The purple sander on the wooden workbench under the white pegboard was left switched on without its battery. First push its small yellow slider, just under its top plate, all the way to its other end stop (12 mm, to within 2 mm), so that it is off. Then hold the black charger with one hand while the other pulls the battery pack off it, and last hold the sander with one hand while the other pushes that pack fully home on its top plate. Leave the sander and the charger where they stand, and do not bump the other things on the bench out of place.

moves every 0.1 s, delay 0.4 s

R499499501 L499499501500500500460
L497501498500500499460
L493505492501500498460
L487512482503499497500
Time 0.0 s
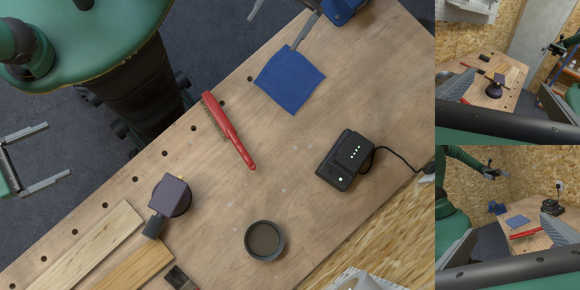C581 R404766290588518545545500411110e338701318 L525763356445518418417486553110e503704430

L480519472504499496500
L475524465505499494500
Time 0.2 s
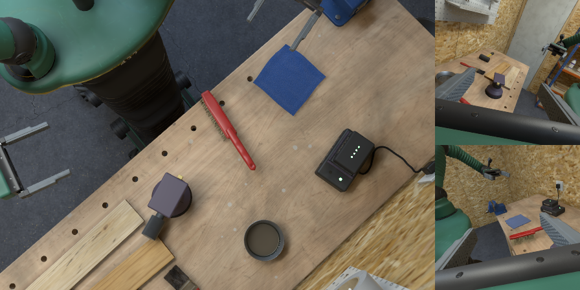C581 R404766290588518545545500411110e338701317 L525764355445518418417487553110e503704430

L474526463506499493460
L474527462506499493460
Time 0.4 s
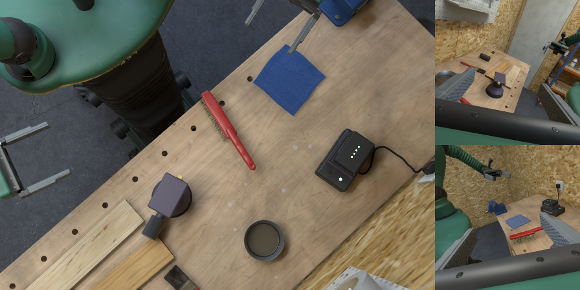C581 R404766290588518545545500411110e338701317 L523765353445520419416487553110e503704430

L473527462506499493460
L473527463506498493460
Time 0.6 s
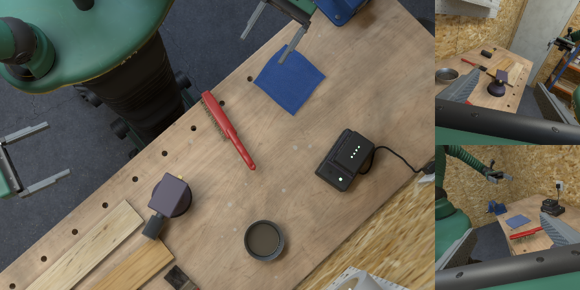C581 R404766290588518545545500411110e338701317 L517772344447525419415489552080e502702425

L474527463506498493463
L474526463506499493500
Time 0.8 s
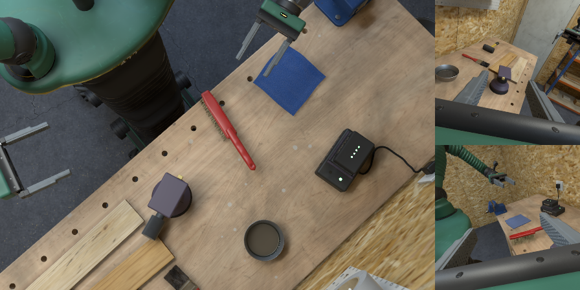C581 R404766290588518545545500411110e338701317 L512778336448531420415491551052e501701421

L474527462507499493500
L474527462507499493500
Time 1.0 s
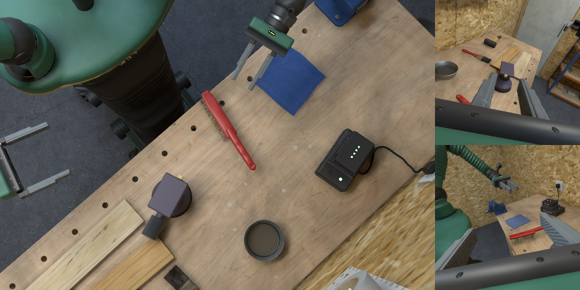C581 R404766290588518545545500411110e338701318 L507782329450535421414492551030e501701419

L475527463506499493500
L475528464505499494500
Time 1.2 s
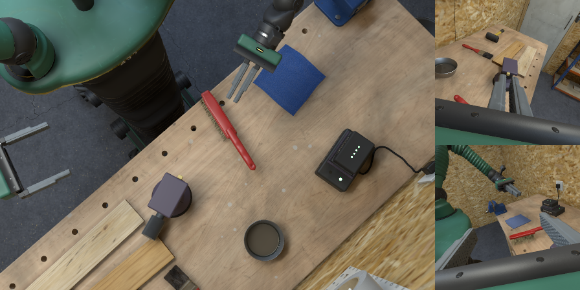C581 R404766290588518545545500411110e338701318 L500790319453542422414495550000e502702413

L476529464505498495500
L478532466505498495500
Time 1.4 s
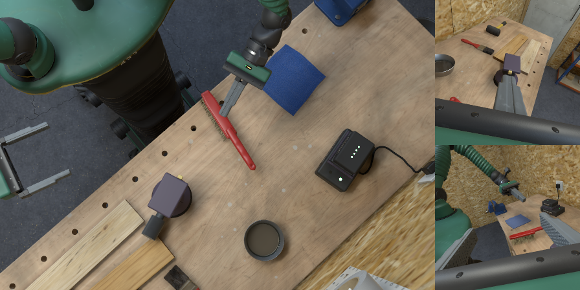C581 R404766290588518545545500411110e338701318 L496794313454546424413496550000e503702410

L481536469504499496500e519534473
L485536475e522540479
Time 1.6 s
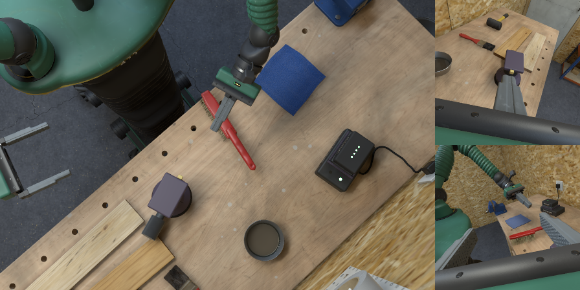C581 R404766290588518545545500411110e338701318 L489802303457552426413498549000e505706401

L489533481e520539484
L493525488500499499500e515532489
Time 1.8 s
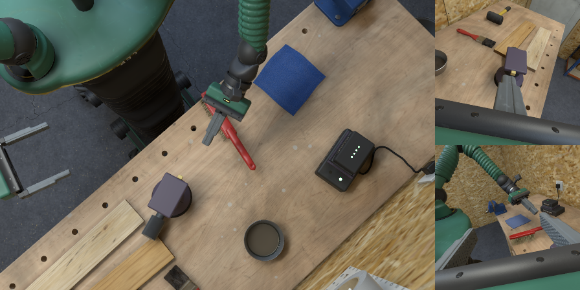C581 R404766290588518545545500411110e338701318 L485807297459555428413499549000e507708398

L497515493e510522495
L499507497
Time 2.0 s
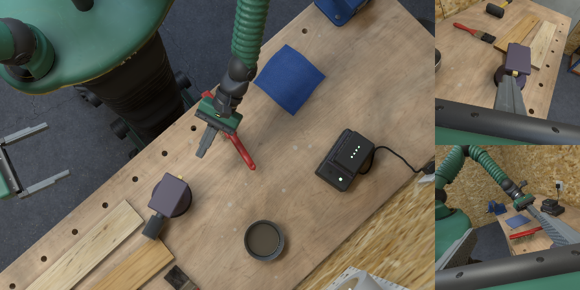C581 R404766290588518545545500411110e338701318 L481816290460558429413499549000e510715392

hold
hold
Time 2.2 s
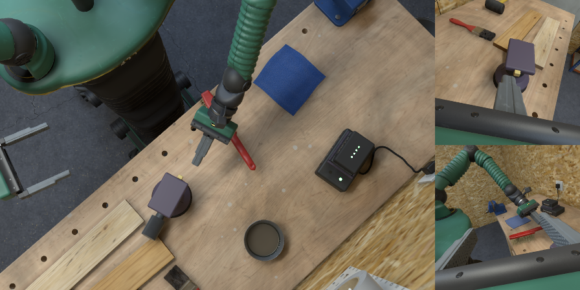C581 R404766290588518545545500411110e338701318 L478824286460559429413499549000e516726387

hold
hold
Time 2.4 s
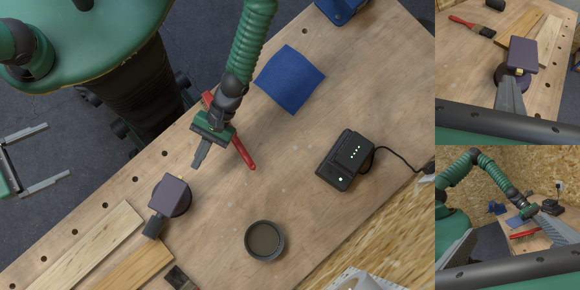C581 R404766290588518545545500411110e338701318 L478826285461559429412500548000e517729386

hold
L501498502
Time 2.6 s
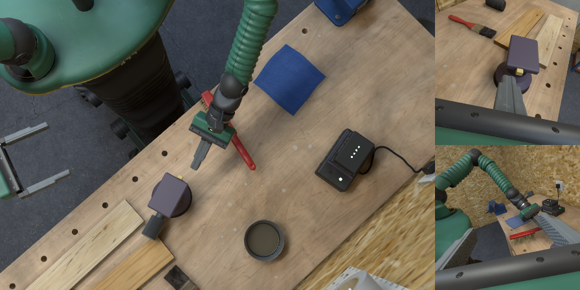C581 R404766290588518545545500411110e338701318 L478826285461559429412500548000e517730386

L501497502
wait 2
L499499501
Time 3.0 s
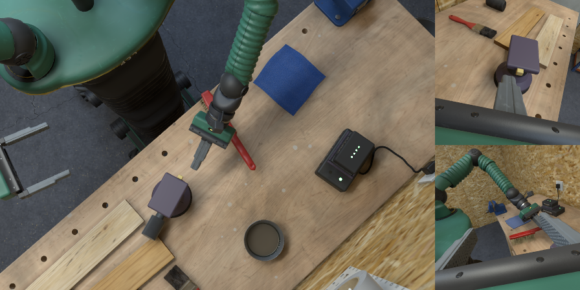C581 R404766290588518545545500411110e338701318 L478826285461559429412500548000e517730386

L498503498
L496507493
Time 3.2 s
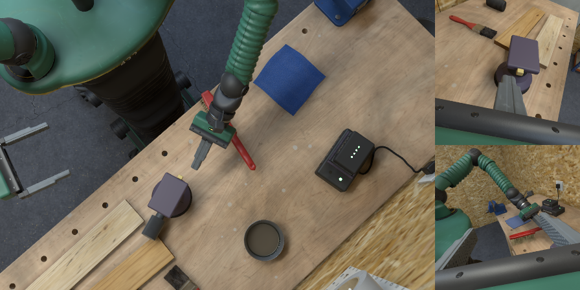C581 R404766290588518545545500411110e338701318 L478826285461559429412500548000e517729387

L493511487
L491513484e501520485
L490511488e497513484
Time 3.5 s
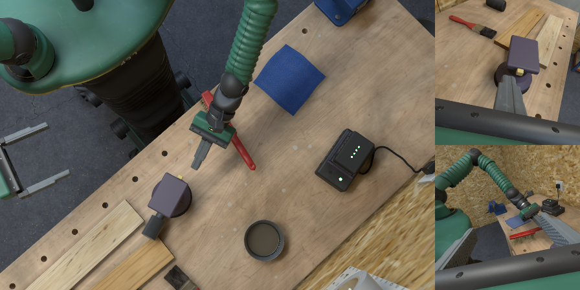C581 R404766290588518545545500411110e338701318 L478826285461559429412500548000e517729387

L490506494e495504487
L492502500499499500500
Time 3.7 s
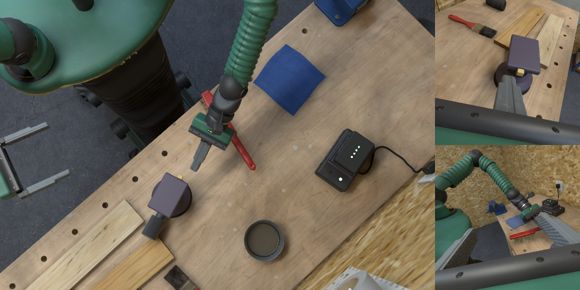C581 R404766290588518545545500411110e338701318 L477828282461559429412500548000e518734384

L493500504
L493498505
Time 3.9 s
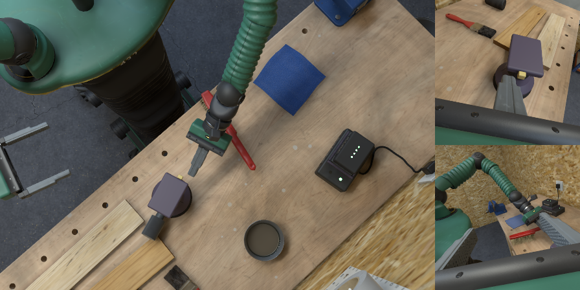C581 R404766290588518545545500411110e338701318 L476831279461559429412500548000e518736382

L492498506
R500498502 L492498506
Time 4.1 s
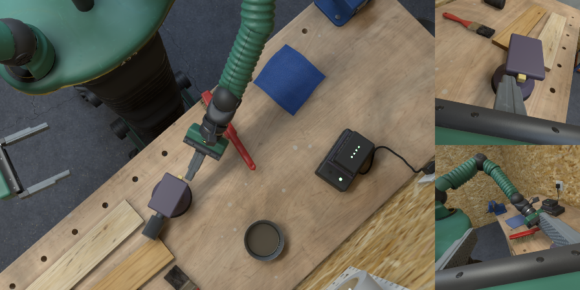C581 R404766290588518545545500411110e338701318 L473833278461559429412500548000e517737379

L493498505
L495498504
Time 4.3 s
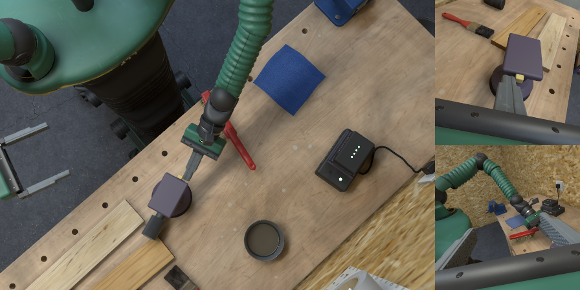C581 R404766290588518545545500411110e338701318 L472833278461558428412500547000e516736378

hold
hold
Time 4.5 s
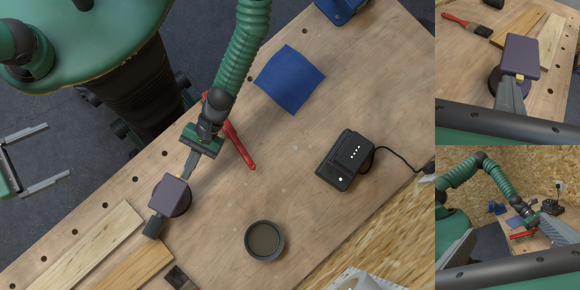C581 R404766290588518545545500411110e338701318 L471833279462558428412500547000e515734377

hold
hold
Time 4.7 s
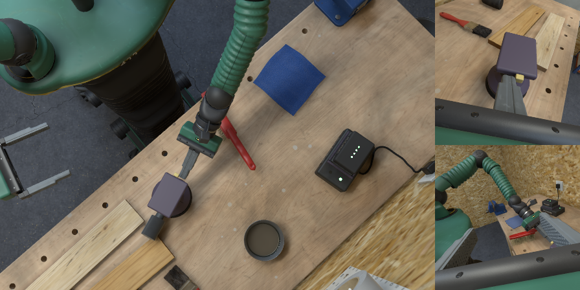C581 R404766290588518545545500411110e338701318 L469833279462558428412500547000e513733376

hold
hold
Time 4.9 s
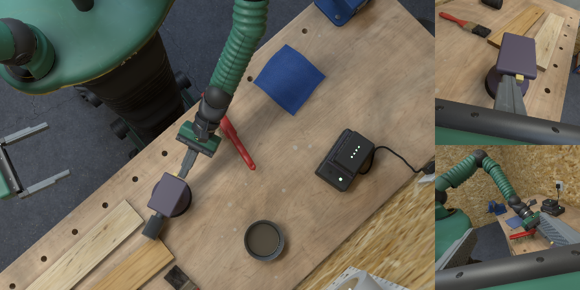C581 R404766290588518545545500411110e338701318 L469833279462558428412500547000e513733375

R507502501499501501460 L503496506
R516506499499503502460 L506492510
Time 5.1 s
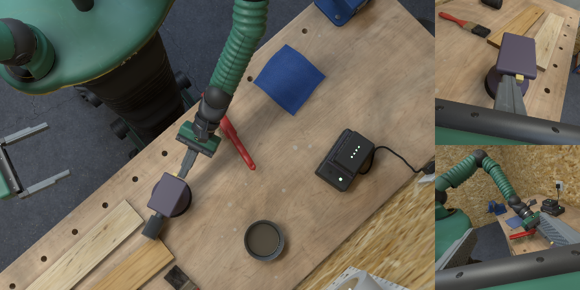C581 R404766290588518545545500411110e338701318 L469833279462558428412500547000e513733376

R528511497499506503460 L510481515
R539516496498509504460 L512471518
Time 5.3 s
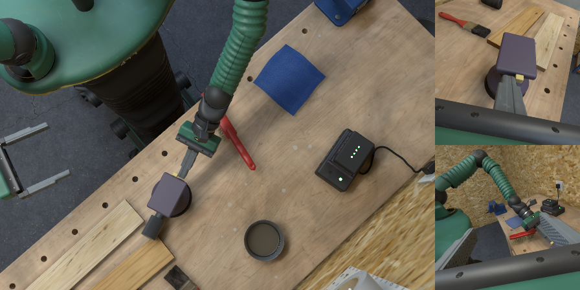C581 R404766290588518545545500411110e338701318 L469833279462558428412500547000e513733376

R546520494497511505460 L512462518e504478533
R548521493497511506460 L512459516500500500540e492467526
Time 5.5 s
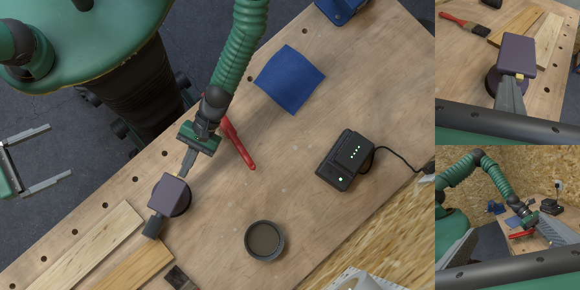C581 R406767289588519544544500410099e338701318 L470832281462558428412500547000e514733376

R548522493498511506460 L521466514500501500540e482464514
R547522492498512506466 L532477513499502501540
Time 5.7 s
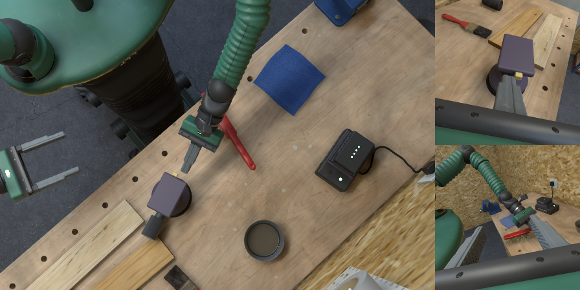C581 R415772288590522538538501408063e341700316 L473826285462558428412500547000e516728384

R548522491498512506500 L540489512500503501540
R549522491498512506500 L545496510500503501540
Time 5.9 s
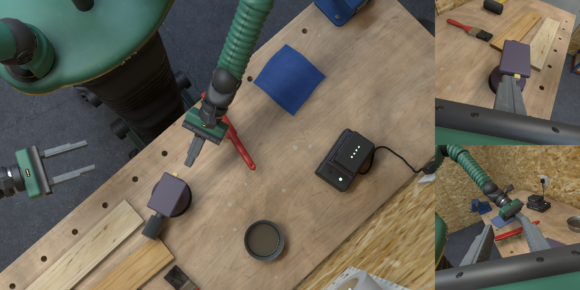C581 R423775287591525532533501406042e342700315 L475819287462558428412500547000e516725388

R549522492498512506500 L547499509500503501540
R548522492498512507500 L548499509499502500537
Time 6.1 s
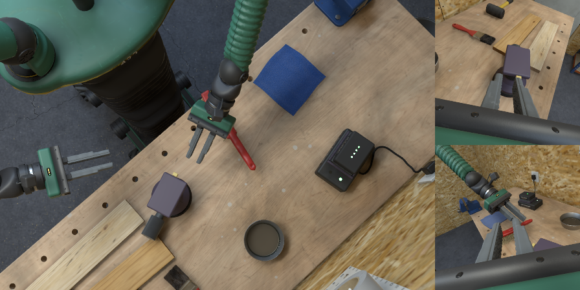C581 R433780285592529525526501403013e345700313 L480813290462558428412501548027e512718392

R547521492499512507500 L547499509499502500500
R546521492499512506500 L546499509
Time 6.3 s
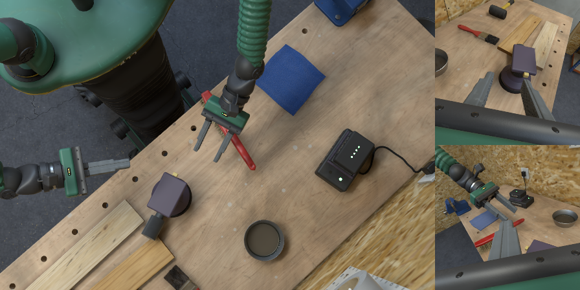C581 R446786282593533515516501401000e349703307 L491812292459558429413500550063e509713392

R546522493499512506500 L546499509500502500500
R546522494500512507500 L546499508499502500500
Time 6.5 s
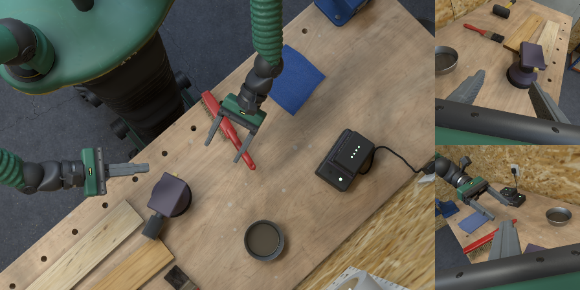C581 R457791280592538508508500400000e351706302 L502812294458557430414500551092e510715392

R545522493500512507500 L545499508499502500500
R545520493499511506500 L543499509
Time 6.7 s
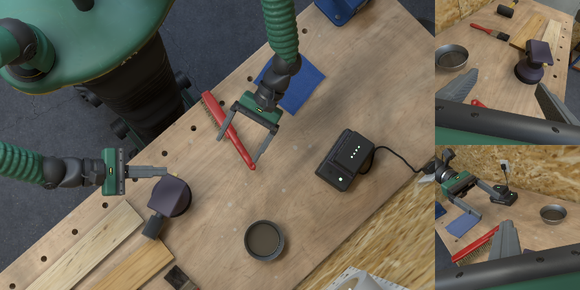C581 R464795278591541502502500400000e353708299 L509812295457557430415500552100e511716391

R539516494499510505500 L536499508499501501500
R530512495500508504500 L528499506499501501500
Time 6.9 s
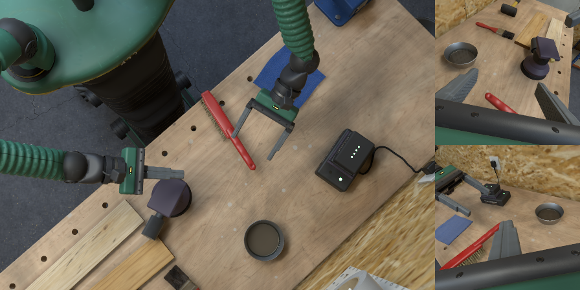C581 R477802277589546494492501400000e364713292 L522812297455557431416500554100e515722391

R520507495500506503500 L518499504
R512504496499505502500 L509498502500500499500
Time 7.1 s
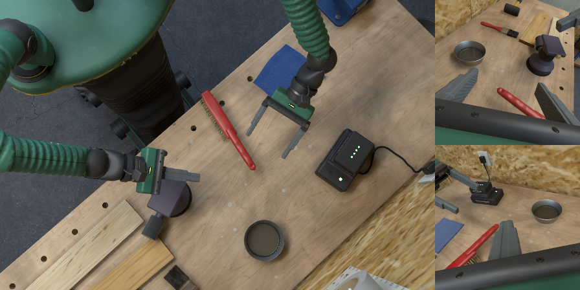C581 R484805275587549489487501401000e372712291 L529812298455557431417500555100e516724390

R504501498499503501500
R500499499
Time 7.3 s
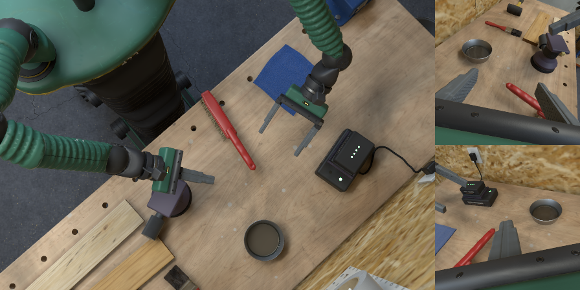C581 R492809274584551484481501402000e385712292 L537812300453556431417499556100e518729390

hold
hold
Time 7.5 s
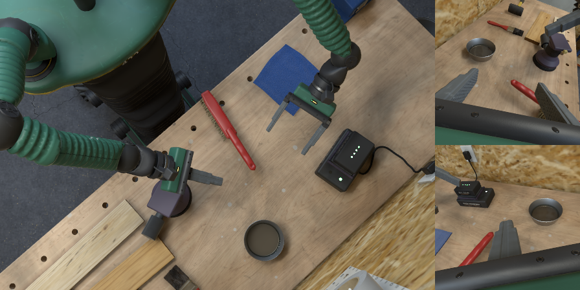C581 R497811273582553480477500403000e394712294 L541812301453556432417500556100e520733389

L499498500
hold
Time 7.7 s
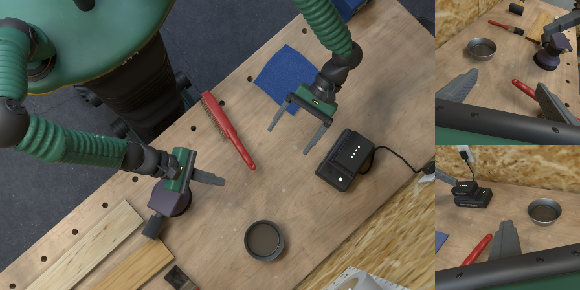C581 R498811273582553479476500403000e395712295 L541812301453556432417500556100e520733389

R498498500
R497497500
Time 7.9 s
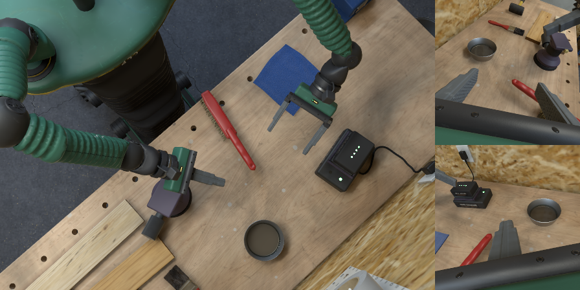C581 R498811273582554479476500403000e395712295 L541812301454556432417500556100e520733389

hold
hold
hold
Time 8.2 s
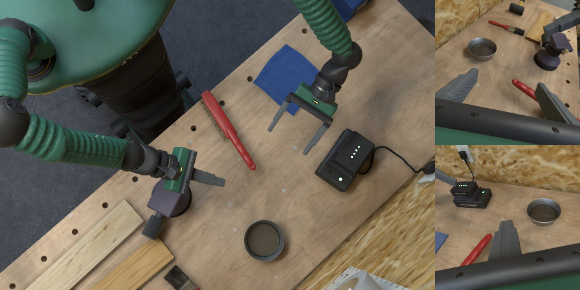C581 R498811273582554479476500403000e395712295 L541812301454556432417500556100e520733389

B501503500
B504510499
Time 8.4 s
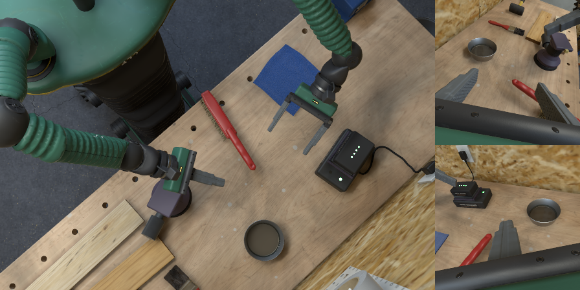C581 R497811273582554479476500403000e395712295 L541812301454556432417500556100e520733389

B509521498
B514531498
B518540498
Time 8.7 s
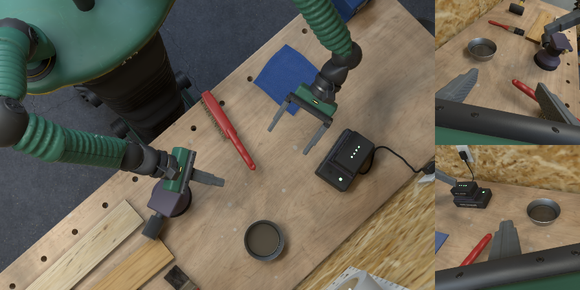C581 R497811273582554479476500403000e395712295 L541812301454556432417500556100e520733389

B521548497
B524554496
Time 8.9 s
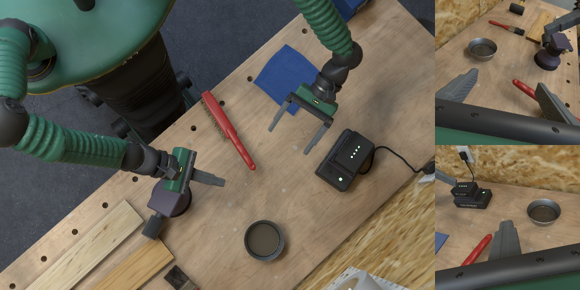C581 R498811273582553479475500403000e397712296 L542812301454557432417500556100e522733390

B525556496
B525556496
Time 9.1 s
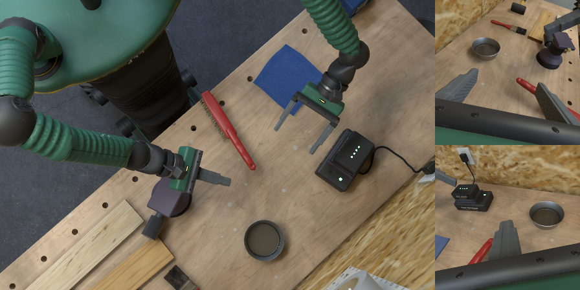C581 R504811274582553479475500403000e404712298 L547811301454557432417500556100e529733391

B525555496
B524552497
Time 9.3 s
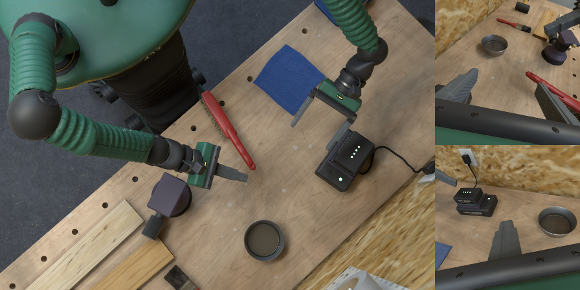C581 R516811277582553479475500403000e415712301 L560812304453557432418500557100e540733394

B521547497
B518540497
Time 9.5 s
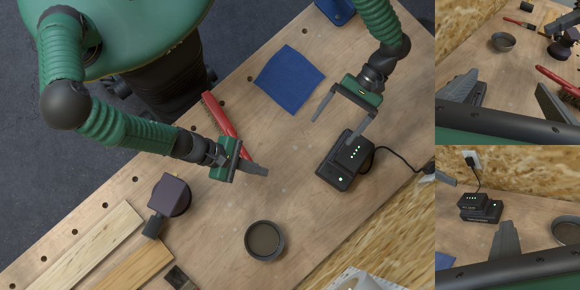C581 R529811280582554478474500403000e428712305 L574812308453556432418500557100e554733397

B514531498
B509521499
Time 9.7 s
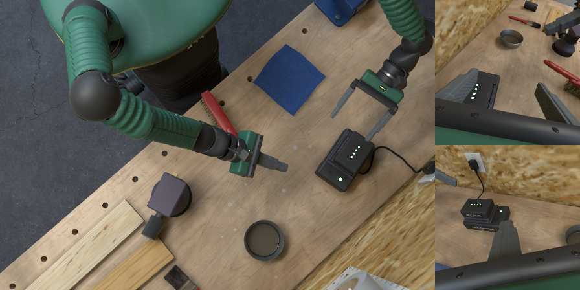C581 R545811284581554477473499404000e446712309 L589812311452556433418500558100e573733400

B504510500
hold
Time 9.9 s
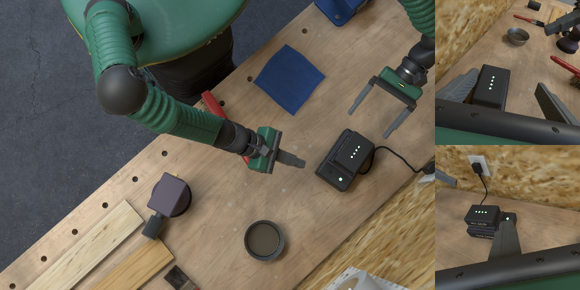C581 R553811285581554477473499404000e451712310 L598812312452556433419500558100e578733401

hold
hold
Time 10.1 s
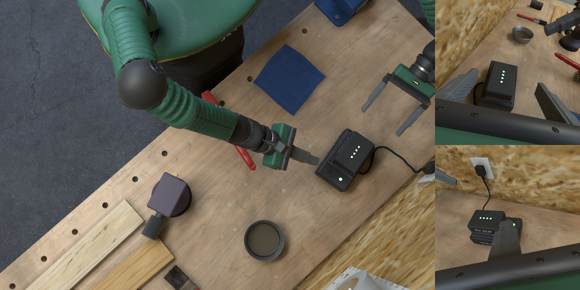C581 R561811287581554477473499404000e458712312 L606812314451556433419500558100e586732402

hold
hold
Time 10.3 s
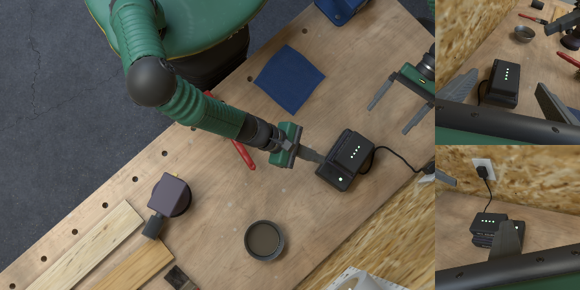C581 R564811288581554477473499404000e460712313 L609812314451556433419500559100e588732403

hold
R500498502
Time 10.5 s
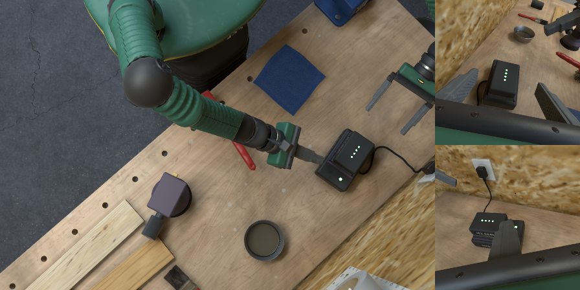C581 R562811287581553477473500404000e460712312 L607812314452556433419500559100e588732403

hold
hold
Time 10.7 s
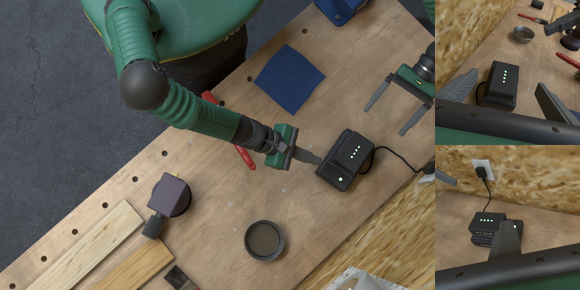C581 R561811287581553477473500404000e460712313 L606812313452557433419500559100e588732403

hold
R502503499 L496502497
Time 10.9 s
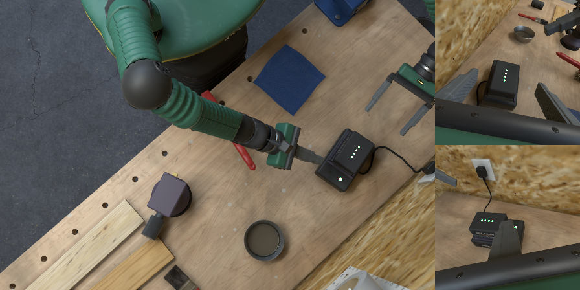C581 R563811287581554477473500404000e461712313 L607812314452556433419500558100e589733403

R506510498e512509497 L494508494
R512520495e521517494 L490517489
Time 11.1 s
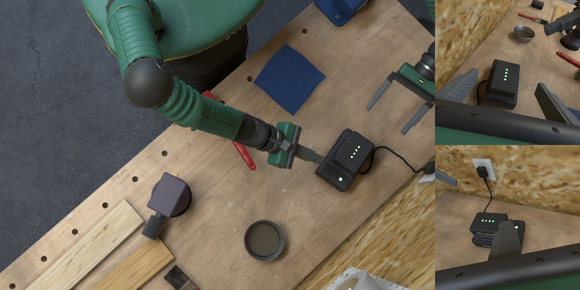C581 R563811288581554477473500404000e461712313 L607812314452556433419500558100e589733403

R518527492 L487524484
R521532491 L484528481
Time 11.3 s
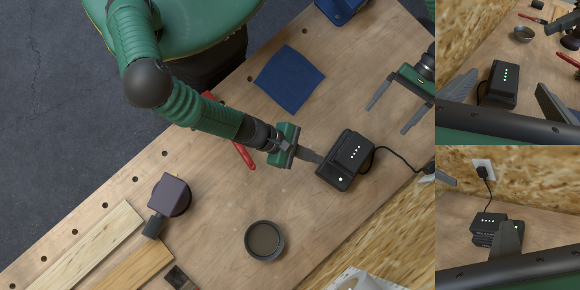C581 R563811288581554477473500404000e461712313 L607812314452556433419500558100e589733403

R521533490500501500500 L484528480
R518529492 L485524483
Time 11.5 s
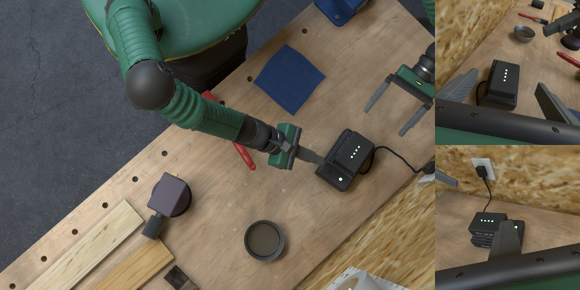C581 R564813287581554477473500404000e463713312 L606814313452556433419500559100e589734402

R514522494 L488518488
R508514496 L492511493
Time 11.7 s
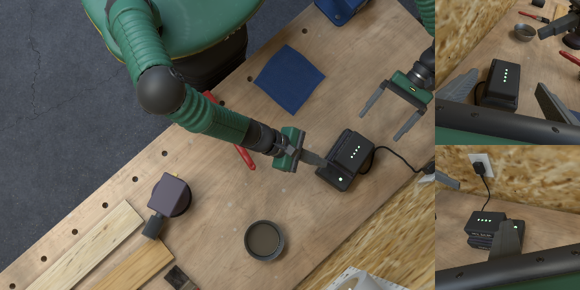C581 R569821285581554477473500404000e471722309 L603821308451556433419500559100e589739398

R504508498 L494506496
R501502500 L496502498
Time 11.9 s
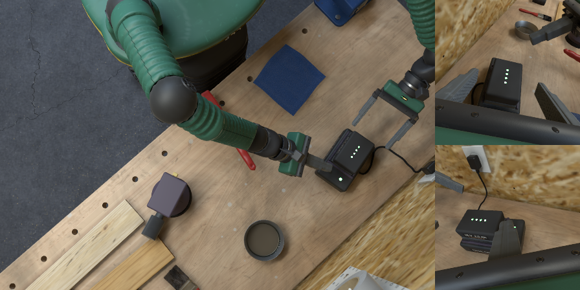C581 R573827283581554477473500404000e473726308 L600826305451556433419500559100e589742397

hold
R499498501
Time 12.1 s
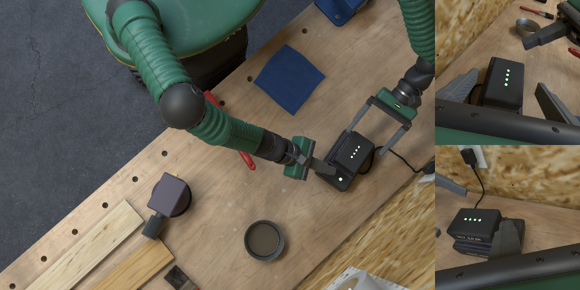C581 R577832282581554477472500404000e476731307 L598830302451556433419500559100e589745395

L499498501
hold
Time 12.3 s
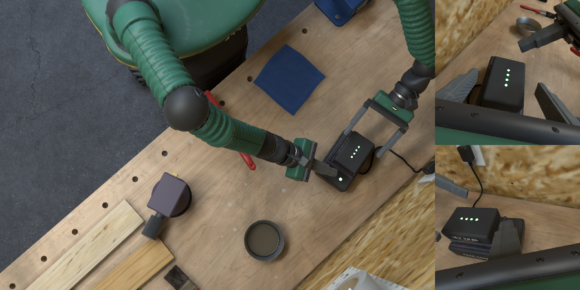C581 R578835281581554477472500404000e478734306 L597832301451556433419500559100e589746394

hold
hold
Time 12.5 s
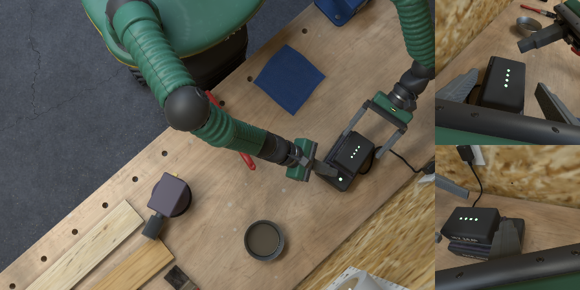C581 R578835281581554476472500404000e478734306 L597832301452556433419500559100e588746394

R500498501 L498498500
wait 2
L498498501
hold
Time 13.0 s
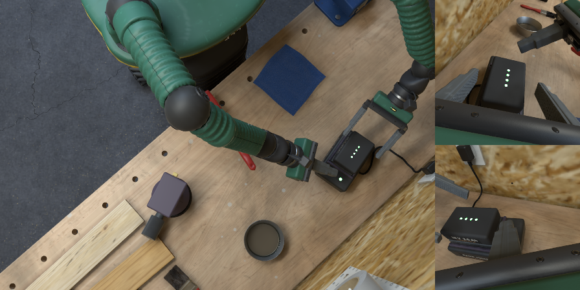C581 R578835281581554476472500404000e478734307 L597832301452556433419500558100e589746394

R500501500 L498500500
R503505499 L496502498
R505510499 L495506495
R505513498 L494509493
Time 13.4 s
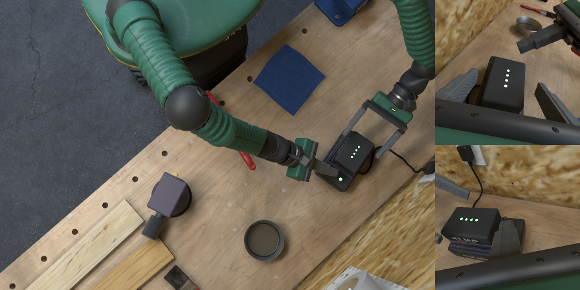C581 R578835281581554476472500404000e478734307 L597832301452556433419500558100e588746394

R504514498501500500500 L493511491499500500500
R503514499 L491512491
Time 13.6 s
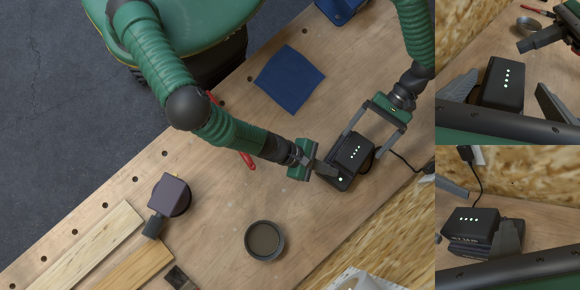C581 R579836281581554476472500404000e478734307 L596833300452556433419500558100e588746394

R503514500500500500500 L492511491
R503514500 L492510492
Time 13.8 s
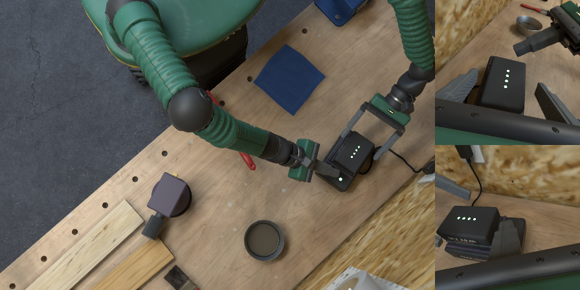C581 R580838281581554477472500404000e480737306 L596835299451556433419500559100e588748393

R503512499e501517497 L494508494
R502509499 L495505496
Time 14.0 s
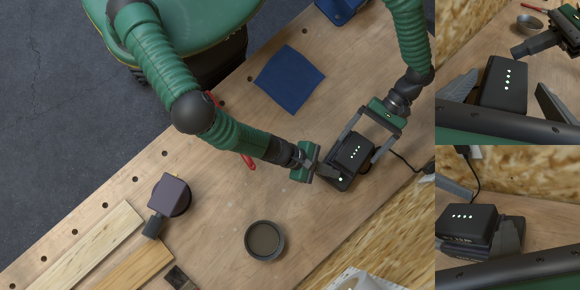C581 R581842280581554477472501404000e481740306 L594838297451556433419500559100e588750392

R499509500 L497502497
hold
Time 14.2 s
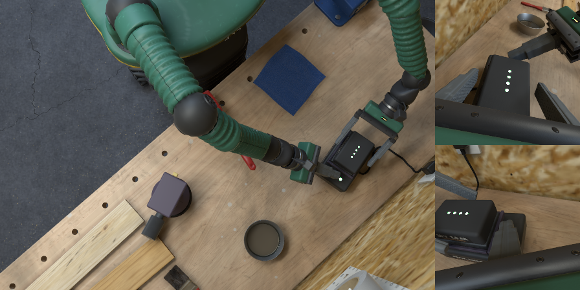C581 R582845280581554477473500404000e482743305 L593840295451556433419500559100e587753390

hold
hold
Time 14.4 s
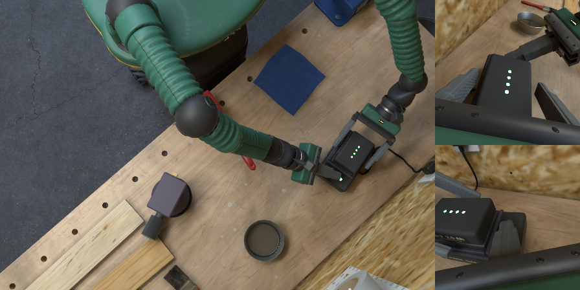C581 R584846279582553476472500404000e482747305 L591842294451555433419500559100e587756389

L500500499500500500460
L500500500500500500460
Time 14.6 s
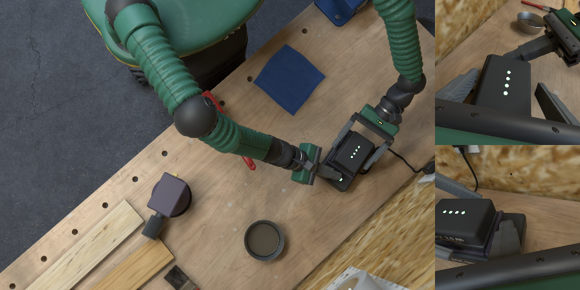C581 R584846280582552476472500404000e482748305 L591842294451555433419500559100e587756388

L500499500500500500464
hold
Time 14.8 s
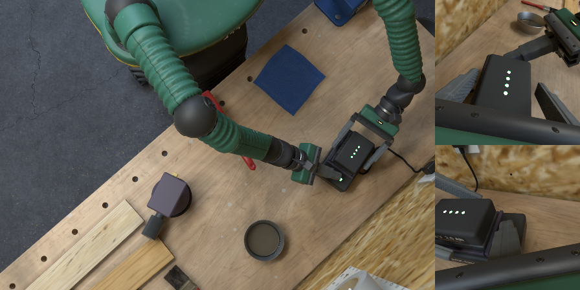C581 R584846279582552476472500404000e482748305 L591842294451555432419500559100e587756388

hold
hold
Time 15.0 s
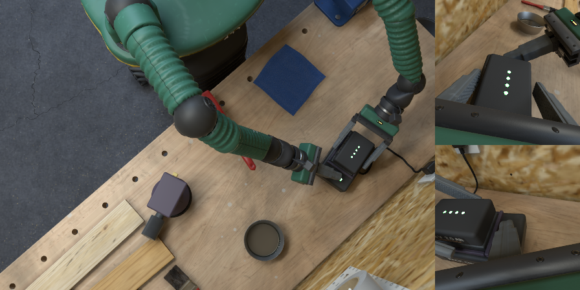C581 R584846279582552476472500404000e482748305 L591843294451555432419500559079e587756388

hold
hold
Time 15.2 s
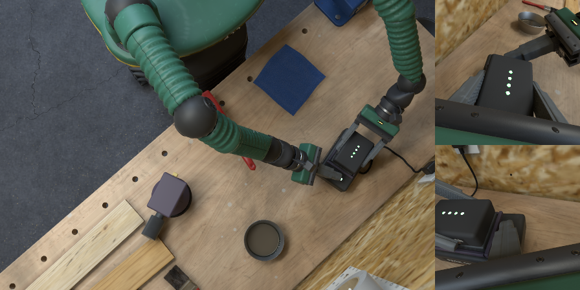C581 R584846279582552476472500404000e482748305 L592843294452555432419501558074e587756388

R497510502 L498497500500501500500
L498495500
L498492500
L498490500
R496511503 L499488500
L499485500
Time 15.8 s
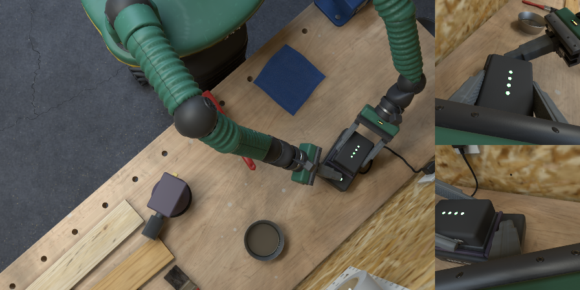C581 R584846279582552476472500404000e482748305 L591843294452556432419500558074e587756388

L499485501
L500485499
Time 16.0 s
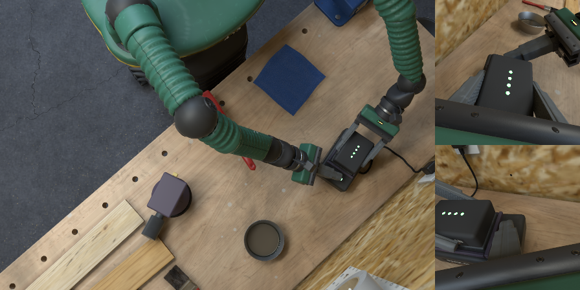C581 R584846279582551476472500404000e482748305 L591842293452556433419500558074e587755388

L501481498
L501478499
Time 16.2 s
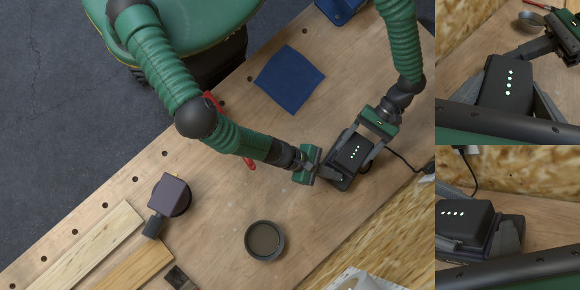C581 R584846279582551476472500404000e482748305 L591841293452556433419500558074e587754388

L501475501
L501473502
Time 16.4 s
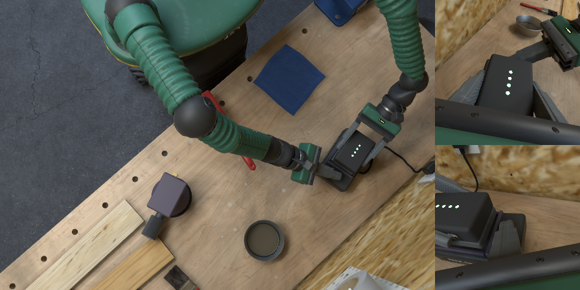C581 R584846280582551476472500404000e482749305 L591837294451556433419501559074e587751389

R497510501 L501473502
R497508501 L501475502
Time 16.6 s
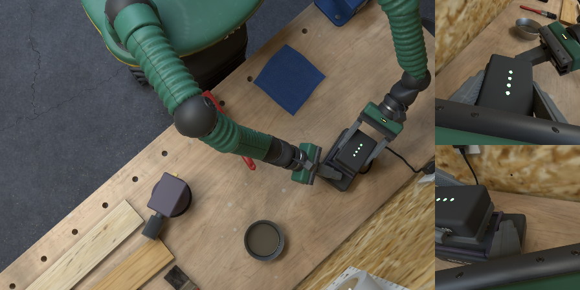C581 R584846280582551476472500404000e482749305 L591834294451556433419501559074e586750389

R495503502 L501483503
R493494503 L500492504
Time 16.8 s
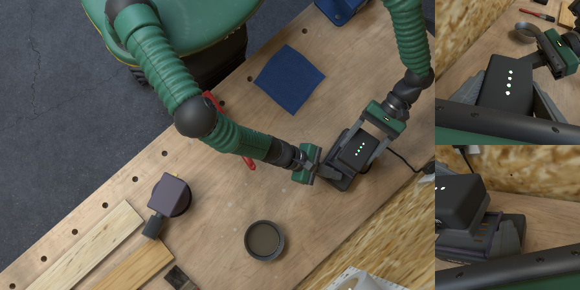C581 R584846279582551476472500404000e482749305 L591830294451556433419501559074e586746390

R490481503 L498495507
R488466504 L496494511
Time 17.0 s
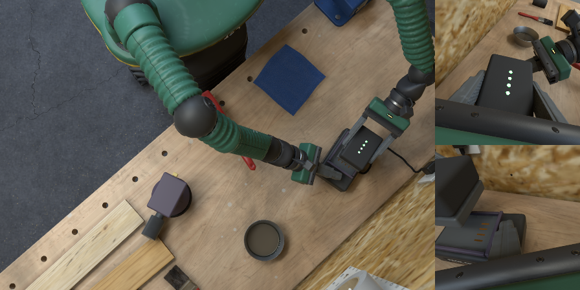C581 R584846279582552476472500404000e482748305 L592823295451556433419501559074e585739392

R485457505 L493492517
R484453506 L492491521500501500500
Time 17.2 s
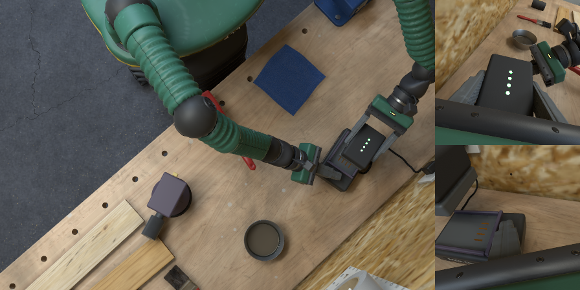C581 R583846280582553477472500404000e482746305 L592820295451556433419500559074e585738393

R483451506500499500500 L492491524
R483452507500497500500e470467504 L493491525
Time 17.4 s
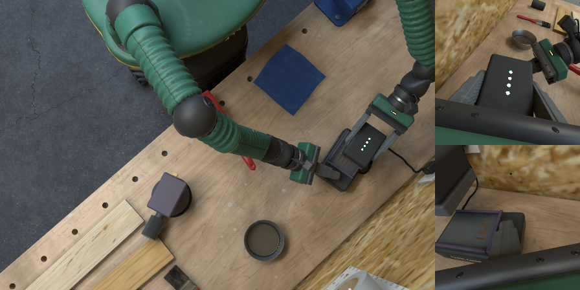C581 R581842280581554477472500404000e480739306 L592820296451556433419500559074e586735394

R483462510501490501500e458483492 L492491525
R482474514502484501500e448503480 L491491525
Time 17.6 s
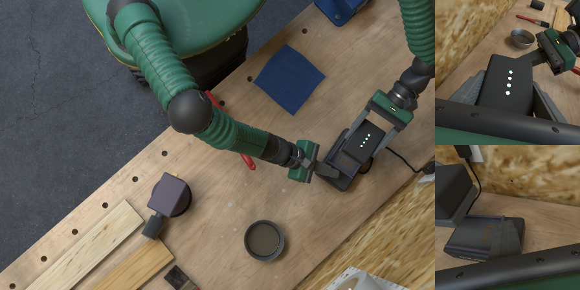C581 R578833281581554477472500404000e476730307 L591819300451556433419500559074e586732397

R482486514502482501500e439530468 L491490524
R484494514501481501500e430564460 L491490524
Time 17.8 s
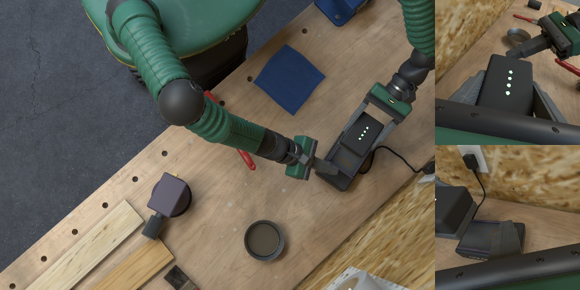C581 R575823282581554477473500404000e471722309 L590817305451556433419500559074e586728401

R486494510500481500500e431593463 L492491524
R485492506499482500500e445597477 L492491525
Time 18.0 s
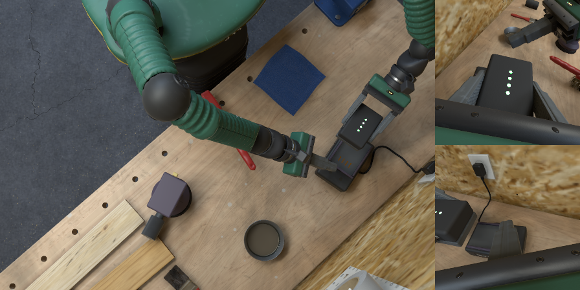C581 R573817284582555482478500402000e466720308 L589816309451556433419500559074e586727403

R483492507500482500500e467580491 L491491525500502500500
R484494511501482500500 L492491526
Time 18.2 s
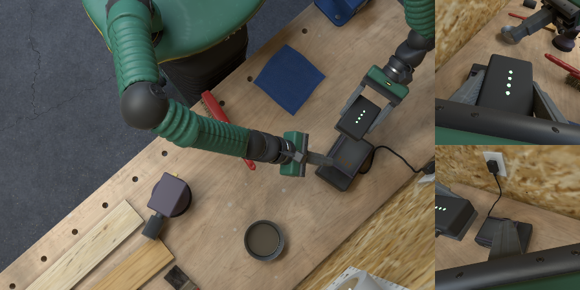C581 R569814288583556493491502400000e455724303 L587814315451556433419500559074e585723406

R485496514501481500500 L493491526
R486496514500481501500 L493491526
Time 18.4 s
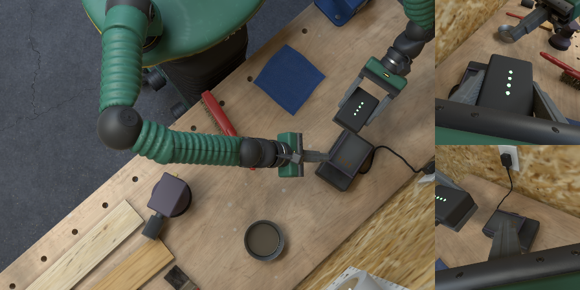C581 R566814291582557507508501400000e435749294 L586813321451556433419500559074e584718412

R485496513500481501500 L493491525
R485496513500481501500 L493491525
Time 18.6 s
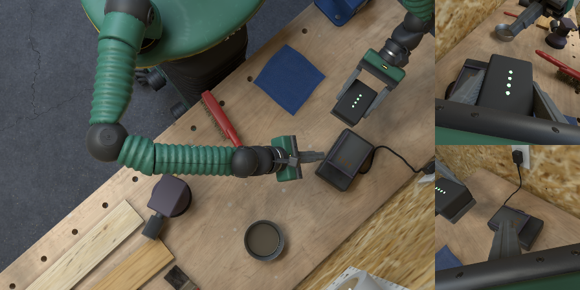C581 R562812292580558517520501402000e431761293 L584811326450556434420501560074e583715415

R484497513500481501500 L493492522
R484496513500481501500 L494492520500501501500
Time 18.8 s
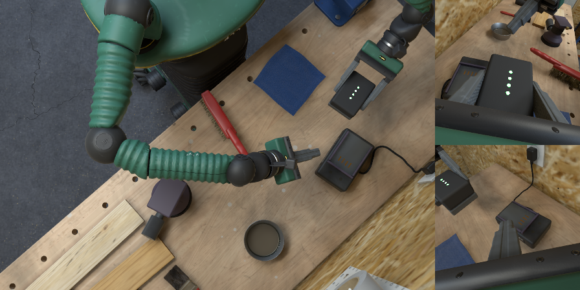C581 R560812294578558525530502405000e431764293 L583810330450556434420501560074e582714416

R484496512500481501500 L495493517
R485496512500482501500 L496494514
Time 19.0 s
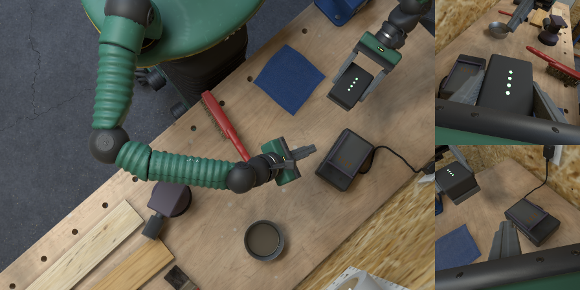C581 R557811296573559535543502410000e432768294 L582808335450556434420501560074e580711419

R486497510500485501500 L496495511
R488497508499487501500 L497496508
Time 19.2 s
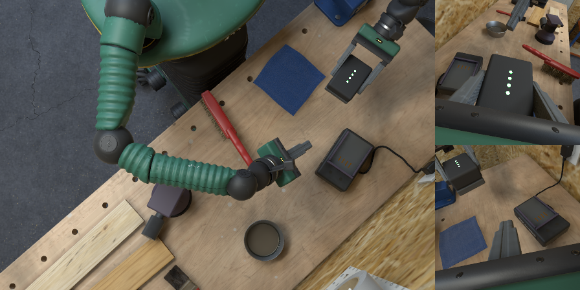C581 R554811299567559545554502416000e434770293 L580807340450556434420501560074e579709422

R491497506499491500500 L497496507
R494498505500494500500 L498496506
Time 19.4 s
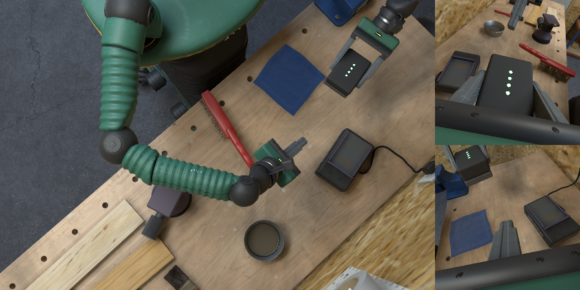C581 R551810301560560554565502424000e437770293 L579806344450556434420500561074e578707424

L498497504
hold
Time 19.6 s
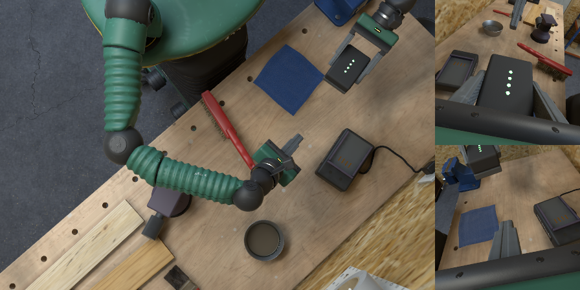C581 R548810303553560560573503432000e439770293 L579805346449556434421500561074e577706425

hold
hold
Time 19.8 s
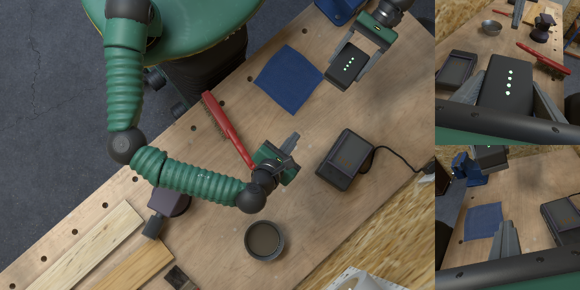C581 R546810304549560563578502438000e441770293 L578805347449556434421500561074e576706425

B500499500
B499494501
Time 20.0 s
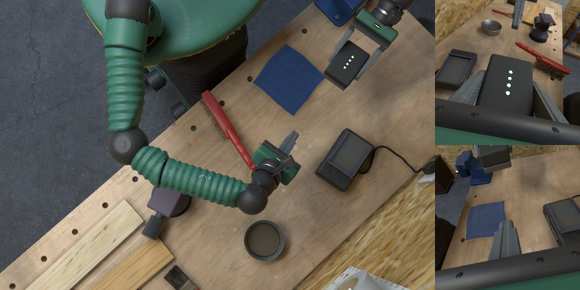C581 R546810305547560565580502440000e442770293 L578805348449556434421500561074e576705426

B499486502
B498479504
B497472505
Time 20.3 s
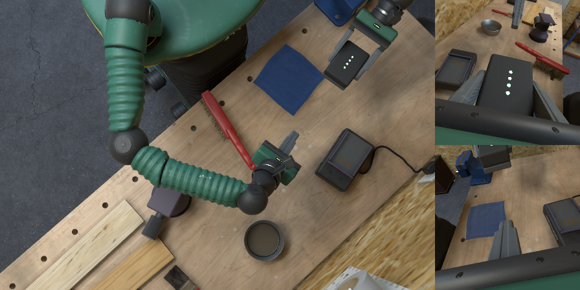C581 R546810305547560565580503440000e442770293 L578805348449556434421500561074e576705426

B496465505
B496459507
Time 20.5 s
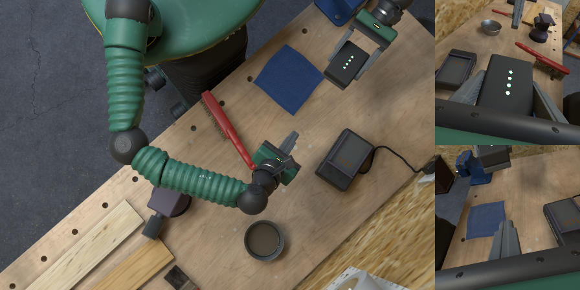C581 R546810305547561565580503440000e441770292 L578805348449555434421500561074e575705425

B496454508
B495449508
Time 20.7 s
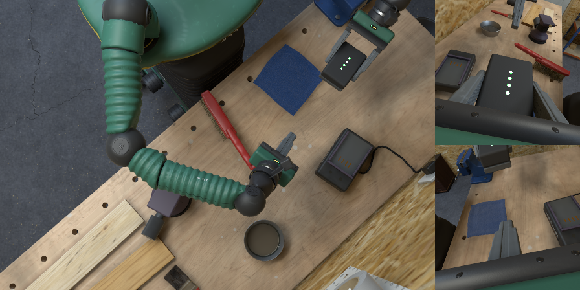C581 R542810303546561565580503440000e435770288 L574805346450555433420499560074e568705422

B495445509
B494441510
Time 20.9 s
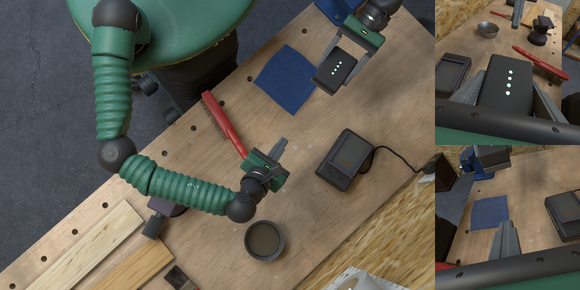C581 R537810300546561565581503441000e432770286 L568805343450555433420500560074e564705420

B494437511
B494434511
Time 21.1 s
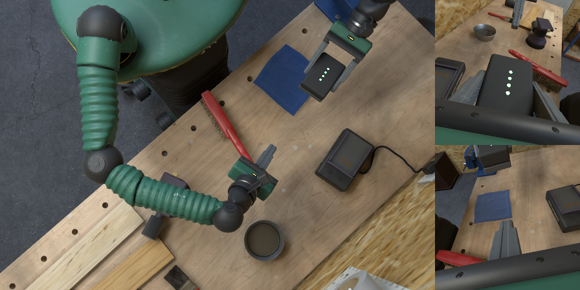C581 R527810293545560566581503442000e420770276 L558805337451556433419500558074e550705413

B494432511
B493431511
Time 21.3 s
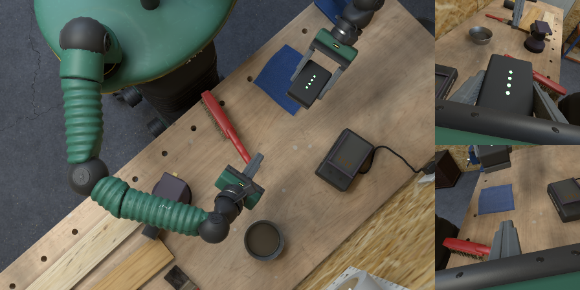C581 R518810287544560567582503443000e411770269 L548805332452555432418500557074e539705408

B493430512
B493430512
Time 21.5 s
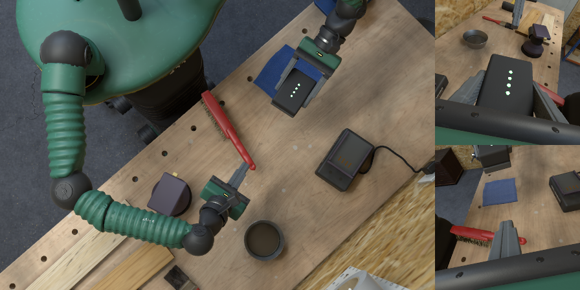C581 R507810281543560567583503445000e401770260 L537805326454555431417500556074e526705401

B494432511
B494434511
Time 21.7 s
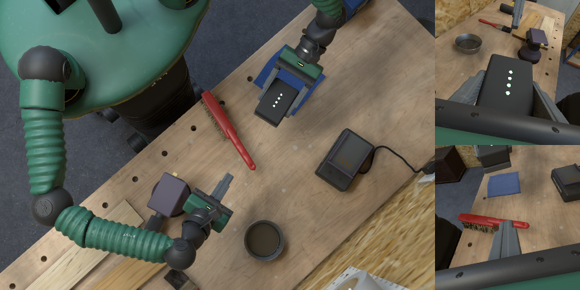C581 R499810275542560568584503446000e396770255 L528805320454555430416500555074e520705397

B494436511
B494439510
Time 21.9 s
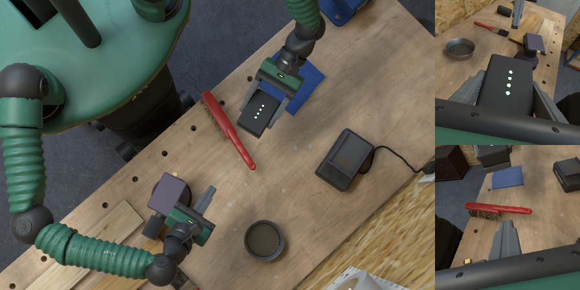C581 R485810265540560569585503448000e380770241 L513805311456556429415500553074e500705386

B495443509
B495448508
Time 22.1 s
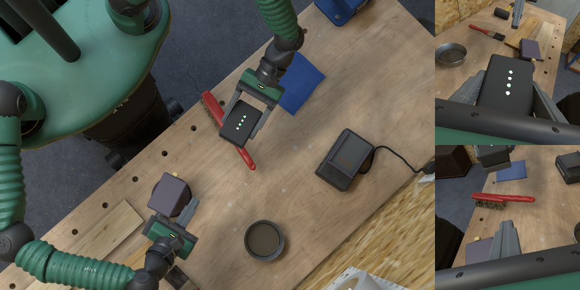C581 R477810259539560569586503449000e375770236 L505805306457556429414500552074e494705383

B495453508
B496458507
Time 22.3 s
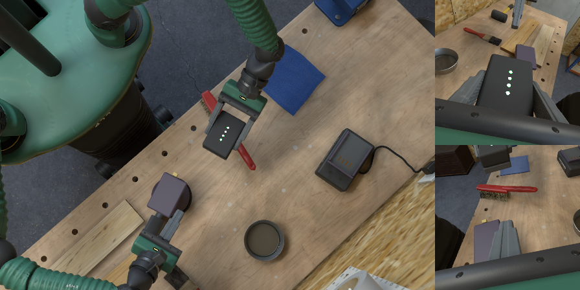C581 R467810251538560570587503450000e366770226 L494805299458556428413500550074e482705375

B497464506
B497471505
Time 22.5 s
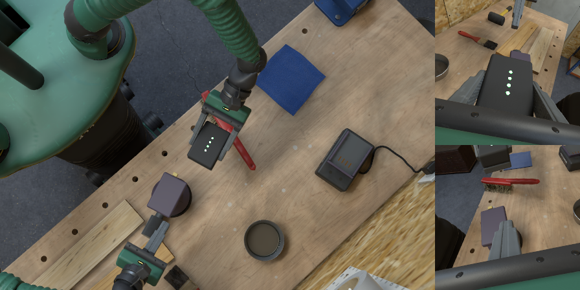C581 R458810244537560571588503452000e358770218 L484805292459556428413500549074e471705369

B497478504
B498485502
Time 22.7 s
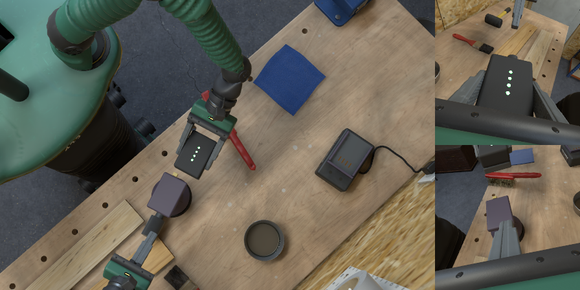C581 R449810237536560571588503453000e348770208 L475805285461556427412500547074e459705360

B499492501
hold
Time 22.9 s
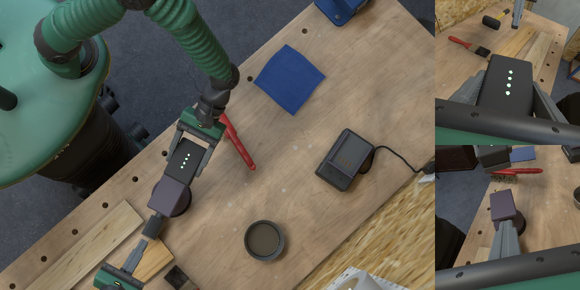C581 R444810233536560572589502454000e344770203 L469805281461556427412500547074e454705357

hold
hold
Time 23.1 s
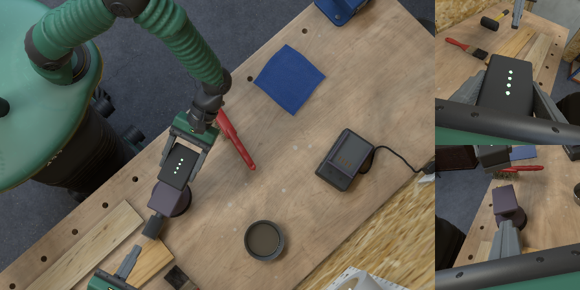C581 R442810231535560572589503454000e343770202 L467805279462556427411500546074e452705356

hold
hold
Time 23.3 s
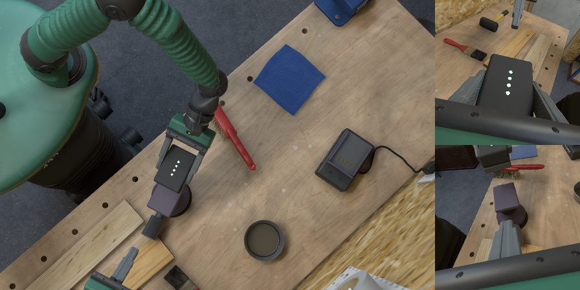C581 R441810230535560572589502454000e341770201 L465805278462556426411500546074e450705355

hold
hold
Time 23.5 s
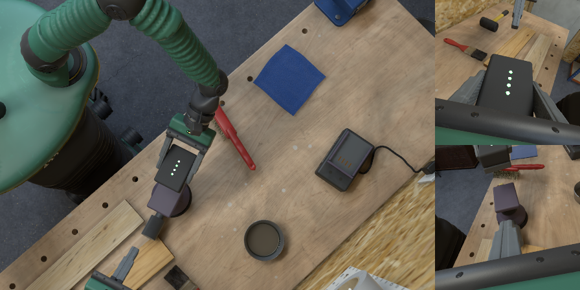C581 R441810230535560572589503454000e341770201 L466805279462556426411500546074e450705355

hold
hold
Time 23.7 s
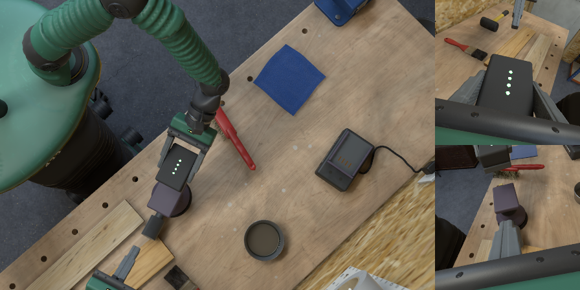C581 R442810231535560572589503454000e341770201 L466805279461555426411500546074e450705355

R499504502500500500540 L497499499
R499511503500500500540 L495502495
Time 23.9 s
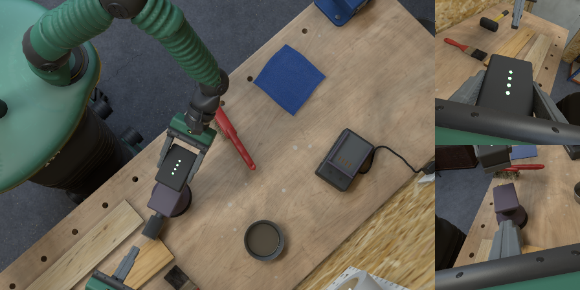C581 R441810230535560572589503454000e341770201 L466805278462556426411500546074e450705355

R500522506500500499540 L492506489
R502533508499500499540 L490509485
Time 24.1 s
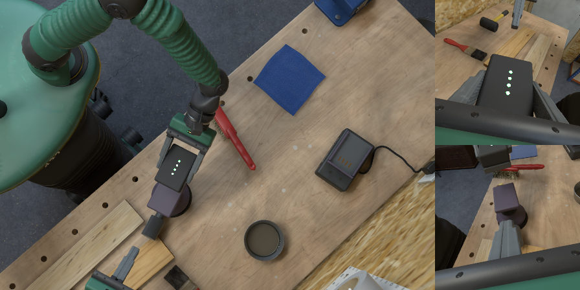C581 R441810230535560572589503454000e341770201 L466805278462556426411500546074e450705355

R502538508499500499540 L488511482
R502539508499500499534 L488511482
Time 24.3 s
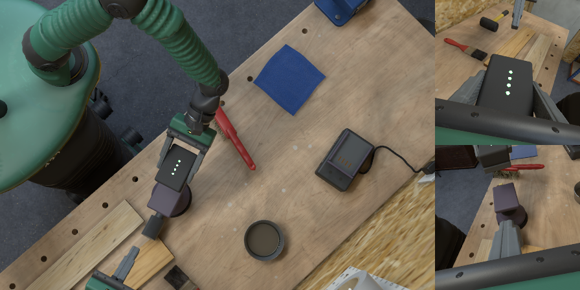C581 R441811231535560572589503454000e341770201 L466805278462556426411500546074e450705354

R501533508 L490509485
R500526507499501499500 L492507488
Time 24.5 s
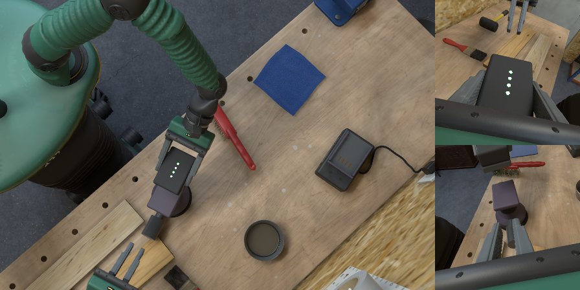C581 R442815232535560572589502454027e341773201 L464807276461555426411500546074e451706354

R500517505 L494504493
R499510503 L495501496
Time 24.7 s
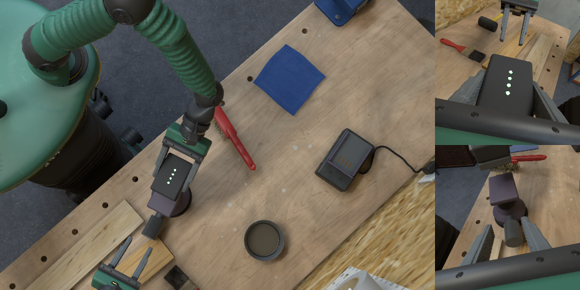C581 R443826234535560572589501455063e342780203 L461810271461555426411500546074e454709351

R499504502
hold
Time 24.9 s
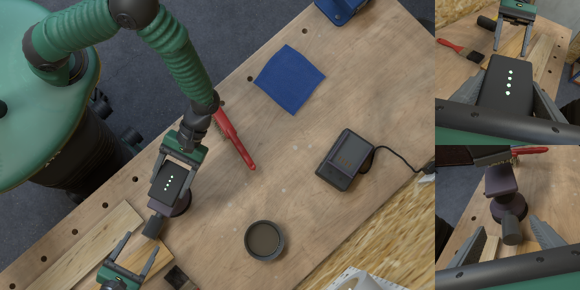C581 R443832235535560572589501455076e343781203 L460812268461555426411499546074e455710351

hold
hold
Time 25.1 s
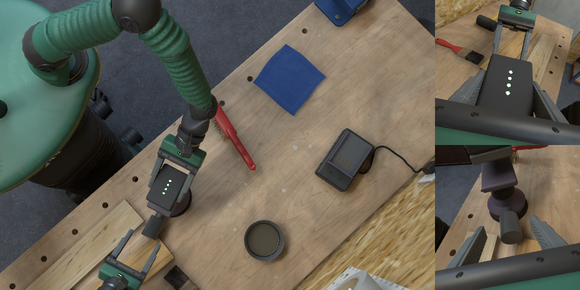C581 R443837236536560571589500454076e342784204 L459814266462556426411500546074e456711350

hold
hold
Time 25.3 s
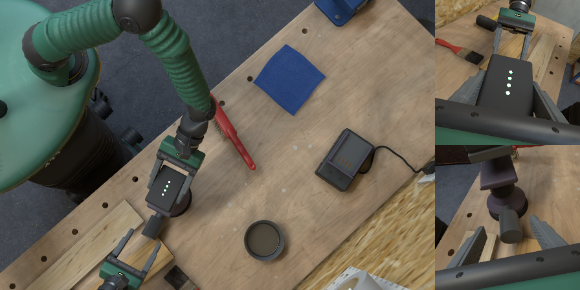C581 R443838236537560571589500454076e342784204 L459814266462556426411500546074e456711349

hold
L498498500
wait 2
L499497501
R499499501
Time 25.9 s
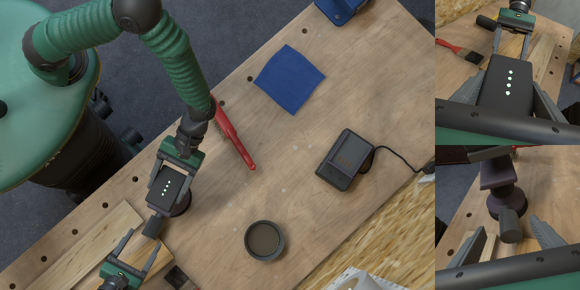C581 R443838236537561571589500454076e342784204 L459814266462556426411500546074e456711350

R501503504 L498500500
R503508508 L497502499
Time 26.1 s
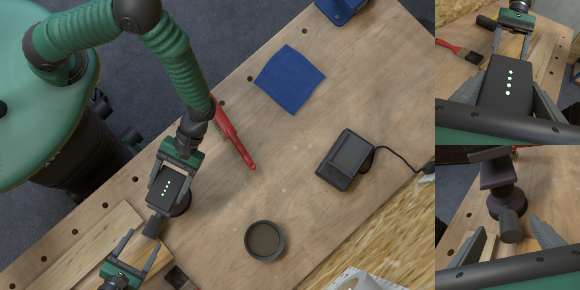C581 R443838236537561571589500454076e342784204 L458814266462556426411500546074e456711349

R504513512500499499500 L497505497
R505517514 L497508496500499499500
R506519515 L497508495
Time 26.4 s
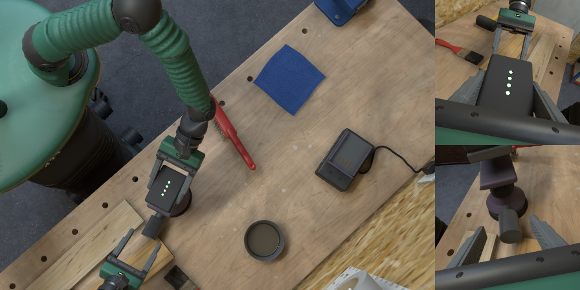C581 R444838237537560571589500454076e343785204 L458814265462556426411500546074e456711349

R506517514 L496507496
R504513511 L496504497
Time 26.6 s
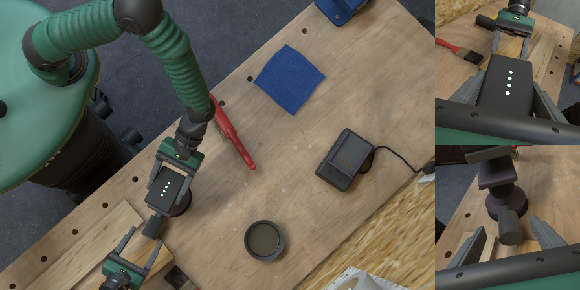C581 R445840238537560571589500454076e343785205 L458815265462556426411500546074e456712349

R502508508 L497502499
R500503504
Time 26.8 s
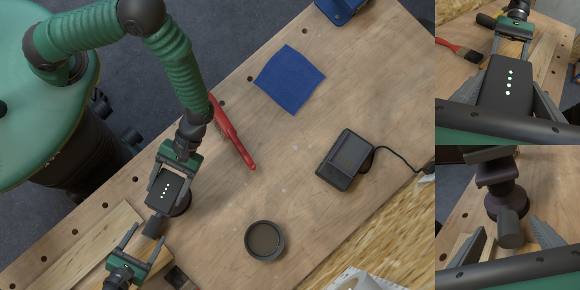C581 R446845241536560571589500455076e345788206 L457818264462556426411500545074e457713349

hold
hold
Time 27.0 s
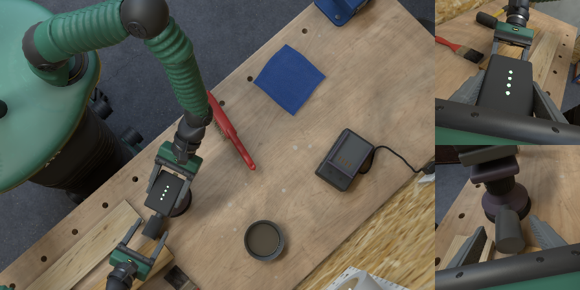C581 R448848244536560571589500455076e347790207 L457820263462556426411500545074e459715348

R499498501500500500460
R499498500500500500460
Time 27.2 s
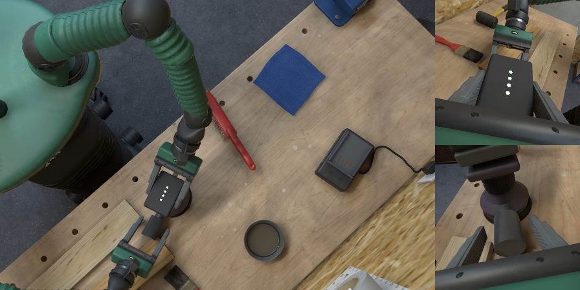C581 R448850245536560571589500455076e348791208 L457820263463556426411500545074e459716348

R499498500500500500460
R498498501500500500469
hold
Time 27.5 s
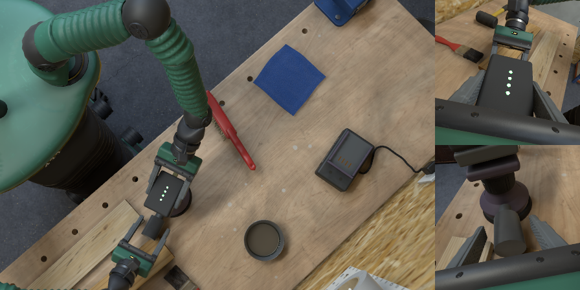C581 R448850245536560571589500455076e348791208 L457820263463556426411500545074e459716348

hold
hold
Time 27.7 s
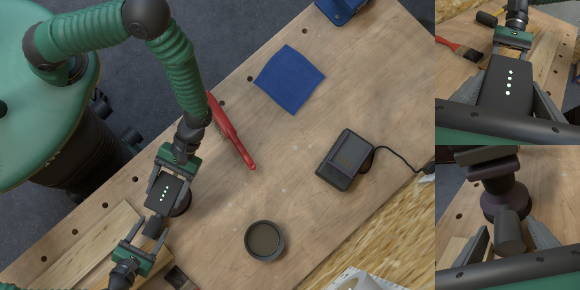C581 R448850245536560571589500455052e348791208 L457820263463556426411500545074e459716348

hold
L499500500
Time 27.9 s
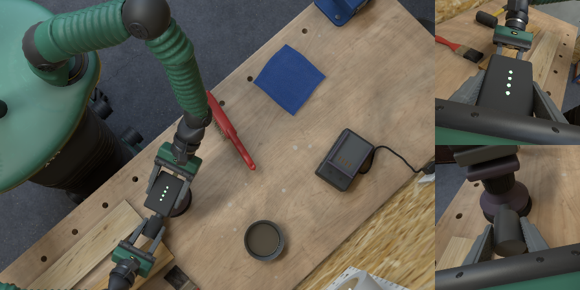C581 R448850245536560571589500455046e348791208 L457820262463556426411500545074e459716348

L499503500
L499505500
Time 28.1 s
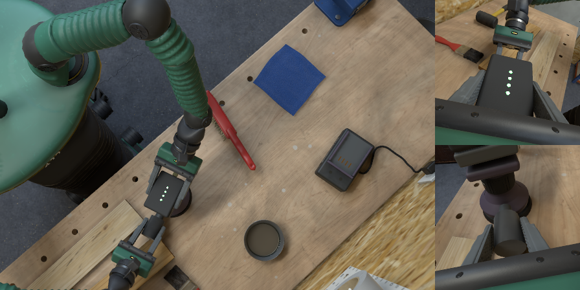C581 R448850245536560571589500455046e348791208 L457820262463556426411500545074e459716348

L499504501
L498502501
L498503501
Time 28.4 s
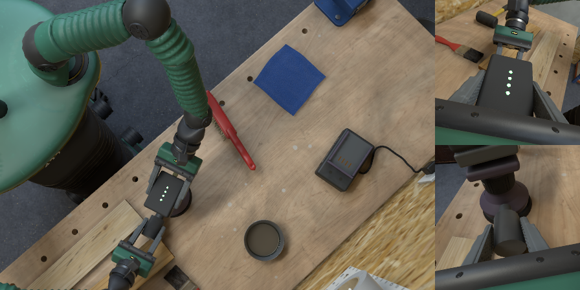C581 R448850245536560571589500455046e348791208 L457821262463556426411500545074e460717348

R499498501 L498504501
hold
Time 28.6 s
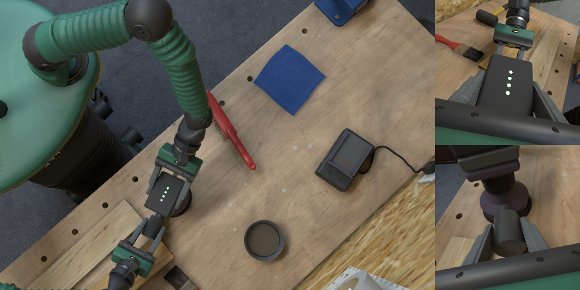C581 R448850245536560571589500455046e347791208 L457823262462556426411500545074e461718348

L499504501
hold
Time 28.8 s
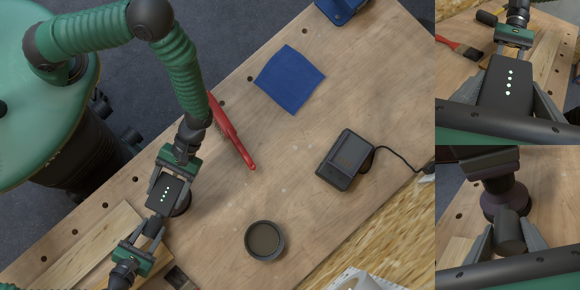C581 R448850245536560571589500455046e348791208 L457823262462555426411500545074e461718348

L499504501501500500500
L499502501
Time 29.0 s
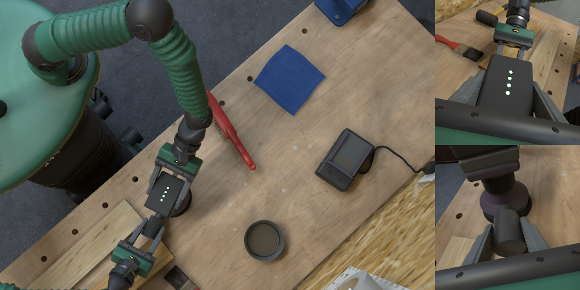C581 R448850245536560571589500455046e348791208 L457823262462555426411500545074e461718348

L499500501
L499498501
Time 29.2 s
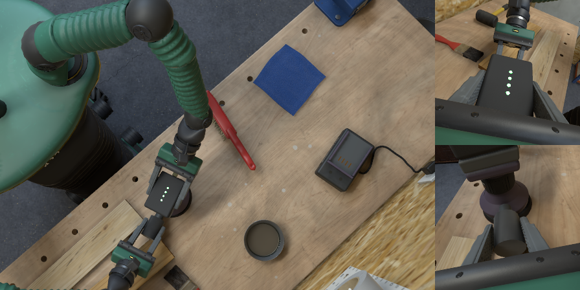C581 R448850245536560571589500454046e348791208 L457823262462555426411500545074e461718348

L499496501
hold
hold
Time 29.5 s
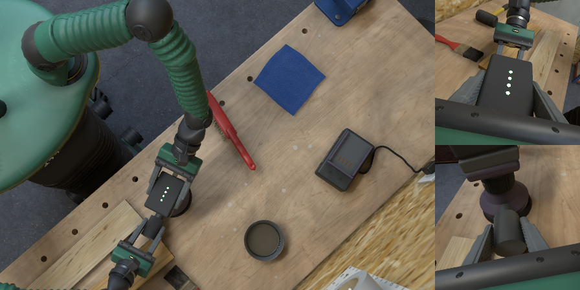C581 R448850245537560571589500454046e348791208 L457823262462555426411500545074e461718348

hold
L498497501500500500500
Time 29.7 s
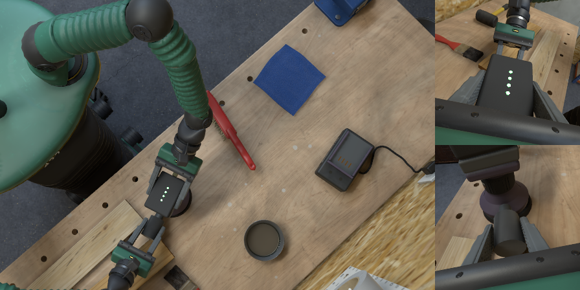C581 R448850245536560571589500454046e347791208 L457823262462555426411500545074e461718348

hold
hold
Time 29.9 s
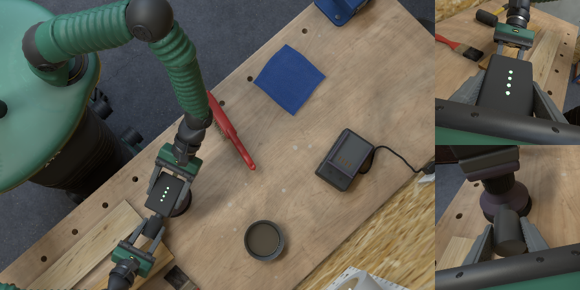C581 R448850245536560571589500455046e347791208 L457823262462556426411500545074e460718348

L499497501
hold
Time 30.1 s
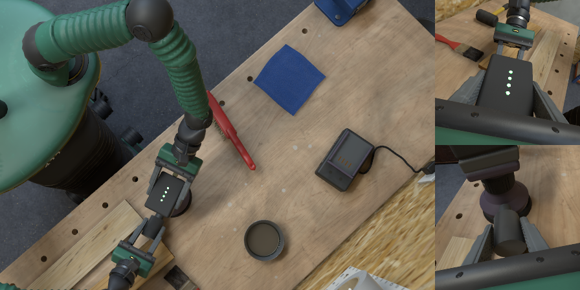C581 R448850245536560571589500455046e347791208 L457823262462556426411500545074e460718348

R499498501500500500524 L498498501500500500522
hold
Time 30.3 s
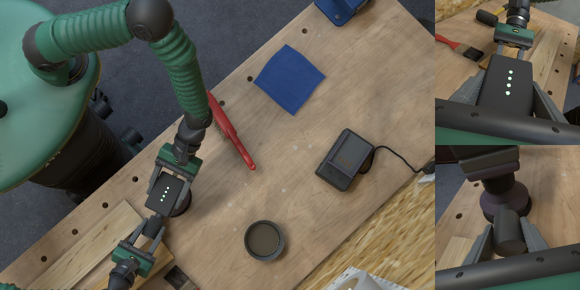C581 R448850245536560571589500455046e347791208 L457823262462556426411500545074e461718348

hold
hold
hold
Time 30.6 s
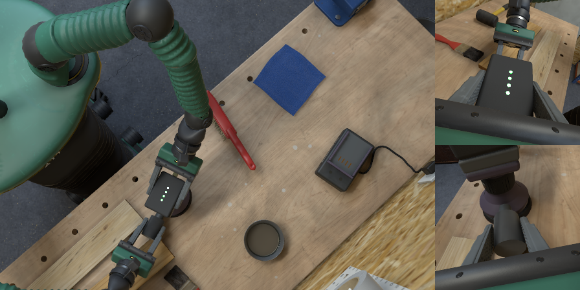C581 R448850245536560571589500455046e348791208 L457822262462555426411500545076e461718348

hold
hold
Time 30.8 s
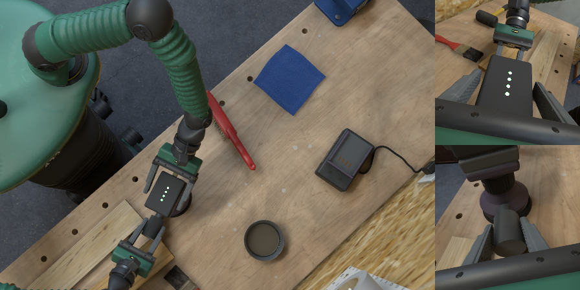C581 R448850245536560571589500455046e348791208 L457822262462555426411500545096e460718348

hold
R498497499 L500497502
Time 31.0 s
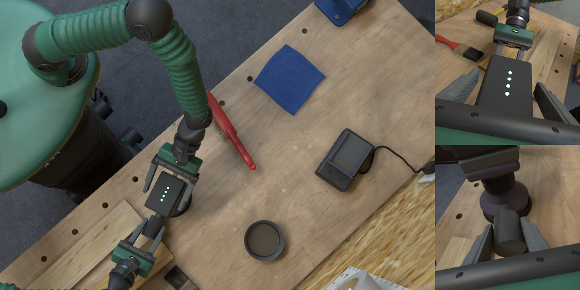C581 R448850245536560571589500455054e348791208 L457822262462556426411500545096e460718348

R496494495 L502493505
R493487490 L504487511
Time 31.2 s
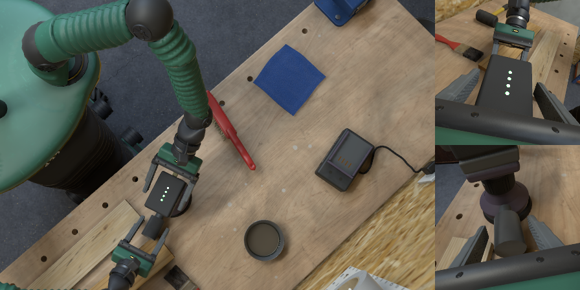C581 R448850245536560571589500455070e348791208 L457822262462556426411500545096e460718348

R490479485 L507481518
R489472481 L509476523
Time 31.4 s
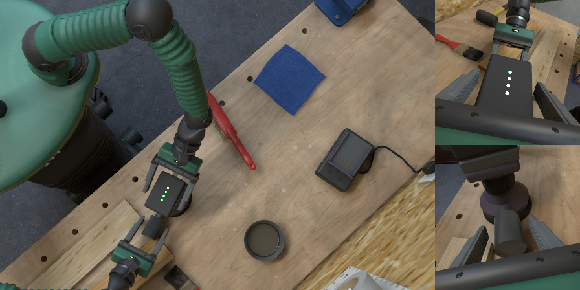C581 R448850245536560571589500455070e348791208 L457822262462556426411500545096e460718348

R489467480 L511473525500501500500
R489464481 L512472526
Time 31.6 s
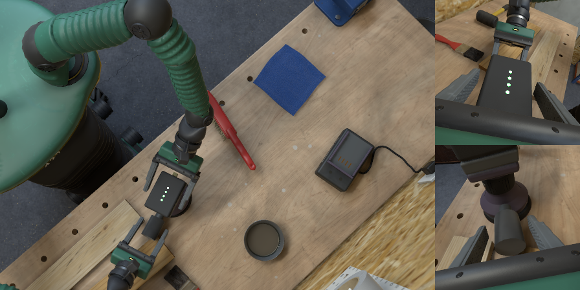C581 R447849244536560571589500455070e347791208 L458821264462556426411500545096e460717349

R490463483 L512471525
R492464486 L510472523
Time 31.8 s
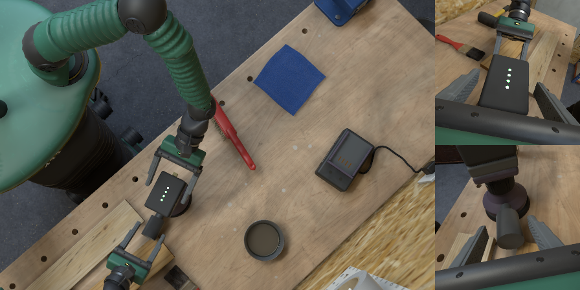C581 R445842239536560571589500454070e344787205 L460815269463556426411500545096e456711351

R493469489 L509476519
R494476492 L506482515
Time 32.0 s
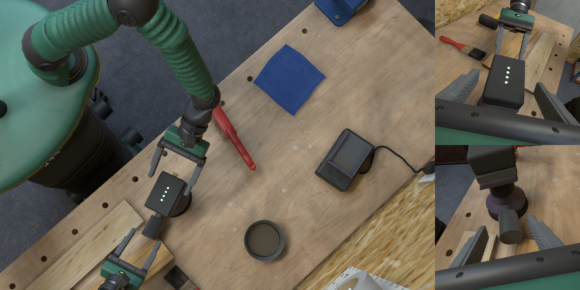C581 R443837236536560571589500454070e343785204 L462811273462556426411500545096e454709352

R496484495 L504488509
R498490497 L502492505
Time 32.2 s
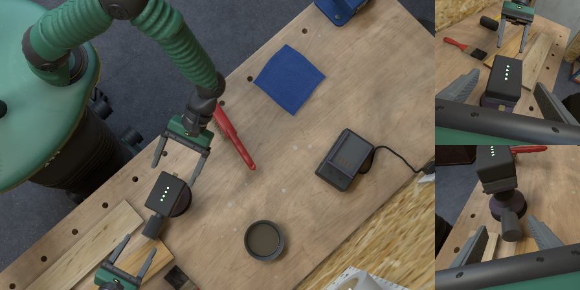C581 R441829232537560571589500454070e341781203 L465805279463556426411500545096e450706354

hold
hold
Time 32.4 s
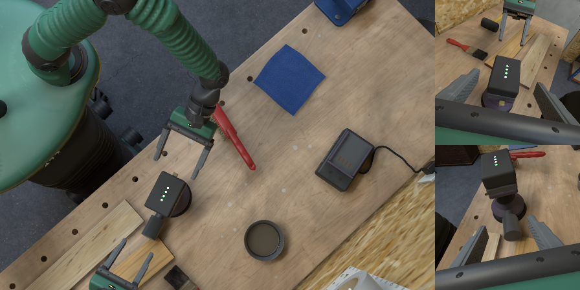C581 R440823230536560571589500454070e340778202 L467800283462556426411500545096e447703355

hold
hold
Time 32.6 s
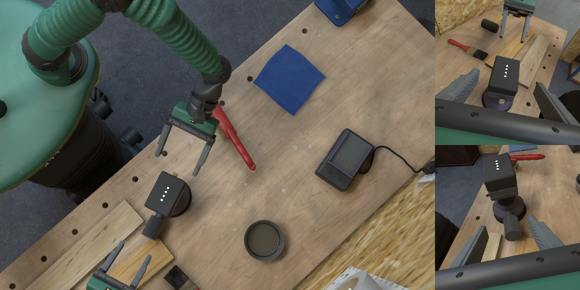C581 R440820229536560571589500454070e339776201 L468799284462556426411500546096e446702356

hold
hold
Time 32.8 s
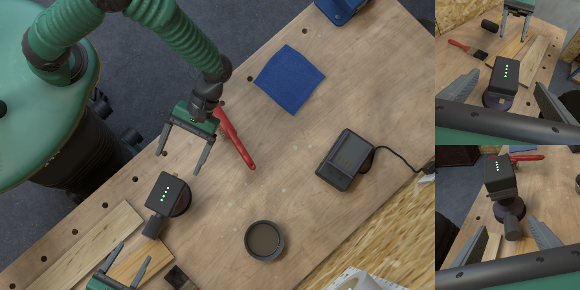C581 R439820229536560571589500455070e339776201 L468798284462556426411500546096e446701356

hold
hold
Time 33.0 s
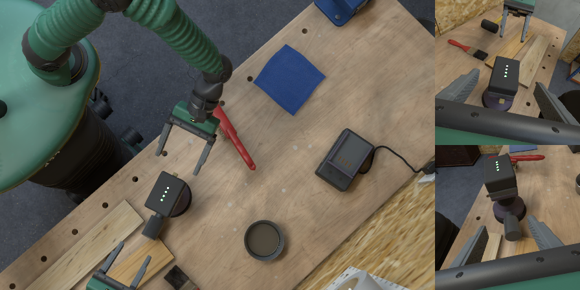C581 R439820229536560571589500455070e339776201 L468798284462556426411500546096e446702356

hold
hold
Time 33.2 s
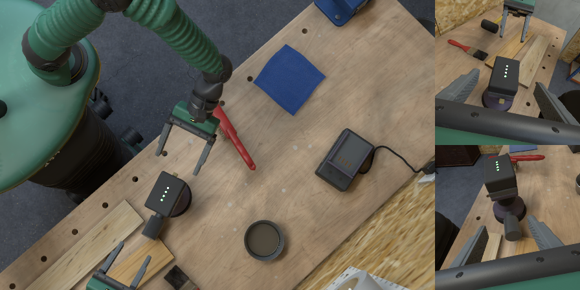C581 R439820229536560571589500455070e339776201 L468798284462556426411500546096e446702356

hold
hold
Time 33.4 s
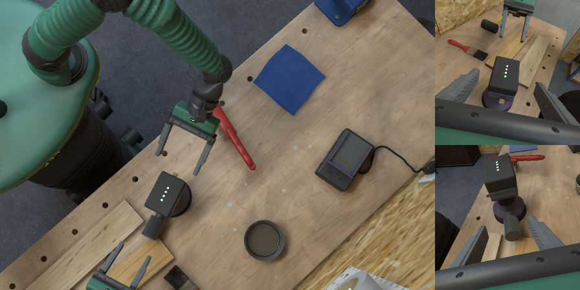C581 R439820229536560571589500455070e339776201 L468798284462556426411500546096e446702356

done
